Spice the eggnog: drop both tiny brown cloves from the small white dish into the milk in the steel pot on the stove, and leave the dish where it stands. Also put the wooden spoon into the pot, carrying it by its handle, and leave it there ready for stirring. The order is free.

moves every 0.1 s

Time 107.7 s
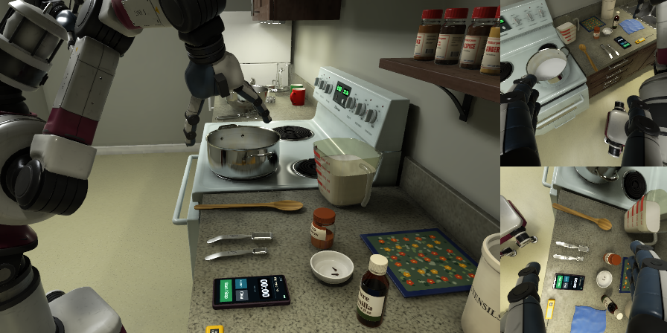C523 R493546407513589543590471532126t500425645i523574647m500574647r477574647e430503439 L397521502573563473456513411126t500576645i523426647m500426647r477426647e298531548

hold
Ri500503499r500503499
Ri500511495r500511495
Ri500517491r500517491
Ri500520489r500520489
hold
Ri500513491r500513491
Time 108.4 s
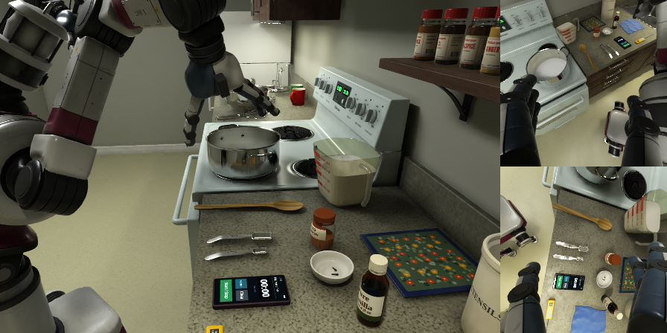C523 R493546407513589543590471532126t500425645i523595636m500574647r477595636e430503439 L397521502573563473456513411126t500576645i523426647m500426647r477426647e298531548

hold
hold
Rt500501500i500504496m500499500r500504496
R502501499t500509500m500491500
R504501498t500512500m500488500
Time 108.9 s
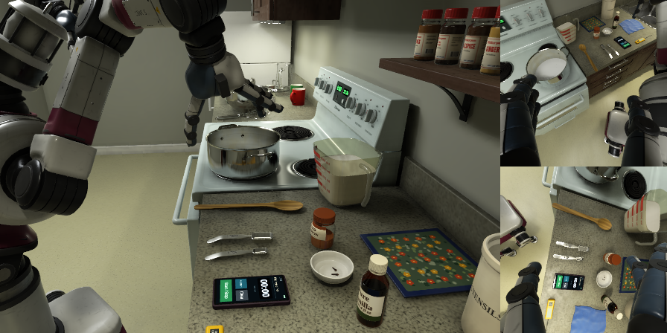C523 R493546407513589543590471532122t500429646i523599632m500568647r477599632e430503439 L397521502573563473456513411126t500576645i523426647m500426647r477426647e298531548

Rt500511500m500489500
Rt500509499m500490499
R500500500t500508499m500489499
Rt500507500m500489500
Rt500506500m500488500
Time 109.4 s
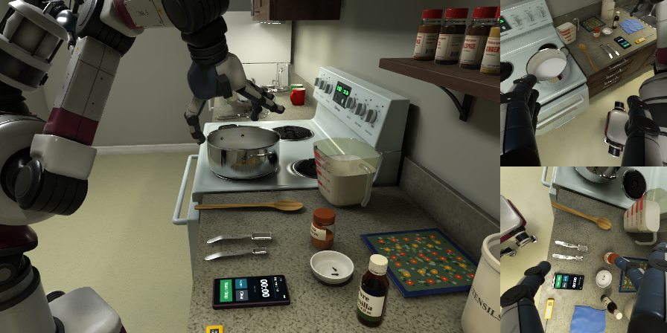C523 R494546407513589543590471532092t500442645i523599633m500552647r477599633e431502439 L397521502573563473456513411126t500576645i523426647m500426647r477426647e298531548

R500501501t500507500m500487500 L500499500
R500501501t500508500m500488500 L499497499e491491493
R501501500t500509500m500488500 L498493498e484483487
R500501499t500509500m500488500e498493499 L497489497501500499500e482478483
Rt500509500m500488500e497492499 L498487498e483477483
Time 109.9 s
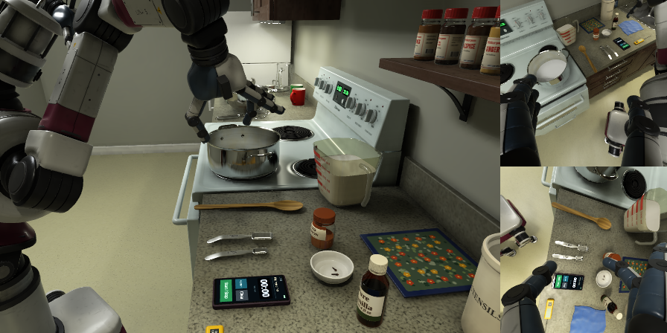C523 R494547407513589543590471532065t500452645i523599633m500534647r477599633e431501438 L396517501573562473456514411126t500576645i523426647m500426647r477426647e293525543

Rt500509500m500488500e496490498 L500486500e484474482
Rt500509500m500488500e495487497 L500483500e485472481
Rt500510500m500488500e495485496 L499481499e486470480
Rt500511500m500488500e495484496 L499480500e487469480
Rt500512500m500489500e496484496 L500480501e488468480
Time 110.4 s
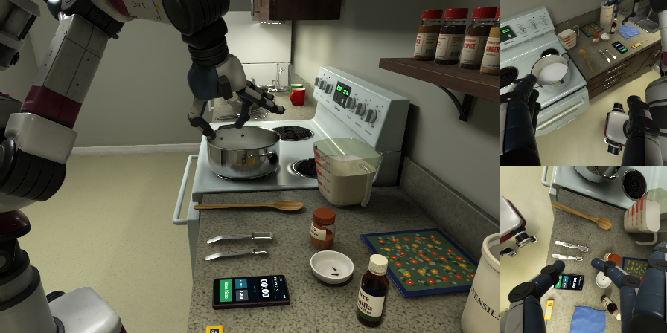C523 R494547407513589543590471532035t500464645i523599633m500517647r477599633e428493436 L396507501573562473456514411126t500576645i523426647m500426647r477426647e285510532

Rt500512500m500495500e496484496 L501480501e490468481
Rt500513500m500496500e497484496 L501480501e492469482
R500500499t500513500e498484496 L501481501e493469483
Rt500513500e498484496 L502482502e493469483
Rt500503499m500496499e499484497 L501483501e494471484
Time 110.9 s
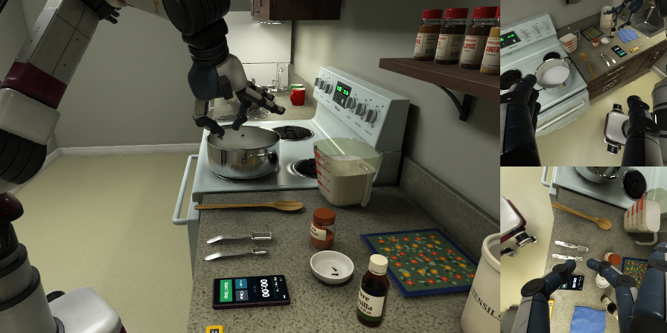C523 R494547407513589543590471532015t500480646i523599633m500512647r477599633e427485434 L396497501573562473456514411126t500576645i523426647m500426647r477426647e281493523

R500499500t500505498i500502498m500491497r500502498e499487498 L501485501e495474486
Rt500505500i500504496m500500499r500504496e500489499 L501487502e497477487
R500499500t500505499i500503497m500496499r500503497e500491499 L501490502e497481488
Rt500508498i500501499m500493497r500501499e500493499 L501492501e498484489
Rt500500501i500505496m500503501r500505496 L501496500499500501500e498487490
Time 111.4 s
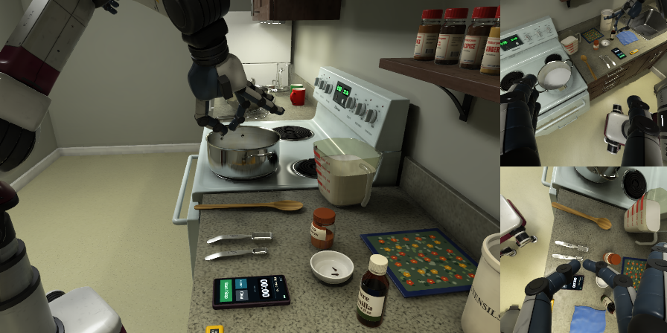C523 R494547407513589543590472532002t500486644i523597634m500506645r477597634e427479433 L397491502573562473456514411126t500576645i523426647m500426647r477426647e279482516

Rt500501501i500504496r500504496 Le499492492
Rt500499501i500504497r500504497
Ri500504496r500504496 L500499501
hold
Ri500503497r500503497
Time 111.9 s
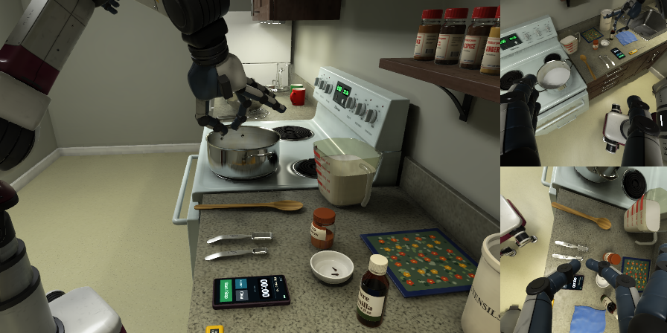C523 R494546407513589543590471532006t500487645i523601630m500511646r477601630e427479433 L397490502573563472456513411126t500576645i523426647m500426647r477426647e279480514

hold
R500503497499502502500
R500510490496505506500e505498493
R502519482492509510500e509495486
R503526474489512513500e513494481
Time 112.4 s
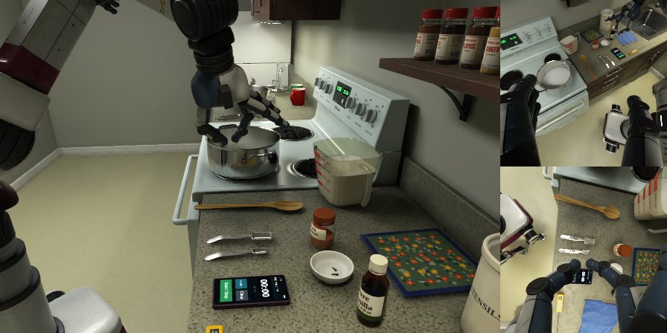C523 R494552401507594535596484525006t500487645i523602629m500511646r477602629e429478430 L397490502573563473456513411126t500576645i523426647m500426647r477426647e279480514

R505531467485515515500e517494476
R509534463482516513500e519494471
R515534462480516509500e519494467
R523532464479514504500e520496465
R533528470480512497500e519498463
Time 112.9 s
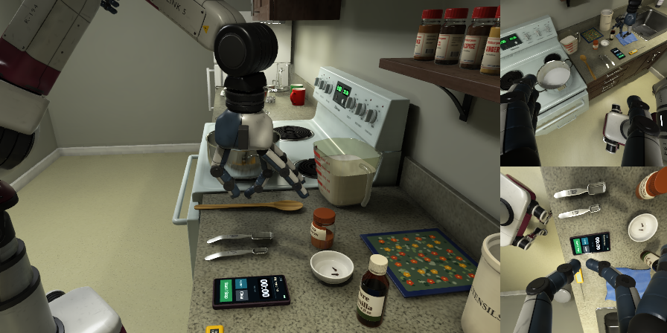C523 R503570381496600501600504499007t500487645i523602629m500511646r477602629e441475414 L397490502573563473456513411126t500576645i523426647m500426647r477426647e279480514

R543524480484511490500e518499462
R551519491489509484500e517501462
R555513502495507480500e515503464
R555507511500505479500e512504468
R550501516503504479500e510505472
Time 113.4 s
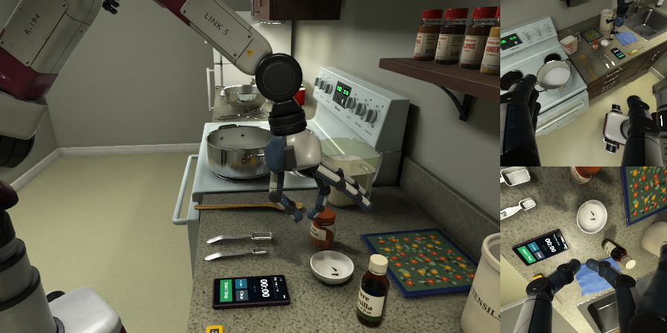C523 R528578380521597489596478485007t500487645i523602629m500511646r477602629e450477394 L397490502573563473456513411126t500576645i523426647m500426647r477426647e279480514

R541497518506503482500e507504477
R530496516506502486500e504503482
R518496511504501491500e502501489
R508498505502501495500e500500495
Re499499498
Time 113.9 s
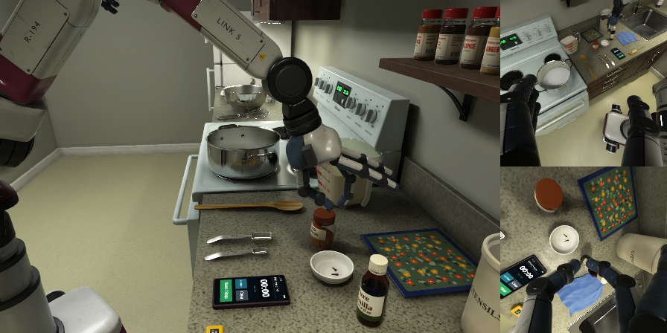C523 R542576387541591495589459479007t500487645i523602629m500511646r477602629e453478387 L397490502573563473456513411126t500576645i523426647m500426647r477426647e279480514

hold
hold
R500507500501500503500
R500515500501500506500
R501524500501499509500
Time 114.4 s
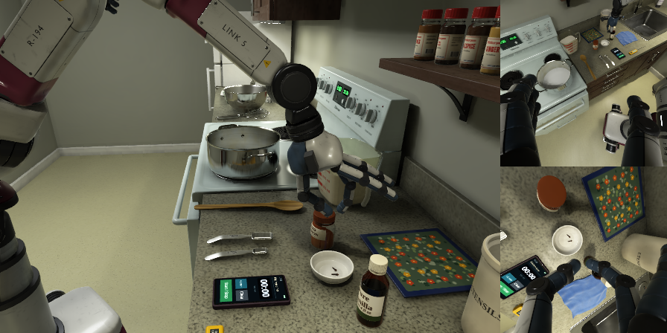C523 R542581387535593496591465479007t500487645i523602629m500511646r477602629e455480386 L397490502573563473456513411126t500576645i523426647m500426647r477426647e279480514

R501530500501499511500
R501535500501500512500
R502538500501500512500
R502536500501500510500
R502531500501500508500
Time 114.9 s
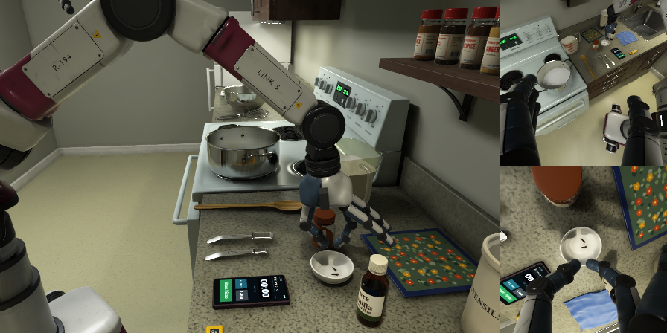C523 R543600387515599497596485479007t500487645i523602629m500511646r477602629e468495384 L397490502573563473456513411126t500576645i523426647m500426647r477426647e279480514

R501523500501500505500
R501516500
R500509500500500501500
hold
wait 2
R500501499
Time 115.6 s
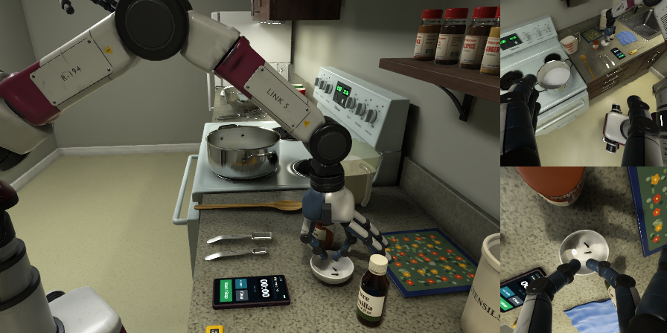C523 R543606387511599498597489479007t500487645i523602629m500511646r477602629e472501384 L397490502573563473456513411126t500576645i523426647m500426647r477426647e279480514

R501503499500499499500
R502505499
R502505499500499500500
R502505499500499500500
R502505500500499500500
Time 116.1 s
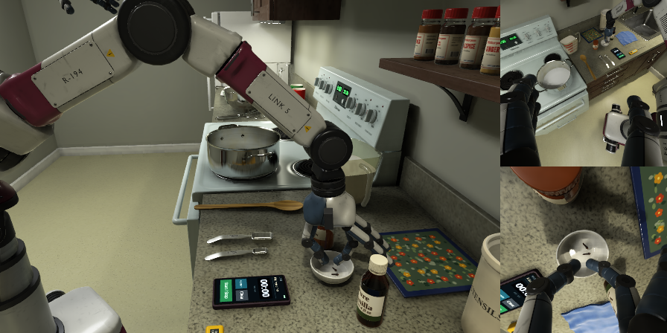C523 R543608387512599498597488480007t500487645i523602629m500511646r477602629e473503384 L397490502573563473456513411126t500576645i523426647m500426647r477426647e279480514

R502505500500499500500
R502505499
R502505499500499499500
R501504499
R501504499500499500500
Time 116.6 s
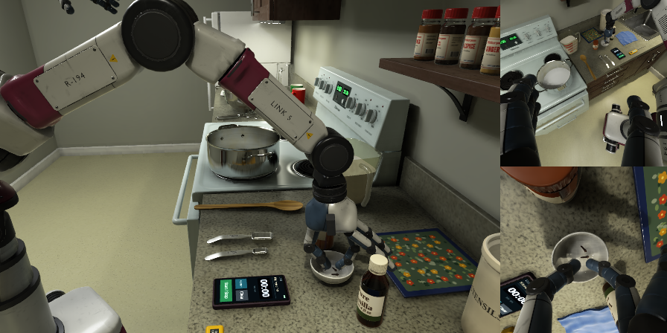C523 R544610386512599498598487482007t500487645i523602629m500511646r477602629e474505383 L397490502573563473456513411126t500576645i523426647m500426647r477426647e279480514

R502505499500499500500
R502506499500499500500
R501505499
R500504499
R500503499
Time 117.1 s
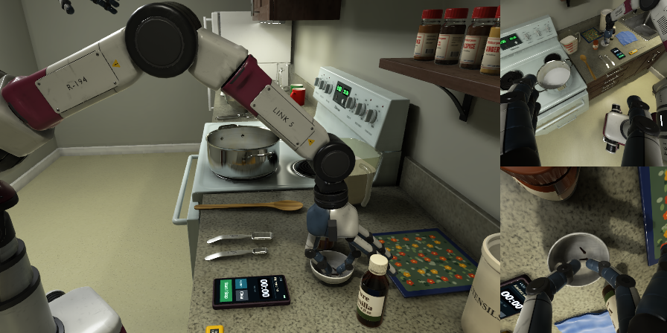C523 R545613386512599498598488483007t500487645i523602629m500511646r477602629e475507383 L397490502573563473456513411126t500576645i523426647m500426647r477426647e279480514

R500503499
R500503499
R500500500
R501500500
hold
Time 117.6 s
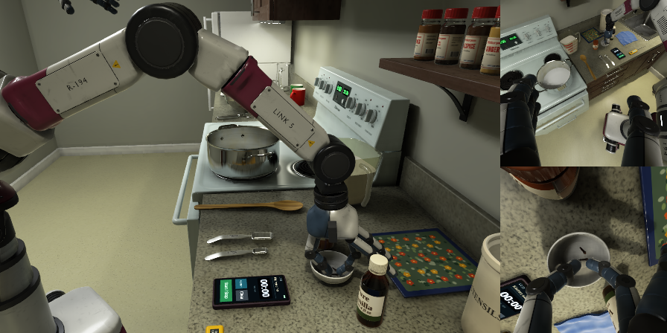C523 R545613385512599498598488483006t500487645i523602629m500511646r477602629e475507383 L397490502573563473456513411126t500576645i523426647m500426647r477426647e279480514

hold
hold
Rt500499501
hold
R501501501500499501500t500504500m500496500
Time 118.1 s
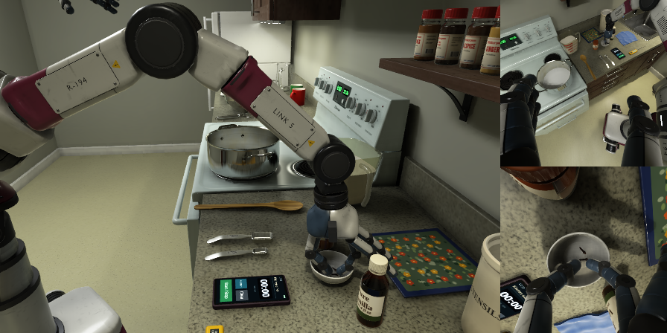C523 R545613386512599498598488483006t500487645i523602629m500511646r477602629e475507383 L397490502573563473456513411126t500576645i523426647m500426647r477426647e279480514

R502503501501499503500t500505500
R502504500501500505500
Rt500504500m500496500
Rt500501500m500497499
Rt500505498i500497503m500491497r500497503
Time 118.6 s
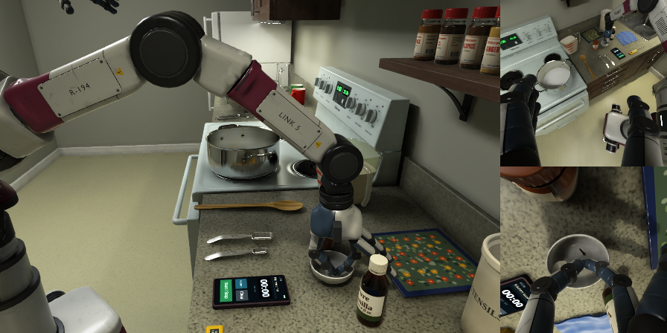C523 R546614386507600499598492484000t500492645i523602629m500507646r477602629e476510382 L397490502573563473456513411126t500576645i523426647m500426647r477426647e279480514

Rt500509496i500494505m500485493r500494505
Rt500510495m500484492
Ri500494505r500494505
Ri500494505r500494505
Ri500493505r500493505
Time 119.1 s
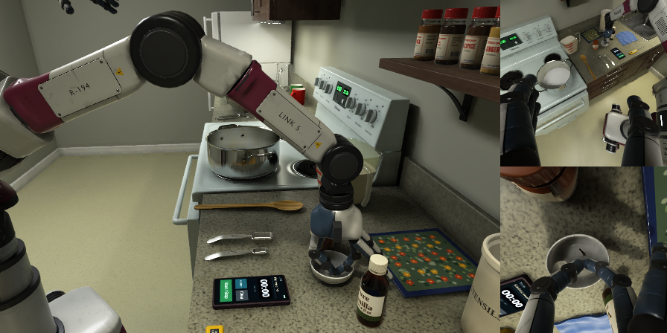C523 R546614386507600499598492484000t500492644i523595636m500506646r477595636e476510382 L397490502573563473456513411126t500576645i523426647m500426647r477426647e279480514

Ri500493505r500493505
R500502499
R500500499i500494504r500494504
R500496499
R499490500
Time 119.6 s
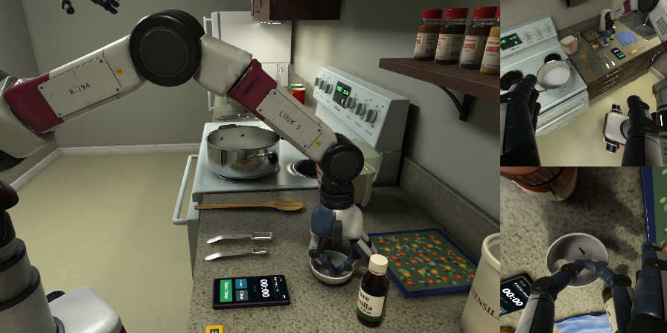C523 R546612386507600499598493483000t500492644i523586642m500506646r477586642e476510382 L397490502573563473456513411126t500576645i523426647m500426647r477426647e279480514

R498486501
R498486500
R500490500
R501495500
hold
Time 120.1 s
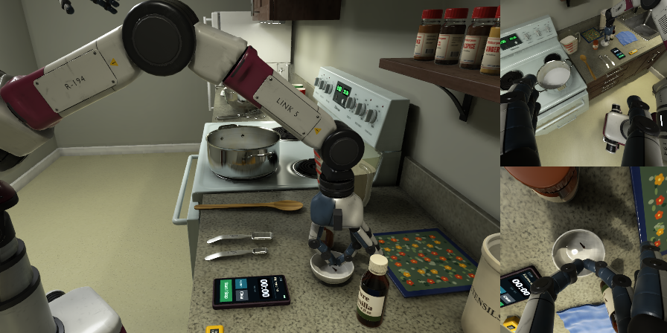C523 R545607386507600499598492483000t500492644i523585642m500506646r477585642e474506382 L397490502573563473456513411126t500576645i523426647m500426647r477426647e279480514

R500500500
hold
R499496500
R499487501
R499476501
R498468500
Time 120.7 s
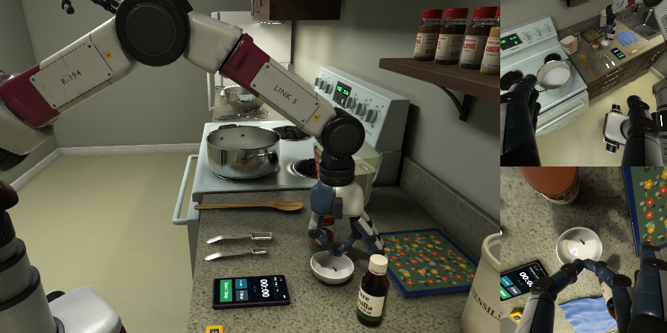C523 R545602386508600499598492484000t500492644i523585643m500506646r477585643e472503382 L397490502573563473456513411126t500576645i523426647m500426647r477426647e279480514

R496462505501499499500
R492457514501498497500
R488461525502497493500
R484472537503496489500
R482484545505494487500
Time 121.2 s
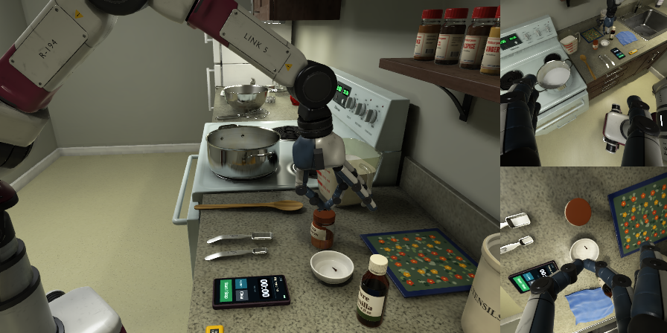C523 R540583396518598503598482487000t500492644i523585643m500506646r477585643e461486384 L397490502573563473456513411126t500576645i523426647m500426647r477426647e279480514

R482491549505493487500
R482495550506493487500
R482496550506493486500
R481497550506493485500
R481497550506494486500
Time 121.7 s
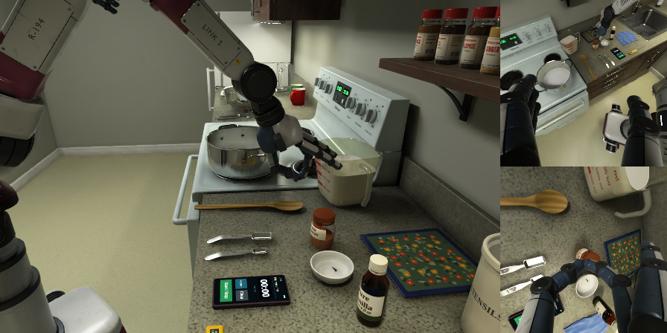C523 R529579426544588518590456497000t500492644i523585643m500506646r477585643e449475393 L397490502573563473456513411126t500576645i523426647m500426647r477426647e279480514

R481497550506494487500
R482497550505493487500
R482497550505493489500
R482499550505492491500
R483500550505492494500
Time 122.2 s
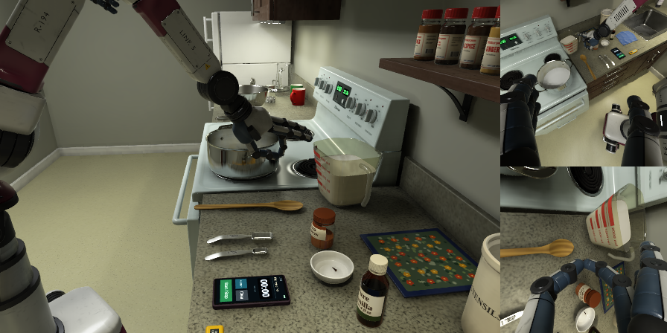C523 R519577453557575532579439503000t500492644i523585643m500506646r477585643e441473407 L397490502573563473456513411126t500576645i523426647m500426647r477426647e279479514

R483500550504492498500
R483500550504492500500
R483501550504492501500
R484501550504492501500
R484501550504492501500
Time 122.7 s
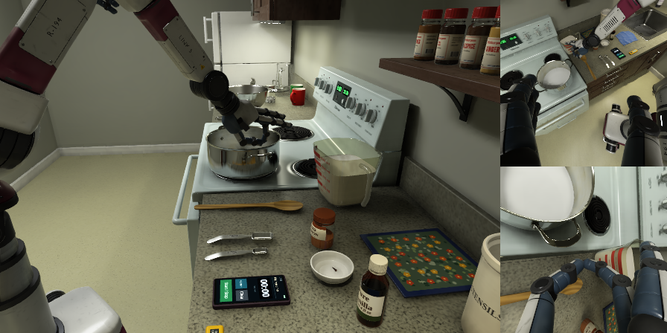C523 R509578480552573545578438510000t500492644i523585643m500506646r477585643e439476418 L397490502573563473456513411126t500576645i523426647m500426647r477426647e279479514

R483501550504491501500
R483501550503491502500
R484502550503492502500
R484506550504493501500
R484513547503494501500
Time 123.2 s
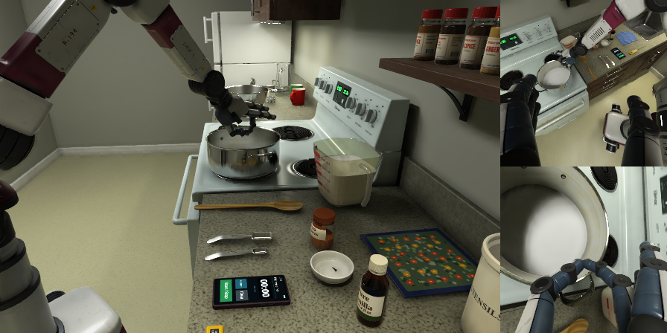C523 R499580507543571556578440518000t500492644i523585643m500506646r477585643e439482428 L397490502573563473456513411126t500576645i523426647m500426647r477426647e279479514

R485520543502495501500
R488525537
R491526529
R493522520501499499500
R495517513
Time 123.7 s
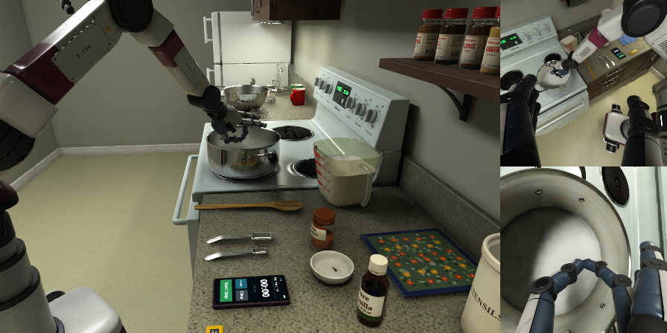C523 R494591522540571558577440520000t500492644i523585643m500506646r477585643e438494442 L397490502573563473456513411126t500576645i523426647m500426647r477426647e279480514

R497511508
hold
hold
hold
hold
hold
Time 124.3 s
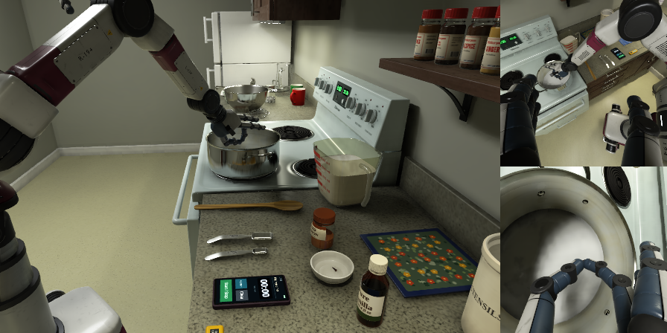C523 R493594524540571558577440520000t500492644i523585643m500506646r477585643e438496444 L397490502573563473456513411126t500576645i523426647m500426647r477426647e279480514

Rt500509496i500502498m500486493r500502498
R500500500t500503498i500508495m500494497r500508495
Rt500497500i500516489m500502500r500516489
Rt500495500i500515489m500505500r500515489
hold
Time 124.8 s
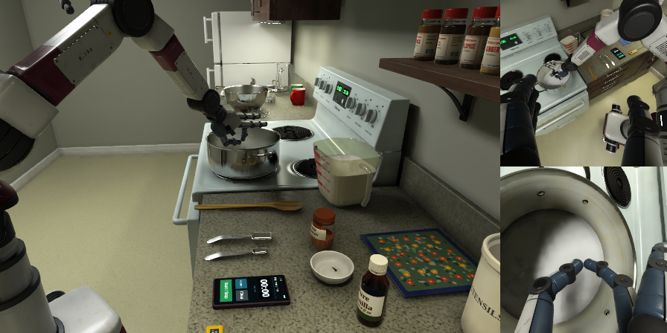C523 R493594524540571558577440520002t500489644i523598633m500509646r477598633e438496444 L397490502573563473456513411126t500576645i523426647m500426647r477426647e279480514

Ri500504497r500504497
Ri500504497r500504497
hold
hold
hold
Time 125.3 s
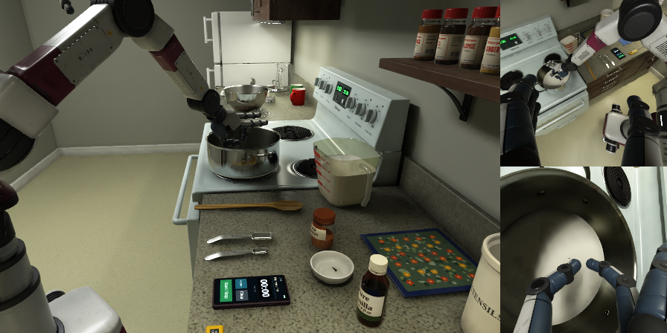C523 R493594524540571558577440520007t500487645i523601631m500511646r477601630e438496444 L397490502573563473456513411126t500576645i523426647m500426647r477426647e279480514

Ri500502498
Rr500502498
R502495496
R504488490
R507480482500501501500
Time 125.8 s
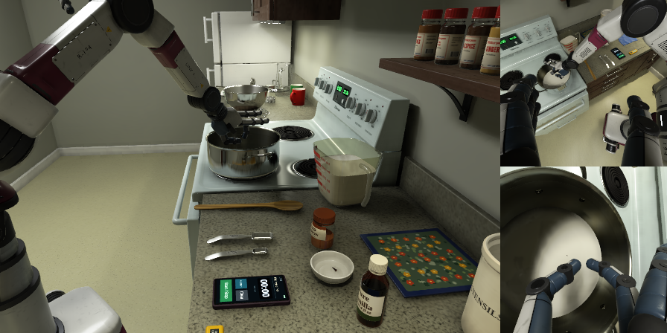C523 R494590522540571558577440520007t500487645i523601631m500511646r477601631e438494442 L397490502573563472456513411126t500576645i523426647m500426647r477426647e279480514

R509475476
R512474468501504501500
R515476459502508502500
R517483453502512504500
R518491451503515505500
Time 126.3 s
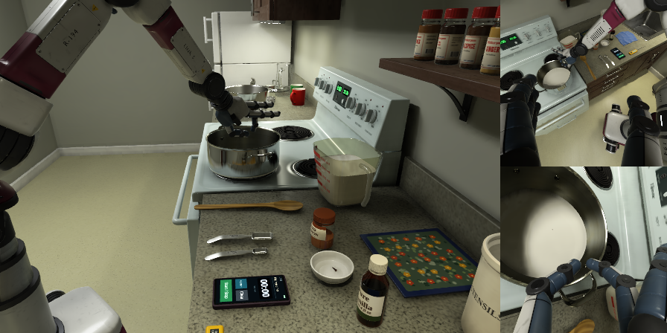C523 R502579501545571555582443507007t500487645i523601631m500511646r477601631e440482427 L397490502573563472456513411126t500576645i523426647m500426647r477426647e279480514

R519496450504517505500
R519499450504518505500
R519500449504519505500
R518500449504519505500
R519500449503519505500
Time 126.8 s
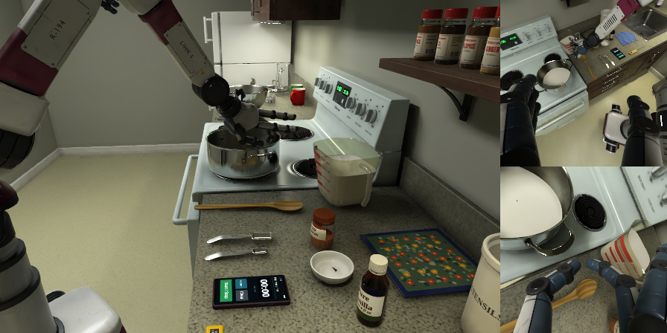C523 R513578474555571544584452474007t500487645i523601631m500511646r477601631e442477415 L397490502573563472456513411126t500576645i523426647m500426647r477426647e279480514

R519500449503519506500
R519500450503519506500
R519501450503519507500
R520501450502519509500
R520502450501519511500
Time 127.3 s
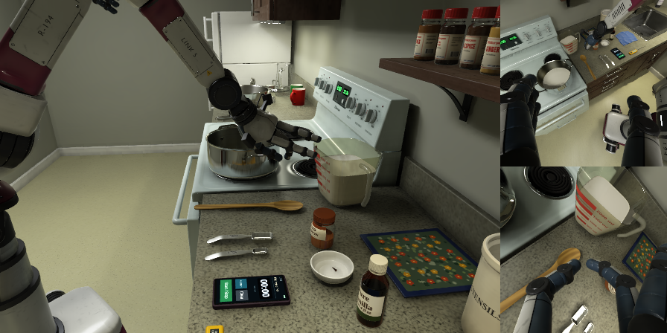C523 R524579446556578528575466444007t500487645i523601631m500511646r477601631e444474406 L397490502573563472456513411126t500576645i523426647m500426647r477426647e279480514

R520502450500520512500
R520503450500520513500
R520503450500520513500e509508503
R520504450500520514500e514511502
R520504449500521514500
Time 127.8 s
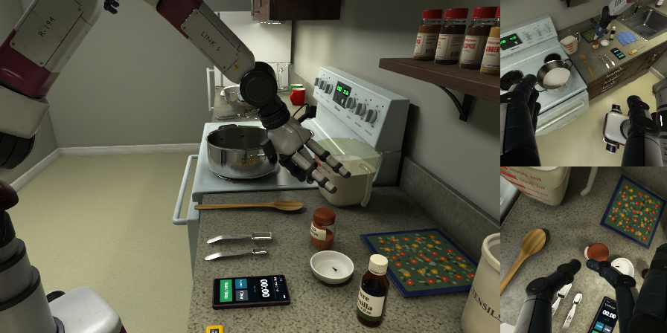C523 R535581419542590510556483419007t500487645i523601631m500511646r477601631e448478406 L397490502573563473456513411126t500576645i523426647m500426647r477426647e279480514

R520504450500520514500
R520509451500519514500
R520516453499518515500
R516527461499514516500
R512537471500509516500
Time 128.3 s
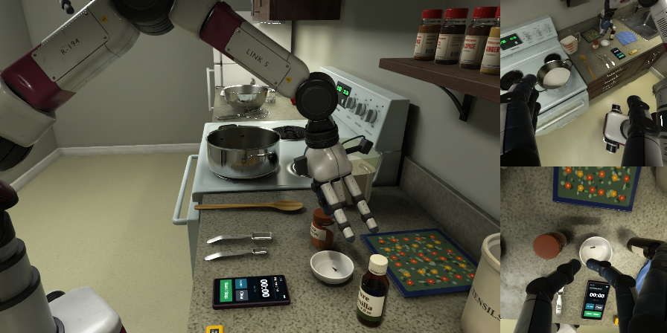C523 R544590396516599500531495405007t500487645i523601631m500511646r477601631e463492404 L397490502573563473456513411126t500576645i523426647m500426647r477426647e279479514

R507540482500505513500
R504537490500502510500
R502529496501500507500
R501521497501500505500
R500512499500500503500
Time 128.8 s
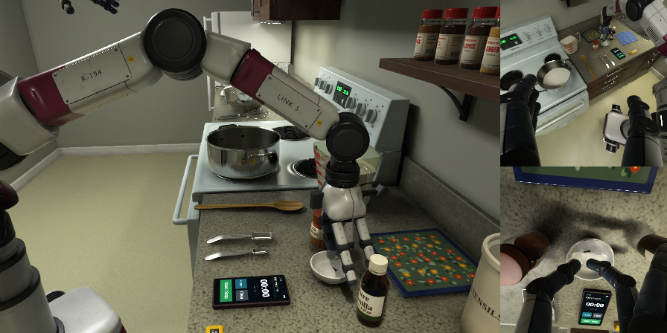C523 R546606391500600500529500404007t500487645i523601631m500511646r477601631e475511400 L397490502573563473456513411126t500576645i523426647m500426647r477426647e279479514

R500505500
hold
hold
R500505499501499500500
R501510498
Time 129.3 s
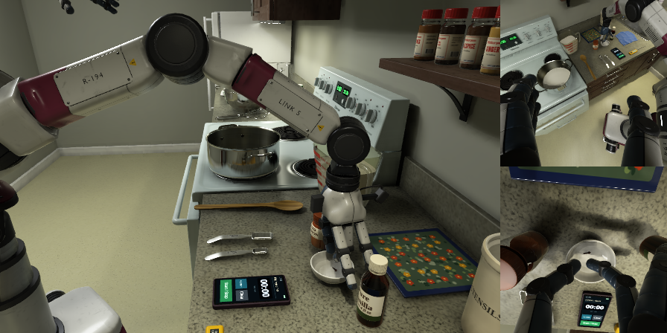C523 R546607391499600500529500404007t500487645i523601631m500511646r477601631e476513399 L397490502573563473456513411126t500576645i523426647m500426647r477426647e279479514

R501512496501499499500
R501510496
R501508496i500502499
R501507497
R501507498i500502498r500502498
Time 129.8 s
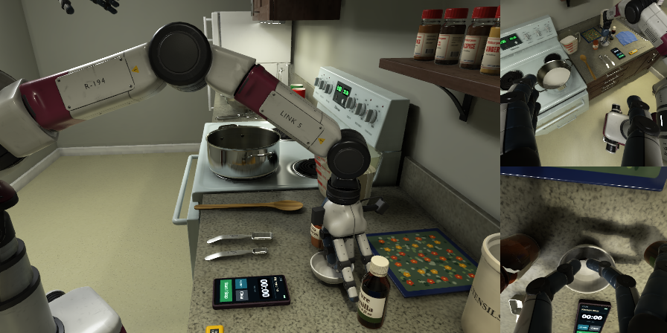C523 R546613389500600501530501405007t500487645i523601630m500511646r477601631e477516398 L397490502573563473456513411126t500576645i523426647m500426647r477426647e279479514

R500506499i500502497
R500503500i500502498r500503497
hold
Ri500500501
Rt500499501
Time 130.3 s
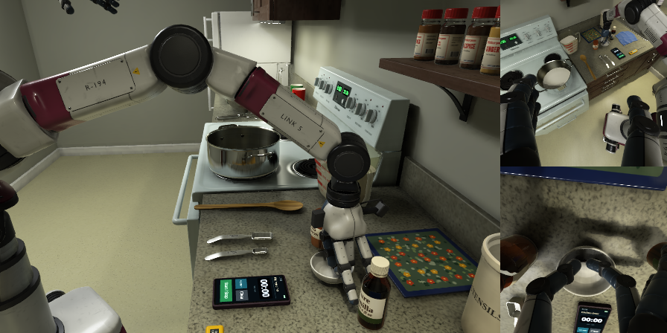C523 R546614389500600501530501405006t500487644i523603629m500511646r477600631e477517398 L397490502573563473456513411126t500576645i523426647m500426647r477426647e279479514

Rt500503501i500501500m500497501r500502498
Rm500496501
Rt500504500
R500502500t500505500m500494500
Rt500503499i500500499m500496498
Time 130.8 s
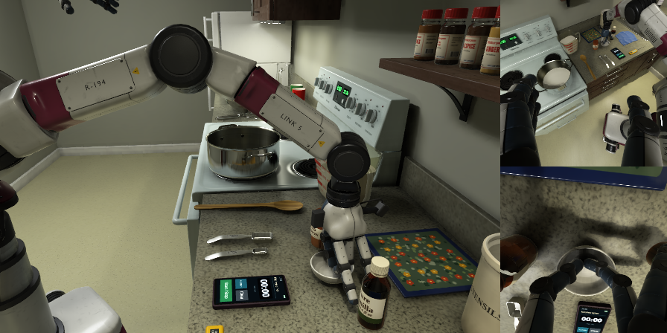C523 R546614389500600501530501405000t500491645i523602630m500507647r477600632e477517398 L397490502573563473456513411126t500576645i523426647m500426647r477426647e279479514

Rt500505498i500499501m500491496r500501499
Ri500497502r500499501
Rt500505497i500497502m500491496r500498502
Rt500506497i500496503m500490496r500497502
Rt500507497i500494505m500489495r500496503
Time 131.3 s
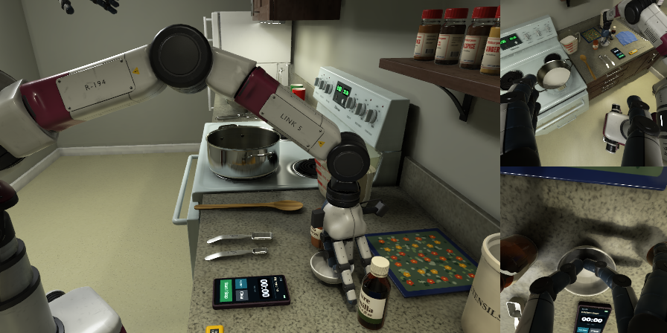C523 R546614389500600501530501405000t500491645i523597634m500506646r477597634e477517398 L397490502573563473456513411126t500576645i523426647m500426647r477426647e279479514

Rt500508497i500494505m500488495r500496503
Rt500509496i500493505m500487494r500493505
Rt500510495i500496503m500486493
Ri500497502r500494504
Ri500497502r500495503
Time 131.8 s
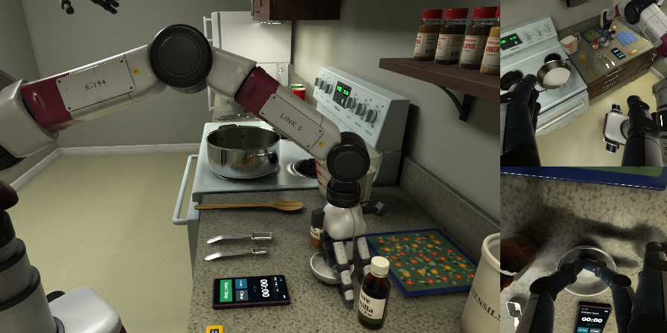C523 R546614389500600501530501405000t500491645i523590639m500505646r477589640e477517398 L397490502573563473456513411126t500576645i523426647m500426647r477426647e279479514

Ri500498501
R500500500i500498501r500496502
R500497500i500498501r500496502
R499492503i500496502
R498487506r500496502
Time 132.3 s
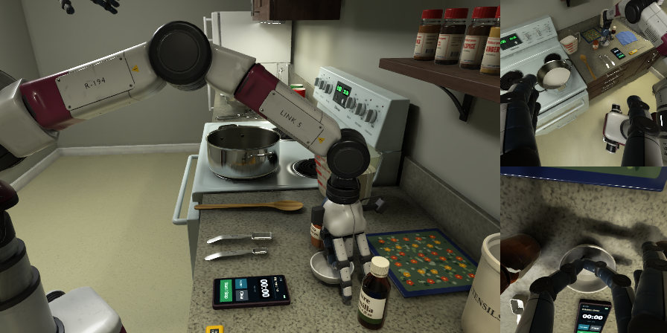C523 R546611390500600501530501405000t500492644i523586642m500505645r477583643e477515398 L397490502573563473456513411126t500576645i523426647m500426647r477426647e279480514

R498486506i500496502m500486493
R499487504t500509496i500496502r500497501
R500492502i500496502r500497501
hold
Ri500497501r500498501
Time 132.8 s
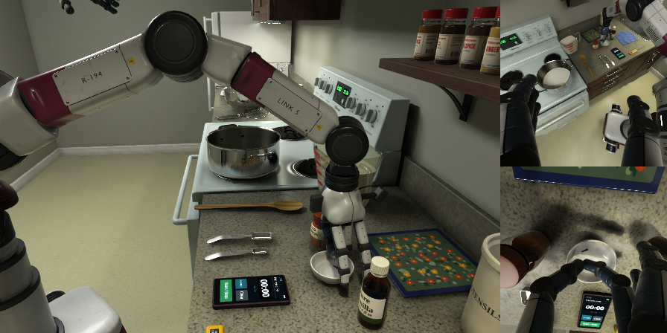C523 R546607392500600501530501405000t500492644i523581644m500505645r477579645e475512399 L397490502573563473456513411126t500576645i523426647m500426647r477426647e279479514

hold
Rt500507497i500496501m500489495r500496501
Rt500501499i500496501m500498499r500497501
Ri500503498m500499499r500504498
Rt500500499i500509496r500510496
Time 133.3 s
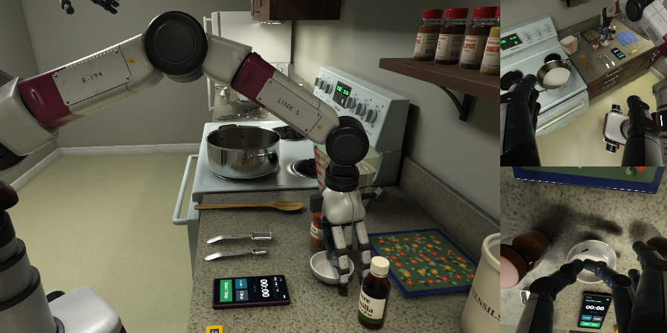C523 R546607392500600501530501405000t500491644i523578645m500506646r477578645e475512399 L397490502573563473456513411126t500576645i523426647m500426647r477426647e279479514

Ri500511495m500498499r500511495
Ri500509496r500509495
R499497502499497500500i500506497r500506496
R498495506499494500500t500502500i500504498
R498494508500491499500t500501501i500514489m500499501r500515489
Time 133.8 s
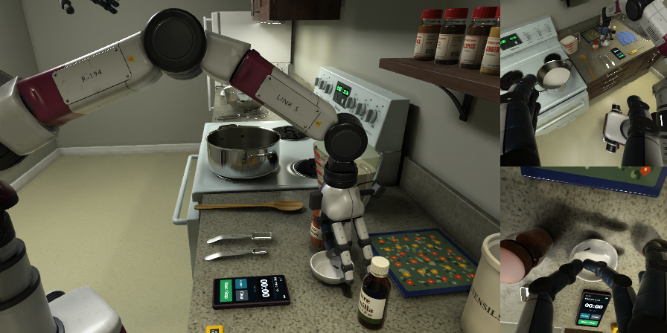C523 R545606393501600500536500407000t500491644i523590639m500506646r477589639e475511400 L397490502573563473456513411126t500576645i523426647m500426647r477426647e279479514

R498495507500488498500
R499496505500486495500t500502501
R500498504500485493500t500501499i500505496m500497498r500504497
R500500501501485491500t500507497i500498502m500490495r500497502
R501501499502485490500t500510495i500495504m500484492r500494505
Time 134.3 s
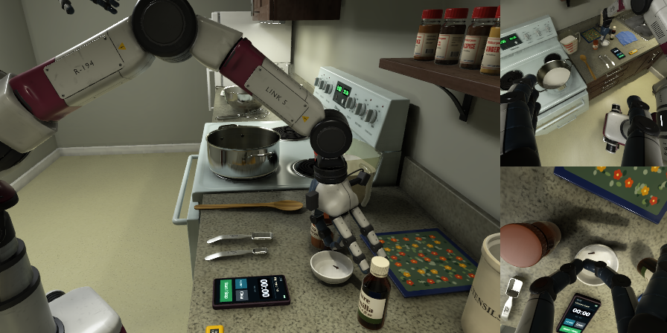C523 R545605395512599503559495419000t500491644i523601630m500505646r477600631e472504398 L397490502573563472456513411126t500576645i523426647m500426647r477426647e279479514

R502503497502487488500t500506498i500494505m500491497r500494505
R503505495503489486500t500502499i500494505m500496499r500494505
R503507492504492485500i500494505m500497499r500494505
R503508491504495484500t500502499i500493505
R503508491504497486500t500502499i500496503r500499501
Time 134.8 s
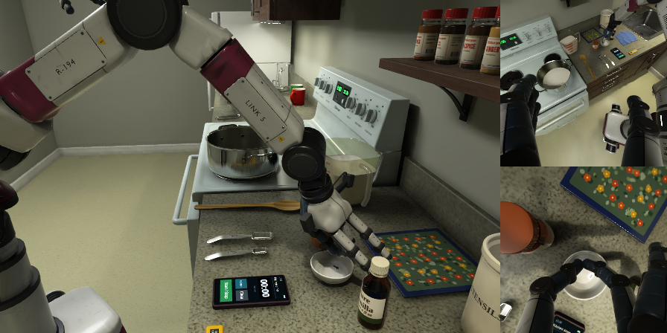C523 R547607392534593512568484429000t500491645i523593637m500505646r477593637e470498384 L397490502573563472456513411126t500576645i523426647m500426647r477426647e279480514

R503506492503499488500r500502498
R502505494503499491500i500499500
R501504496502499493500i500499500
hold
hold
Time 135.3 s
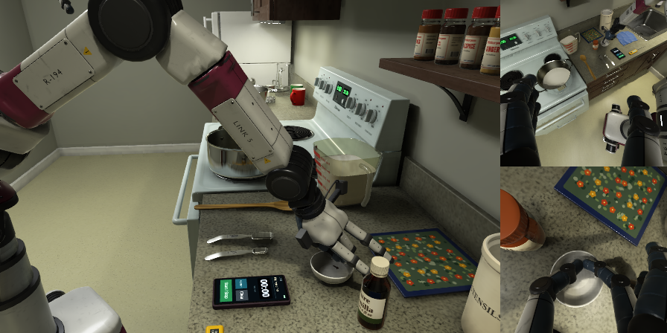C523 R548610390547586517567477429000t500491645i523590638m500505646r477591639e469499371 L397490502573563473456513411126t500576645i523426647m500426647r477426647e279479514

Rr500505496
hold
hold
R501504500500500499500m500497498
R502507501500501499500
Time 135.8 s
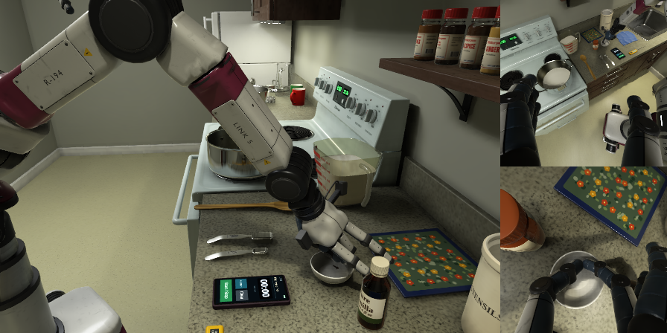C523 R549611390548586517567476429000t500491645i523590638m500505646r477591638e470500371 L397490502573563473456513411126t500576645i523426647m500426647r477426647e279479514

R501508501
R500506500
R500504500t500502499
R500502500
R499501499501496500500
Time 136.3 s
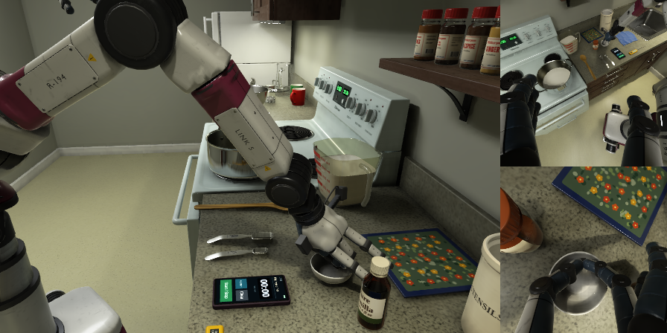C523 R549613390548586517567476429000t500491645i523590638m500506646r477591638e471502371 L397490502573563473456513411126t500576645i523426647m500426647r477426647e279479514

R499501498501492500500
R498501496501489500500
R497501495500487500500
R497500495500486500500
R497500496500485500500
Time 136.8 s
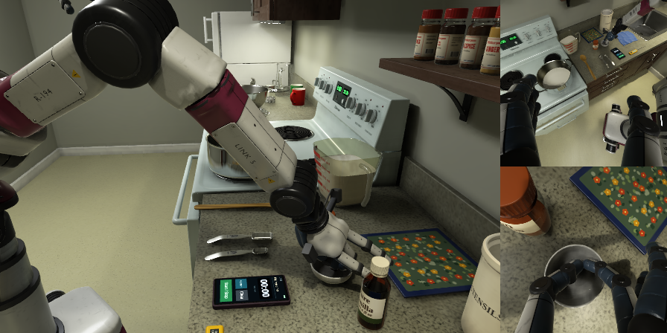C523 R547613388543586528581477446000t500491644i523590638m500506646r477591638e469505359 L397490502573563472456513411126t500576645i523426647m500426647r477426647e279479514

R498501496500485500500
R498501496500487500500
R498501497500492500500
R499500499t500501499
hold
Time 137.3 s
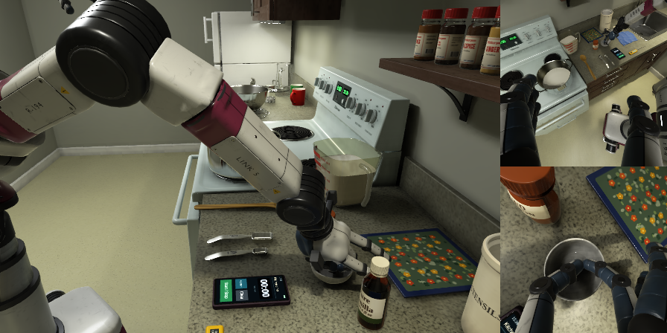C523 R546613387538586534588477459000t500491644i523590638m500506646r477591638e468509352 L397490502573563472456513411126t500576645i523426647m500426647r477426647e279479514

hold
R501496501499501502500
R500491501497502504500i500501500m500497499
R499491502494502506500t500500499i500504498m500500499r500508494
R499493502492503509500t500497500i500508494m500504500r500506495
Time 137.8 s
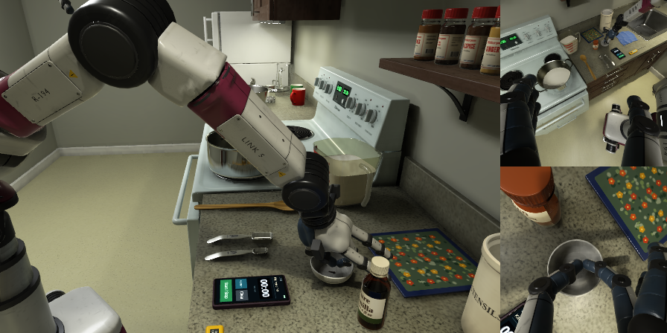C523 R546610387533590528589480458000t500490644i523593637m500506646r477594637e469505358 L397490502573563473456513411126t500576645i523426647m500426647r477426647e279479514

R499495501490505511500t500495501i500510492m500507501r500506495
R498496502489505513500i500509493r500507494
R498496502489505513500
R498496502489505512500
R498497502490504511500r500502498
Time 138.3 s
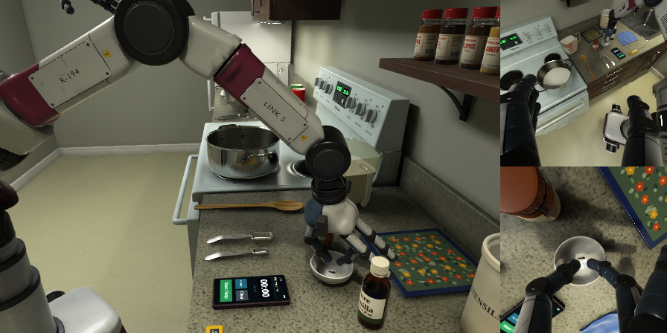C523 R545608388514599506588491453008t500486645i523603629m500512647r477602630e472503382 L397490502573563473456513411126t500576645i523426647m500426647r477426647e279479514

R499498501492504509500
R499498500494503507500t500501500
R499498500496502505500m500499500
hold
hold
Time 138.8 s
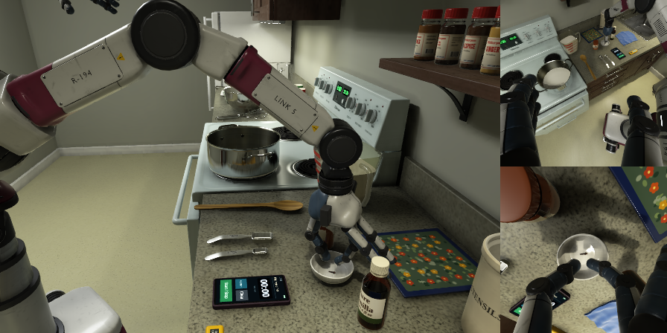C523 R544607388505600498586495450007t500487645i523603629m500512647r477603629e474506390 L397490502573563473456513411126t500576645i523426647m500426647r477426647e279479514

hold
R501502500500498501500
R501504500501497503500
R501506499501497503500
R501506499501497502500
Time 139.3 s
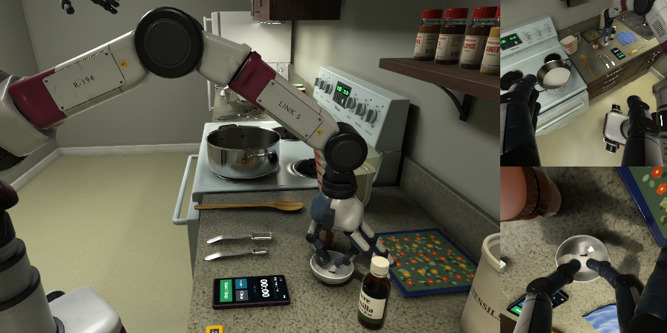C523 R544609387501600499588498453007t500487645i523603629m500511647r477603629e475509389 L397490502573563473456513411126t500576645i523426647m500426647r477426647e279479514

R501507500501497502500
R501508500
R500508500500499501500
R500507500
R500506500
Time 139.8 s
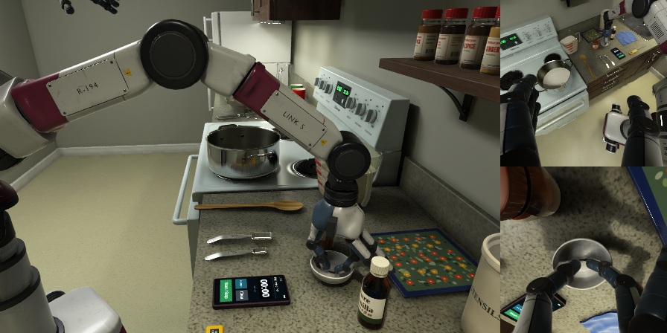C523 R545613387499600499590500455007t500487645i523603629m500511647r477603629e477513389 L397490502573563473456513411126t500576645i523426647m500426647r477426647e279479514

R500505500
hold
hold
hold
R501502500t500501500m500498500
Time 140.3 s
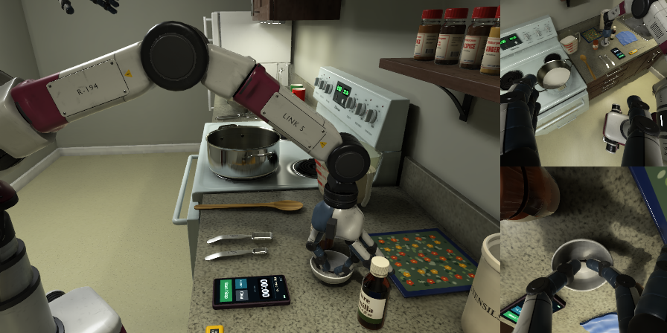C523 R545614387499600500590500455007t500487645i523603629m500511647r477603629e477514389 L397490502573563473456513411126t500576645i523426647m500426647r477426647e279479514

R502502500t500504500m500495500
hold
Rt500504500m500495500
Rt500504500m500496500
Rt500502500m500499500
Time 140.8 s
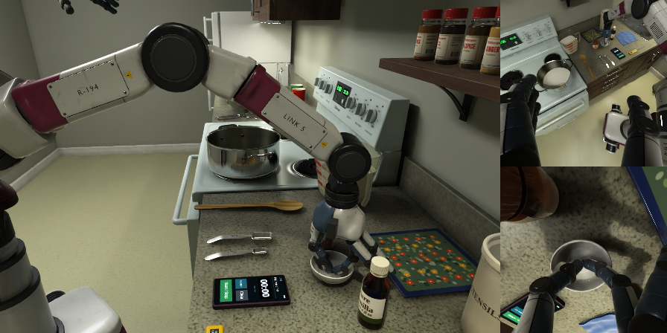C523 R545614388499600500590500455000t500491645i523603629m500506647r477603629e478514389 L397490502573563473456513411126t500576645i523426647m500426647r477426647e279479514

Rt500503498i500499501m500494497r500499501
Rt500504498i500497503m500492496r500495505
Ri500495504r500494505
Rt500505498i500494505m500492496r500494505
Rt500506497i500495504m500491496r500494505
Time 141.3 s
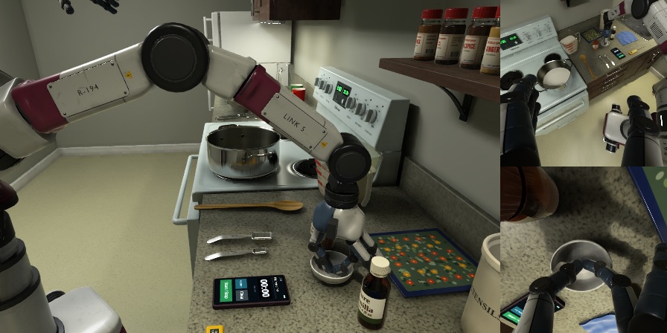C523 R545614388499600500590500455000t500491644i523598633m500505646r477597634e478514389 L397490502573563473456513411126t500576645i523426647m500426647r477426647e279479514

R500500499t500507497i500494505m500490495r500494505
R500498499t500508497i500494505m500488495r500494505
R501492500t500508496i500494505m500487494r500497502
R500487501t500509496i500497502m500486493r500498501
R500486500i500498502r500498501
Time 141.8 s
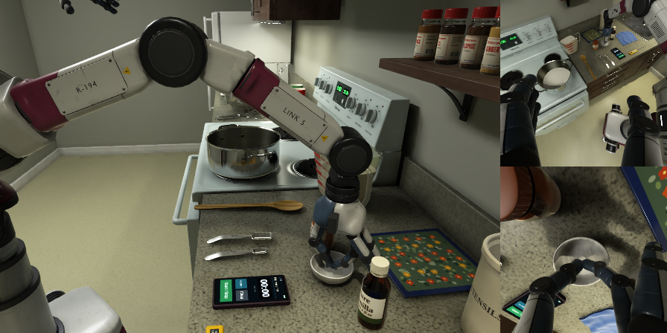C523 R545610387499600500590500455000t500491644i523589640m500505646r477591639e477512388 L397490502573563473456513411126t500576645i523426647m500426647r477426647e279479514

R500487500r500496503
R500492500r500494504
Ri500499500r500495503
Ri500497502r500499500
Ri500496502r500500499
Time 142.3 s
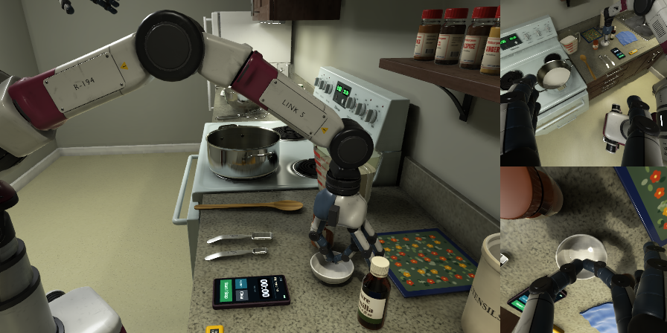C523 R545607387499600500590500455000t500491644i523588640m500505646r477585642e476510388 L397490502573563473456513411126t500576645i523426647m500426647r477426647e279479514

R500499500i500495503r500498501
R500491500i500497502r500495502
R500482500i500497502r500494503
R499472501i500498501r500496502
R498464503500500499500i500500499r500496502
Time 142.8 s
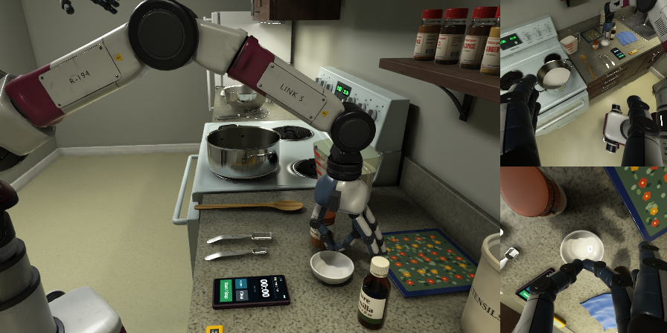C523 R545598388500600500590500455000t500491644i523583644m500505646r477580644e474506388 L397490502573563473456513411126t500576645i523426647m500426647r477426647e279479514

R495458510501499497500i500501499
R492458520502498494500i500499500
R487467532504496490500i500496502
R483479543505495486500
R481488549505494484500i500496502
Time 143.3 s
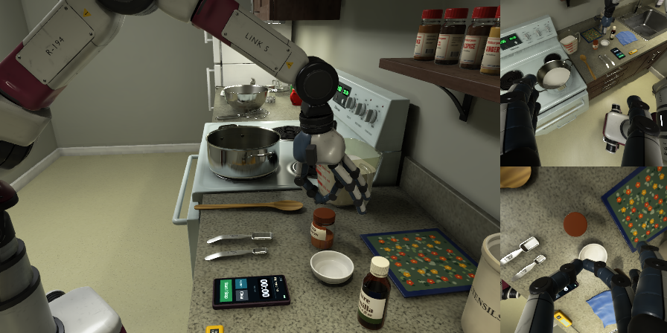C523 R539581403518598507591486461000t500491644i523580644m500505646r477578645e461487391 L397490502573563472456513411126t500576645i523426647m500426647r477426647e279479514

R481493550506494484500
R481496550506494484500
R481496550506494483500i500498500
R481496551506494483500i500499500
R481496551506494484500
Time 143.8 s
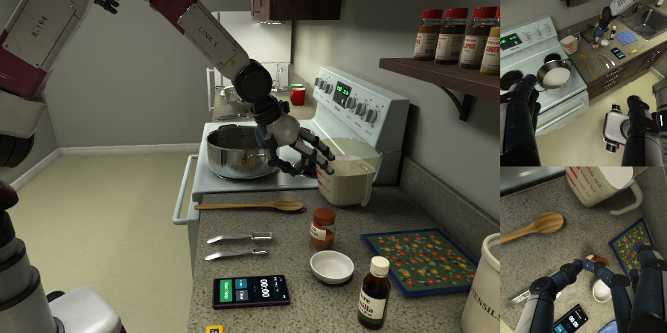C523 R528579431545587521587462468000t500491644i523577645m500505646r477578645e447475398 L397490502573563473456513411126t500576645i523426647m500426647r477426647e279479514

R481496550506494485500
R481496550506494487500
R482496550506493490500
R483496551505493494500
R483496551505493497500
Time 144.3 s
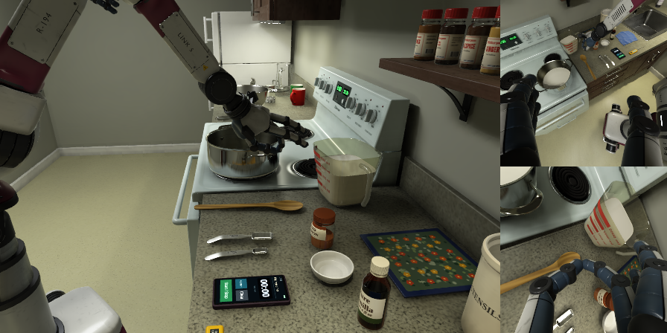C523 R518576458557575535582450473000t500491644i523578645m500505646r477578645e441473408 L397490502573563473456513411126t500576645i523426647m500426647r477426647e279479514

R483496551505492499500
R483495550504492501500
R483495550504492502500
R483495550504492502500
R483496550504492502500
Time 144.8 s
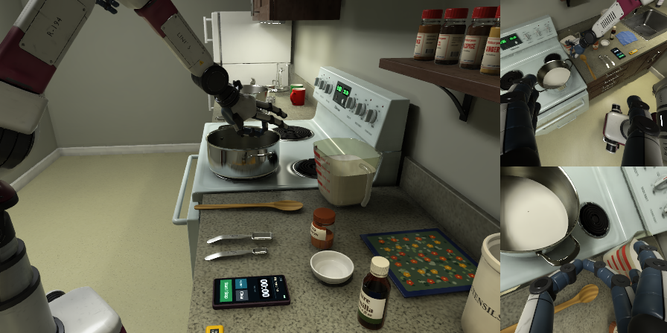C523 R509574483551573546586452481000t500491644i523578645m500505646r477578645e438475417 L397490502573563473456513411126t500576645i523426647m500426647r477426647e279479514

R483497550504492502500
R483498550504492501500
R483505549503493501500
R484514548503494501500
R487525542502496501500
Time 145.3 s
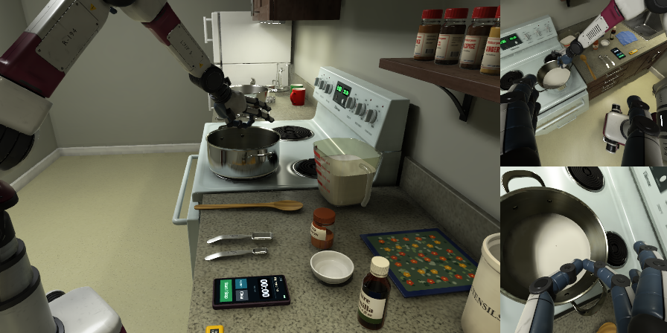C523 R498577512542571557589456490000t500491644i523578645m500504646r477578645e438482429 L397490502573563473456513411126t500576645i523426647m500426647r477426647e279479514

R490533534502497500500
R491534526
R494531518501500500500
R495524513
R497516509
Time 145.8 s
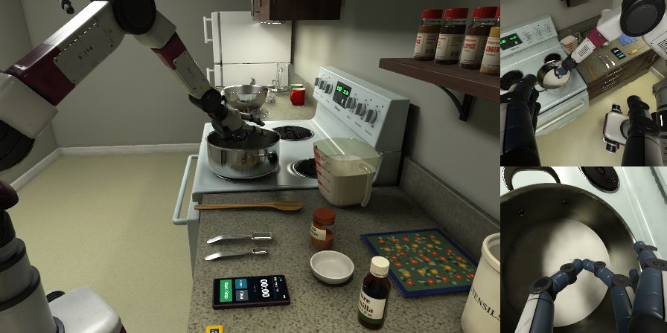C523 R495592523541571558589456491000t500491644i523578645m500504646r477578645e440495441 L397490502573563473456513411126t500576645i523426647m500426647r477426647e279479514

R499508505
hold
hold
R500500499
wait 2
Rt500505498i500501499m500490495r500501499
Rt500491504i500508496m500509504r500508496
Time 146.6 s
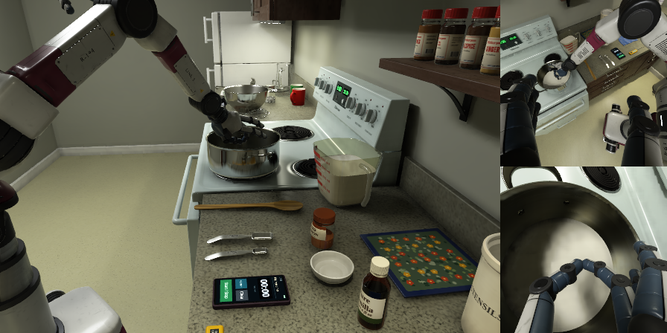C523 R494594524541570558589456491000t500491644i523578645m500504646r477578645e440496442 L397490502573563473456513411126t500576645i523426647m500426647r477426647e279479514

Rt500463508i500514492m500537507r500514492
Rt500446504i500521488m500559504r500522486
Rt500444499i500515490m500561497r500519487
Rt500463496i500511492r500512491
Rt500477494i500507495r500505495
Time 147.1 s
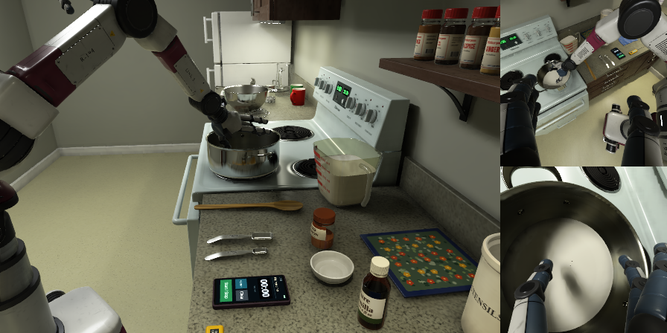C523 R494594524541570558589456491111t500438650i523598633m500566649r477601631e440496442 L397490502573563473456513411126t500576645i523426647m500426647r477426647e279479514

Rt500486495r500502498
Rt500490496
hold
Rt500497499i500501499m500501500
Rt500502500m500497500
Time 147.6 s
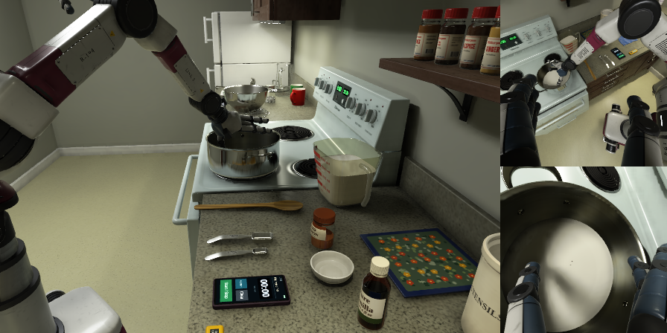C523 R494594524541570558589456491126t500424645i523601631m500574646r477603629e440496442 L397490502573563473456513411126t500576645i523426647m500426647r477426647e279479514

R501494497t500511500m500488500
R502487492t500512500m500488500
R504479487t500511500m500489500
R506472484t500508499m500489500
R506468477498497500500t500507499m500488500
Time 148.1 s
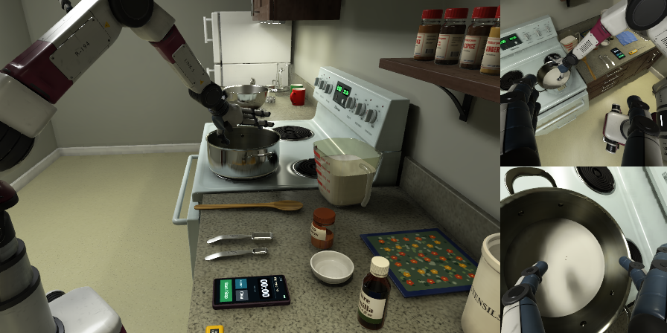C523 R496585519541570558589456491104t500437646i523601631m500559647r477603629e440490436 L397490502573563472456513411126t500576645i523426647m500426647r477426647e279479514

R505467470495493499500t500506499m500488500
R503474462491487497500t500507500m500488499
R500487458487481495500t500507500m500488494
R497500458485477494500t500508500m500488489
R495508461484475494500t500509500m500487485
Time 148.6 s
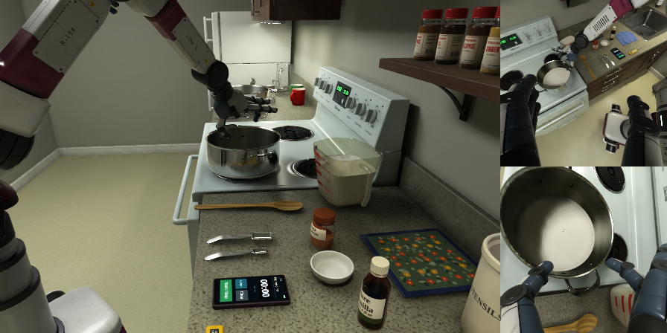C523 R497575501533576556585451517079t500445645i523601631m500541644r477603629e444479416 L397490502573563472456513411126t500576645i523426647m500426647r477426647e279479514

R494511463483474494500t500510498m500489489
R493512463483474494500t500510495m500491494
R493512463483475494500t500510492m500497498e509500477
R493512464483475494500t500510489m500496500
R493512464483475494500t500512488m500498500
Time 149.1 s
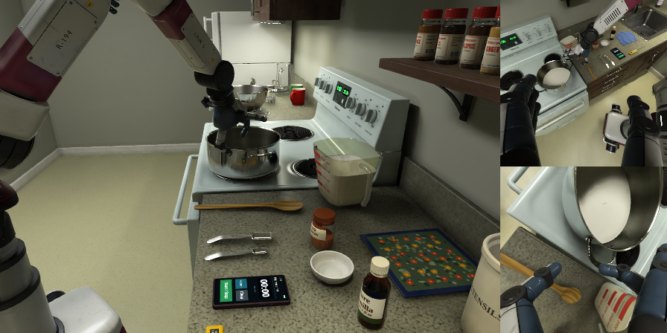C523 R493582479518589541554456571049t500461638i523601631m500527631r477603629e450479403 L397490502573563472456513411126t500576645i523426647m500426647r477426647e279480514

R493512464484475494500t500510491
R493512464484475494500t500508495
R493514464483476495500t500496504i500501499m500497499r500499501
R494521468483478498500t500493504m500499500
R495529473484480501500t500502500
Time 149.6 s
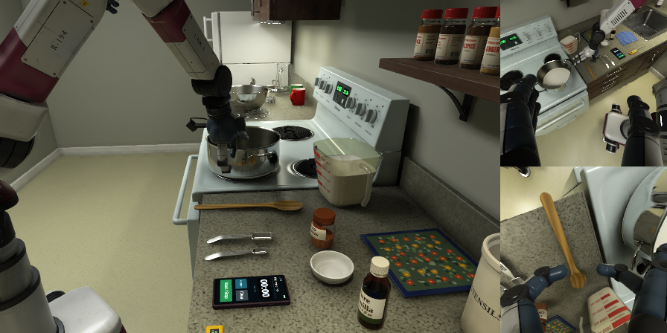C523 R490588461514596523515475596039t500469631i523601631m500525631r477603629e452479398 L397490502573563473456513411126t500576645i523426647m500426647r477426647e279480514

R498533482487487505500t500508496m500497499r500499501
R499533492490495508500t500500498i500502498m500501500r500501500
R500527499493499508500t500501498i500501499m500497498r500499501
R500519501495500506500t500501499i500503497m500502500r500500499
R500510500t500503499
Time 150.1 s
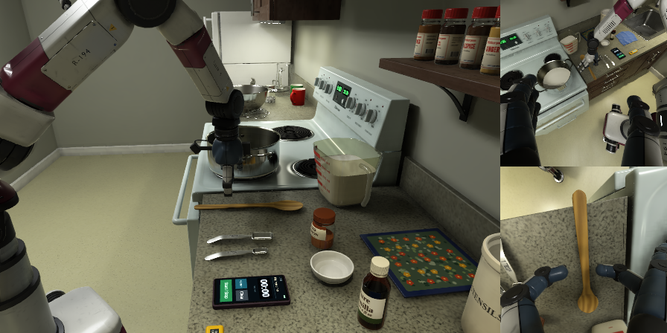C523 R489605454500600504500496600036t500470629i523600632m500523630r477601631e461489404 L397490502573563473456513411126t500576645i523426647m500426647r477426647e279480514

R500504500r500503498
hold
R500500500
Rt500502500i500503498m500500501r500501499
R501505500t500502499i500502498m500497499r500499501
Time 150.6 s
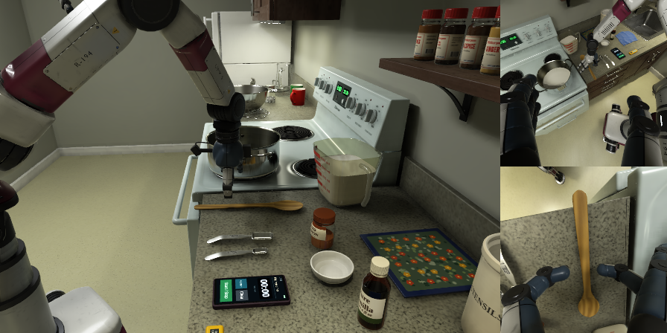C523 R489606454500600504501496600035t500473629i523600631m500525630r477603629e461490405 L397490502573563473456513411126t500576645i523426647m500426647r477426647e279480514

R501511501t500501500i500502498m500499500r500500501
R502516502
R502518502
R501517501
R501515500r500501499
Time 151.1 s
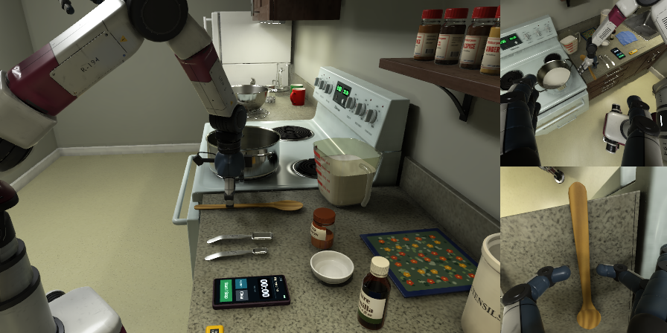C523 R490614455500600504501496600033t500473629i523602629m500524630r477601630e464495408 L397490502573563473456513411126t500576645i523426647m500426647r477426647e279480514

R501513500
R500511501
R500509501
R500507500r500502498
R500504500
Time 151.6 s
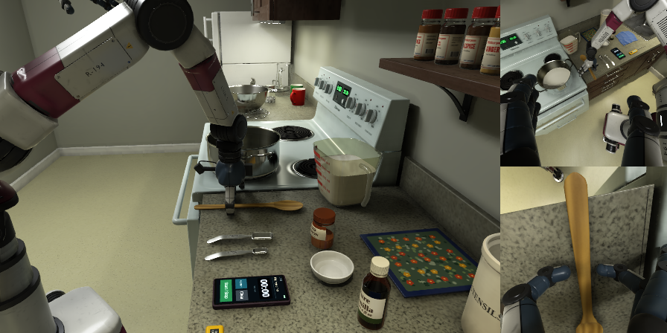C523 R490620455500600504501496600033t500474629i523602629m500524630r477601630e465498411 L397490502573563473456513411126t500576645i523426647m500426647r477426647e279480514

hold
hold
R500501500t500505500m500495500r500502498
hold
hold
Rt500503500m500495500r500502498
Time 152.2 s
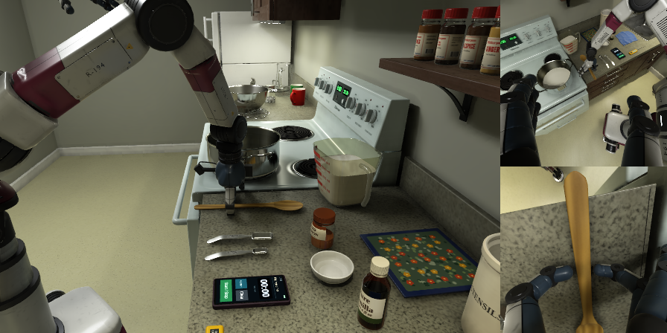C523 R490620455500600504501496600026t500477629i523602629m500520630r477601631e465498411 L397490502573563473456513411126t500576645i523426647m500426647r477426647e279480514

Rt500503500m500496500
Rm500496500
Rt500503500m500495500
Rt500504500
Rt500504500m500495500
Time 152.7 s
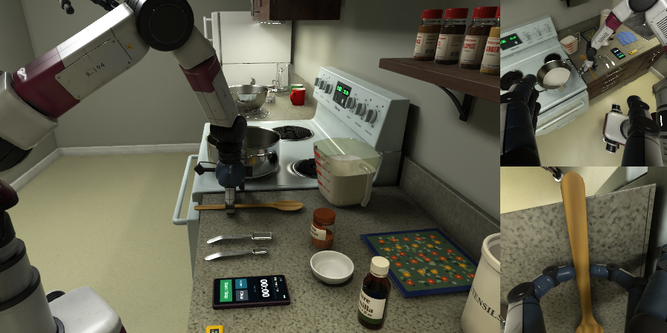C523 R490620455500600504501496600017t500480629i523602629m500515630r477600631e465498411 L397490502573563473456513411126t500576645i523426647m500426647r477426647e279480514

Rt500503498i500499501m500494497r500502498
Rt500508495i500494505m500485491r500499501
Rt500513491m500478484r500496503
Rt500514492i500494505r500493505
Rt500514493i500494505m500479487r500492506
R500501500500500500500t500511495i500494505m500482490
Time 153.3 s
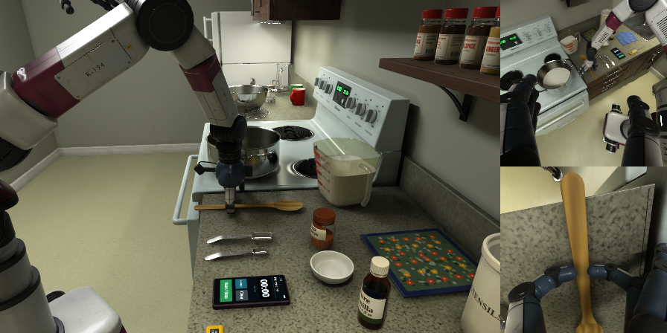C523 R490620455500600505501495600012t500483627i523598633m500512629r477595636e465498411 L397490502573563473456513411126t500576645i523426647m500426647r477426647e279480514

R500501500t500509496i500494505m500485492r500493504
Rt500506498m500489495r500495503
R500500500t500504499i500497502m500493497r500497502
R500495499t500502499i500499500m500496498r500499500
R500489499i500501499r500502499
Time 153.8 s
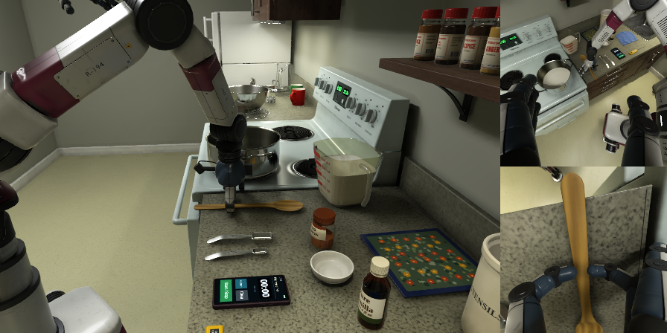C523 R490619455500600505501495600013t500482629i523595636m500512630r477590639e465498410 L397490502573563473456513411126t500576645i523426647m500426647r477426647e279480514

R500481500i500504497r500504497
R500473500499500499500i500506495r500505497
R500465500499499498500
R500459500500499498500i500504497r500503498
R499453500500499498500
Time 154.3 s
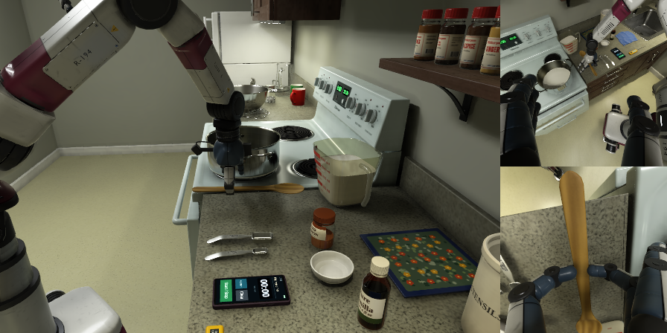C523 R490603455502600504500496600013t500482629i523594636m500512630r477594636e459488405 L397490502573563472456513411126t500576645i523426647m500426647r477426647e279480514

R498450503499499498500e482476484
R496451511499499498500e483480489
R492458522500499499500
R487472535501498502500
R483485543502498504500
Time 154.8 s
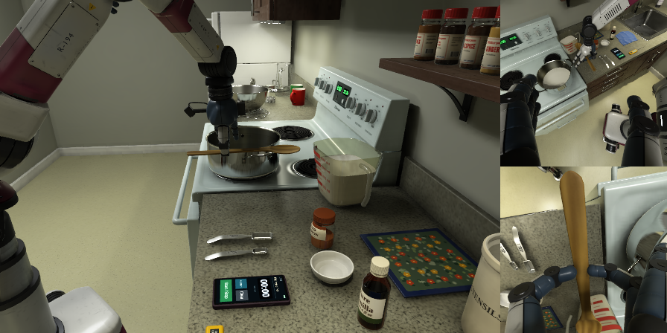C523 R487581461505600505498495600013t500482629i523598633m500512630r477595635e451479402 L397490502573563473456513411126t500576645i523426647m500426647r477426647e279479514

R482493547502498504500
R482496549503498504500
R481498549503498505500
R481498548503498505500
R481498548503498504500
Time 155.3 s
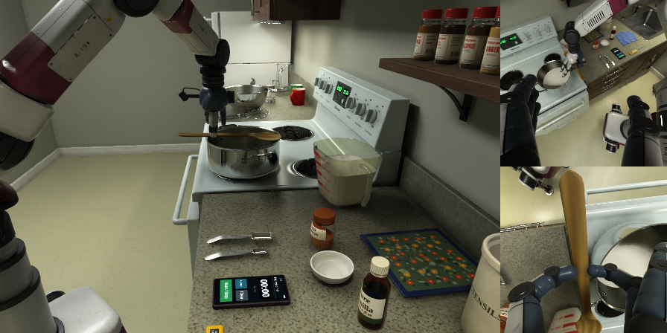C523 R475578489495600508494491599013t500482629i523598633m500512630r477595635e450485418 L397490502573563473456513411126t500576645i523426647m500426647r477426647e279479514

R481498548503498504500
R481498549503498505500
R483500548504498506500
R488505547505499508500
R496510541506500511500
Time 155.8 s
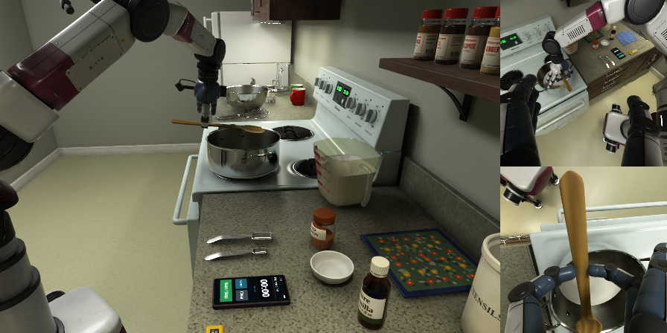C523 R465577515484598513492485599013t500482629i523598633m500512630r477595635e449498435 L397490502573563473456513411126t500576645i523426647m500426647r477426647e279479514

R507516528507501513500
R515520514508501514500
R519521505507502513500
R518520502506502510500
R514518502504501507500
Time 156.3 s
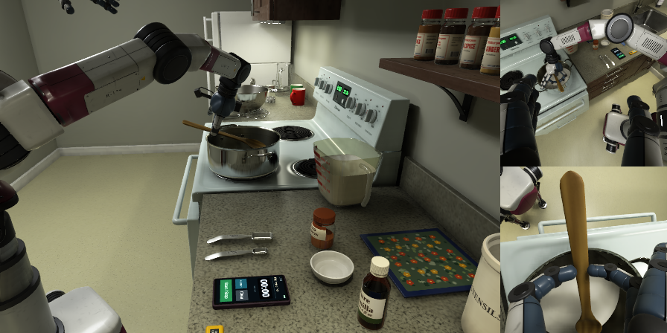C523 R471587524463590524499474596013t500482629i523598633m500512630r477595635e457518440 L397490502573563473456513411126t500576645i523426647m500426647r477426647e279479514

R511515501502501505500
R509513501
R507512501501500501500
R505511501501500500500
R504508500
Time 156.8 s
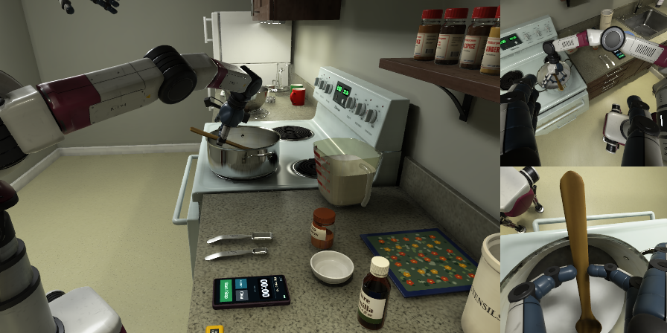C523 R475594524458587526501472596013t500482629i523598633m500512630r477595635e459529443 L397490502573563473456513411126t500576645i523426647m500426647r477426647e279479514

R502504500
hold
R500500500
hold
hold
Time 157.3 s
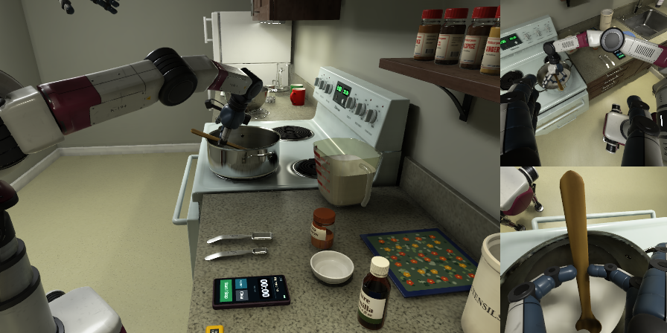C523 R476595524459587526501471596013t500482629i523598633m500512630r477595635e459529443 L397490502573563473456513411126t500576645i523426647m500426647r477426647e279479514

hold
Rm500496498
Rt500501499m500498499
Rt500499500m500501500
Rt500498500m500502500
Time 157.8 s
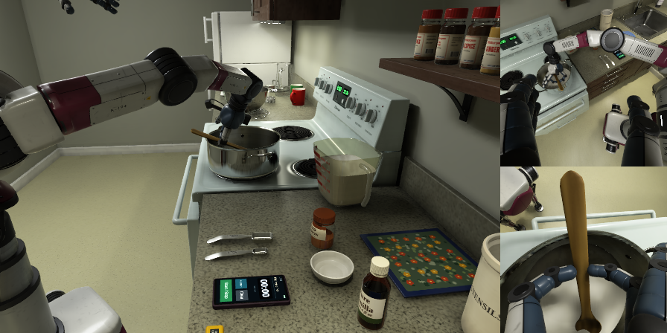C523 R476595524459587526501471596014t500481629i523598633m500513630r477595635e459529443 L397490502573563473456513411126t500576645i523426647m500426647r477426647e279479514

Rt500497500m500503500
Rt500494500i500501499m500507500r500501499
Rt500496500i500502498m500507500r500504497
Ri500503497r500506496
Rm500503500r500506495
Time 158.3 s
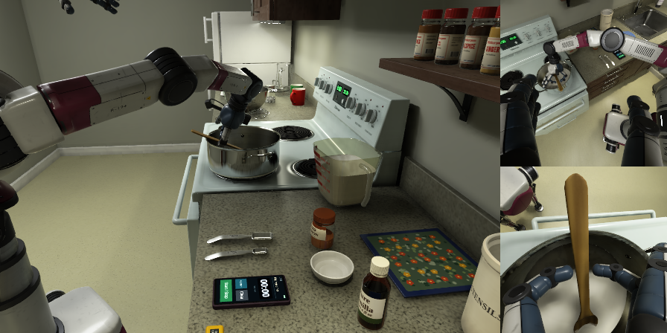C523 R476595524459587526501471596025t500477628i523598634m500520630r477599633e459529443 L397490502573563473456513411126t500576645i523426647m500426647r477426647e279479514

hold
Ri500503498r500502498
R501493499r500503497
R503485498i500504496
R502474497500500496500i500504497
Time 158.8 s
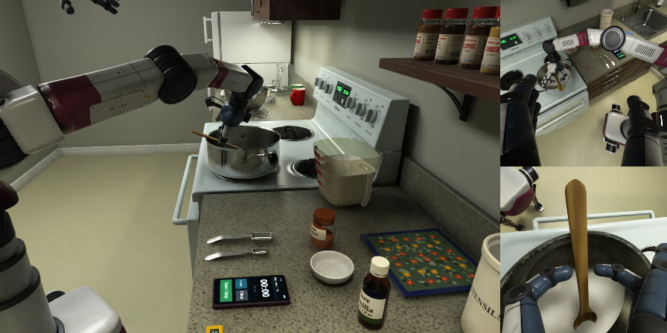C523 R477592524459587526501471596027t500476628i523600632m500521630r477600632e459528442 L397490502573563473456513411126t500576645i523426647m500426647r477426647e279479514

R500466497499500491500r500504496
R492463497498500483500
R483466499498500475500t500501500
R478469500498501470500
R477472500498501469500
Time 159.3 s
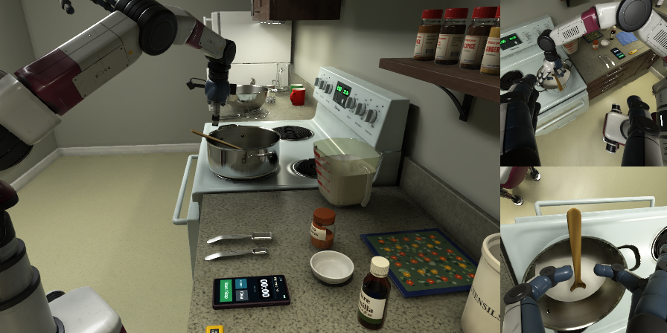C523 R473576523486596525493474596027t500476628i523602629m500521630r477600631e448498437 L397490502573563472456513411126t500576645i523426647m500426647r477426647e279479514

R478475500497500469500e442453505
R479477500497500470500e436463508
R482479500498501474500e436474510
R485482500498501478500e445484509
R488487500498500483500e463492506
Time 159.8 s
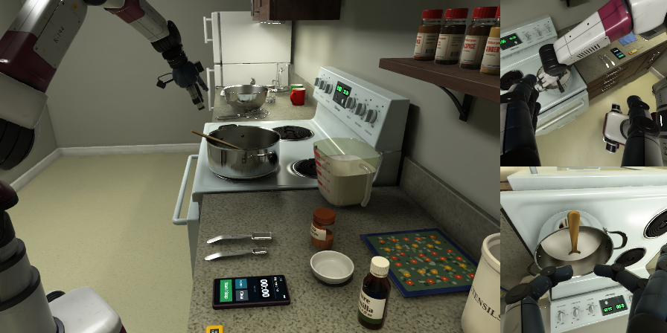C523 R463563523540589523482483597026t500477628i523602629m500521630r477600631e417480439 L397490502573563472456513411126t500576645i523426647m500426647r477426647e279480514

R492492500499500488500e478495503
R495496500499500493500e489498501
Re496500501
hold
hold
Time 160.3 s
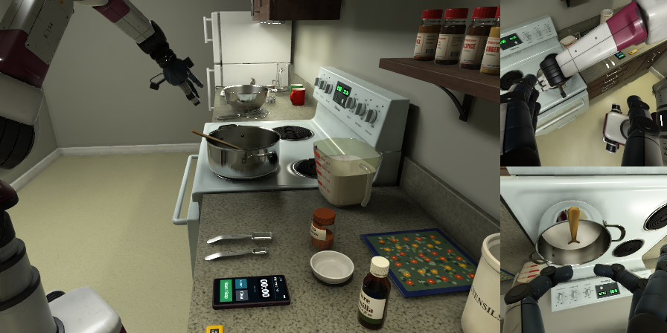C523 R460560523551583522480487597026t500477628i523602629m500521630r477600631e411479440 L397490502573563473456513411126t500576645i523426647m500426647r477426647e279480514

hold
hold
hold
hold
hold
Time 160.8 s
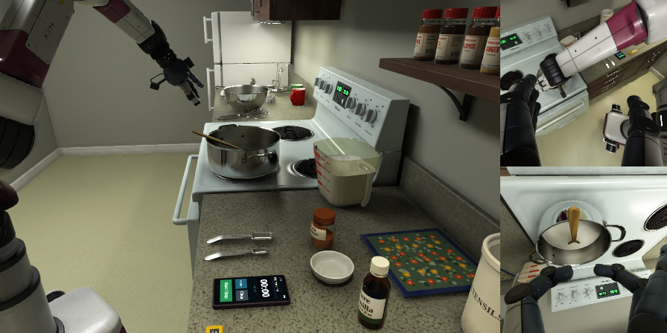C523 R460560523550584522480487597026t500477628i523602629m500521630r477600631e411479440 L397490502573563473456513411126t500576645i523426647m500426647r477426647e279480514

hold
hold
hold
hold
hold
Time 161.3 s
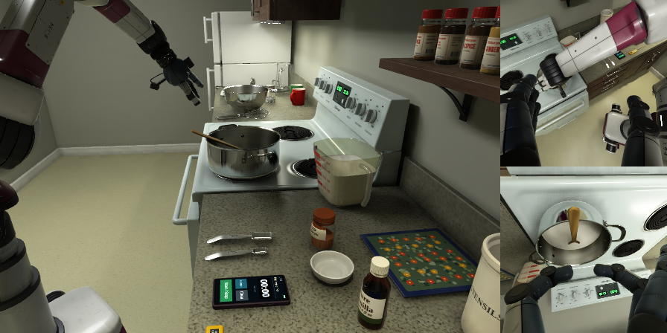C523 R460560523550584522480487597026t500477628i523602629m500521630r477600631e411479440 L397490502573563473456513411126t500576645i523426647m500426647r477426647e279480514

hold
hold
hold
hold
hold
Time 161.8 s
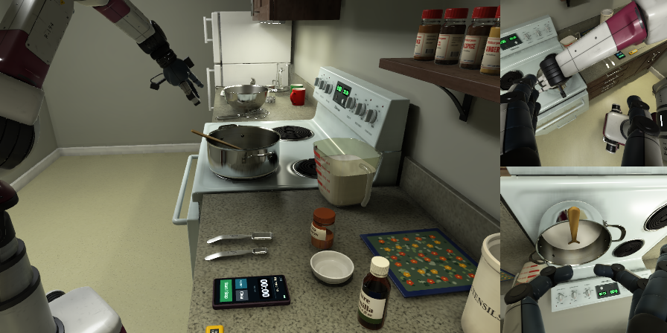C523 R460560523550584522480487597026t500477628i523602629m500521630r477600631e411479440 L397490502573563473456513411126t500576645i523426647m500426647r477426647e279480514

done
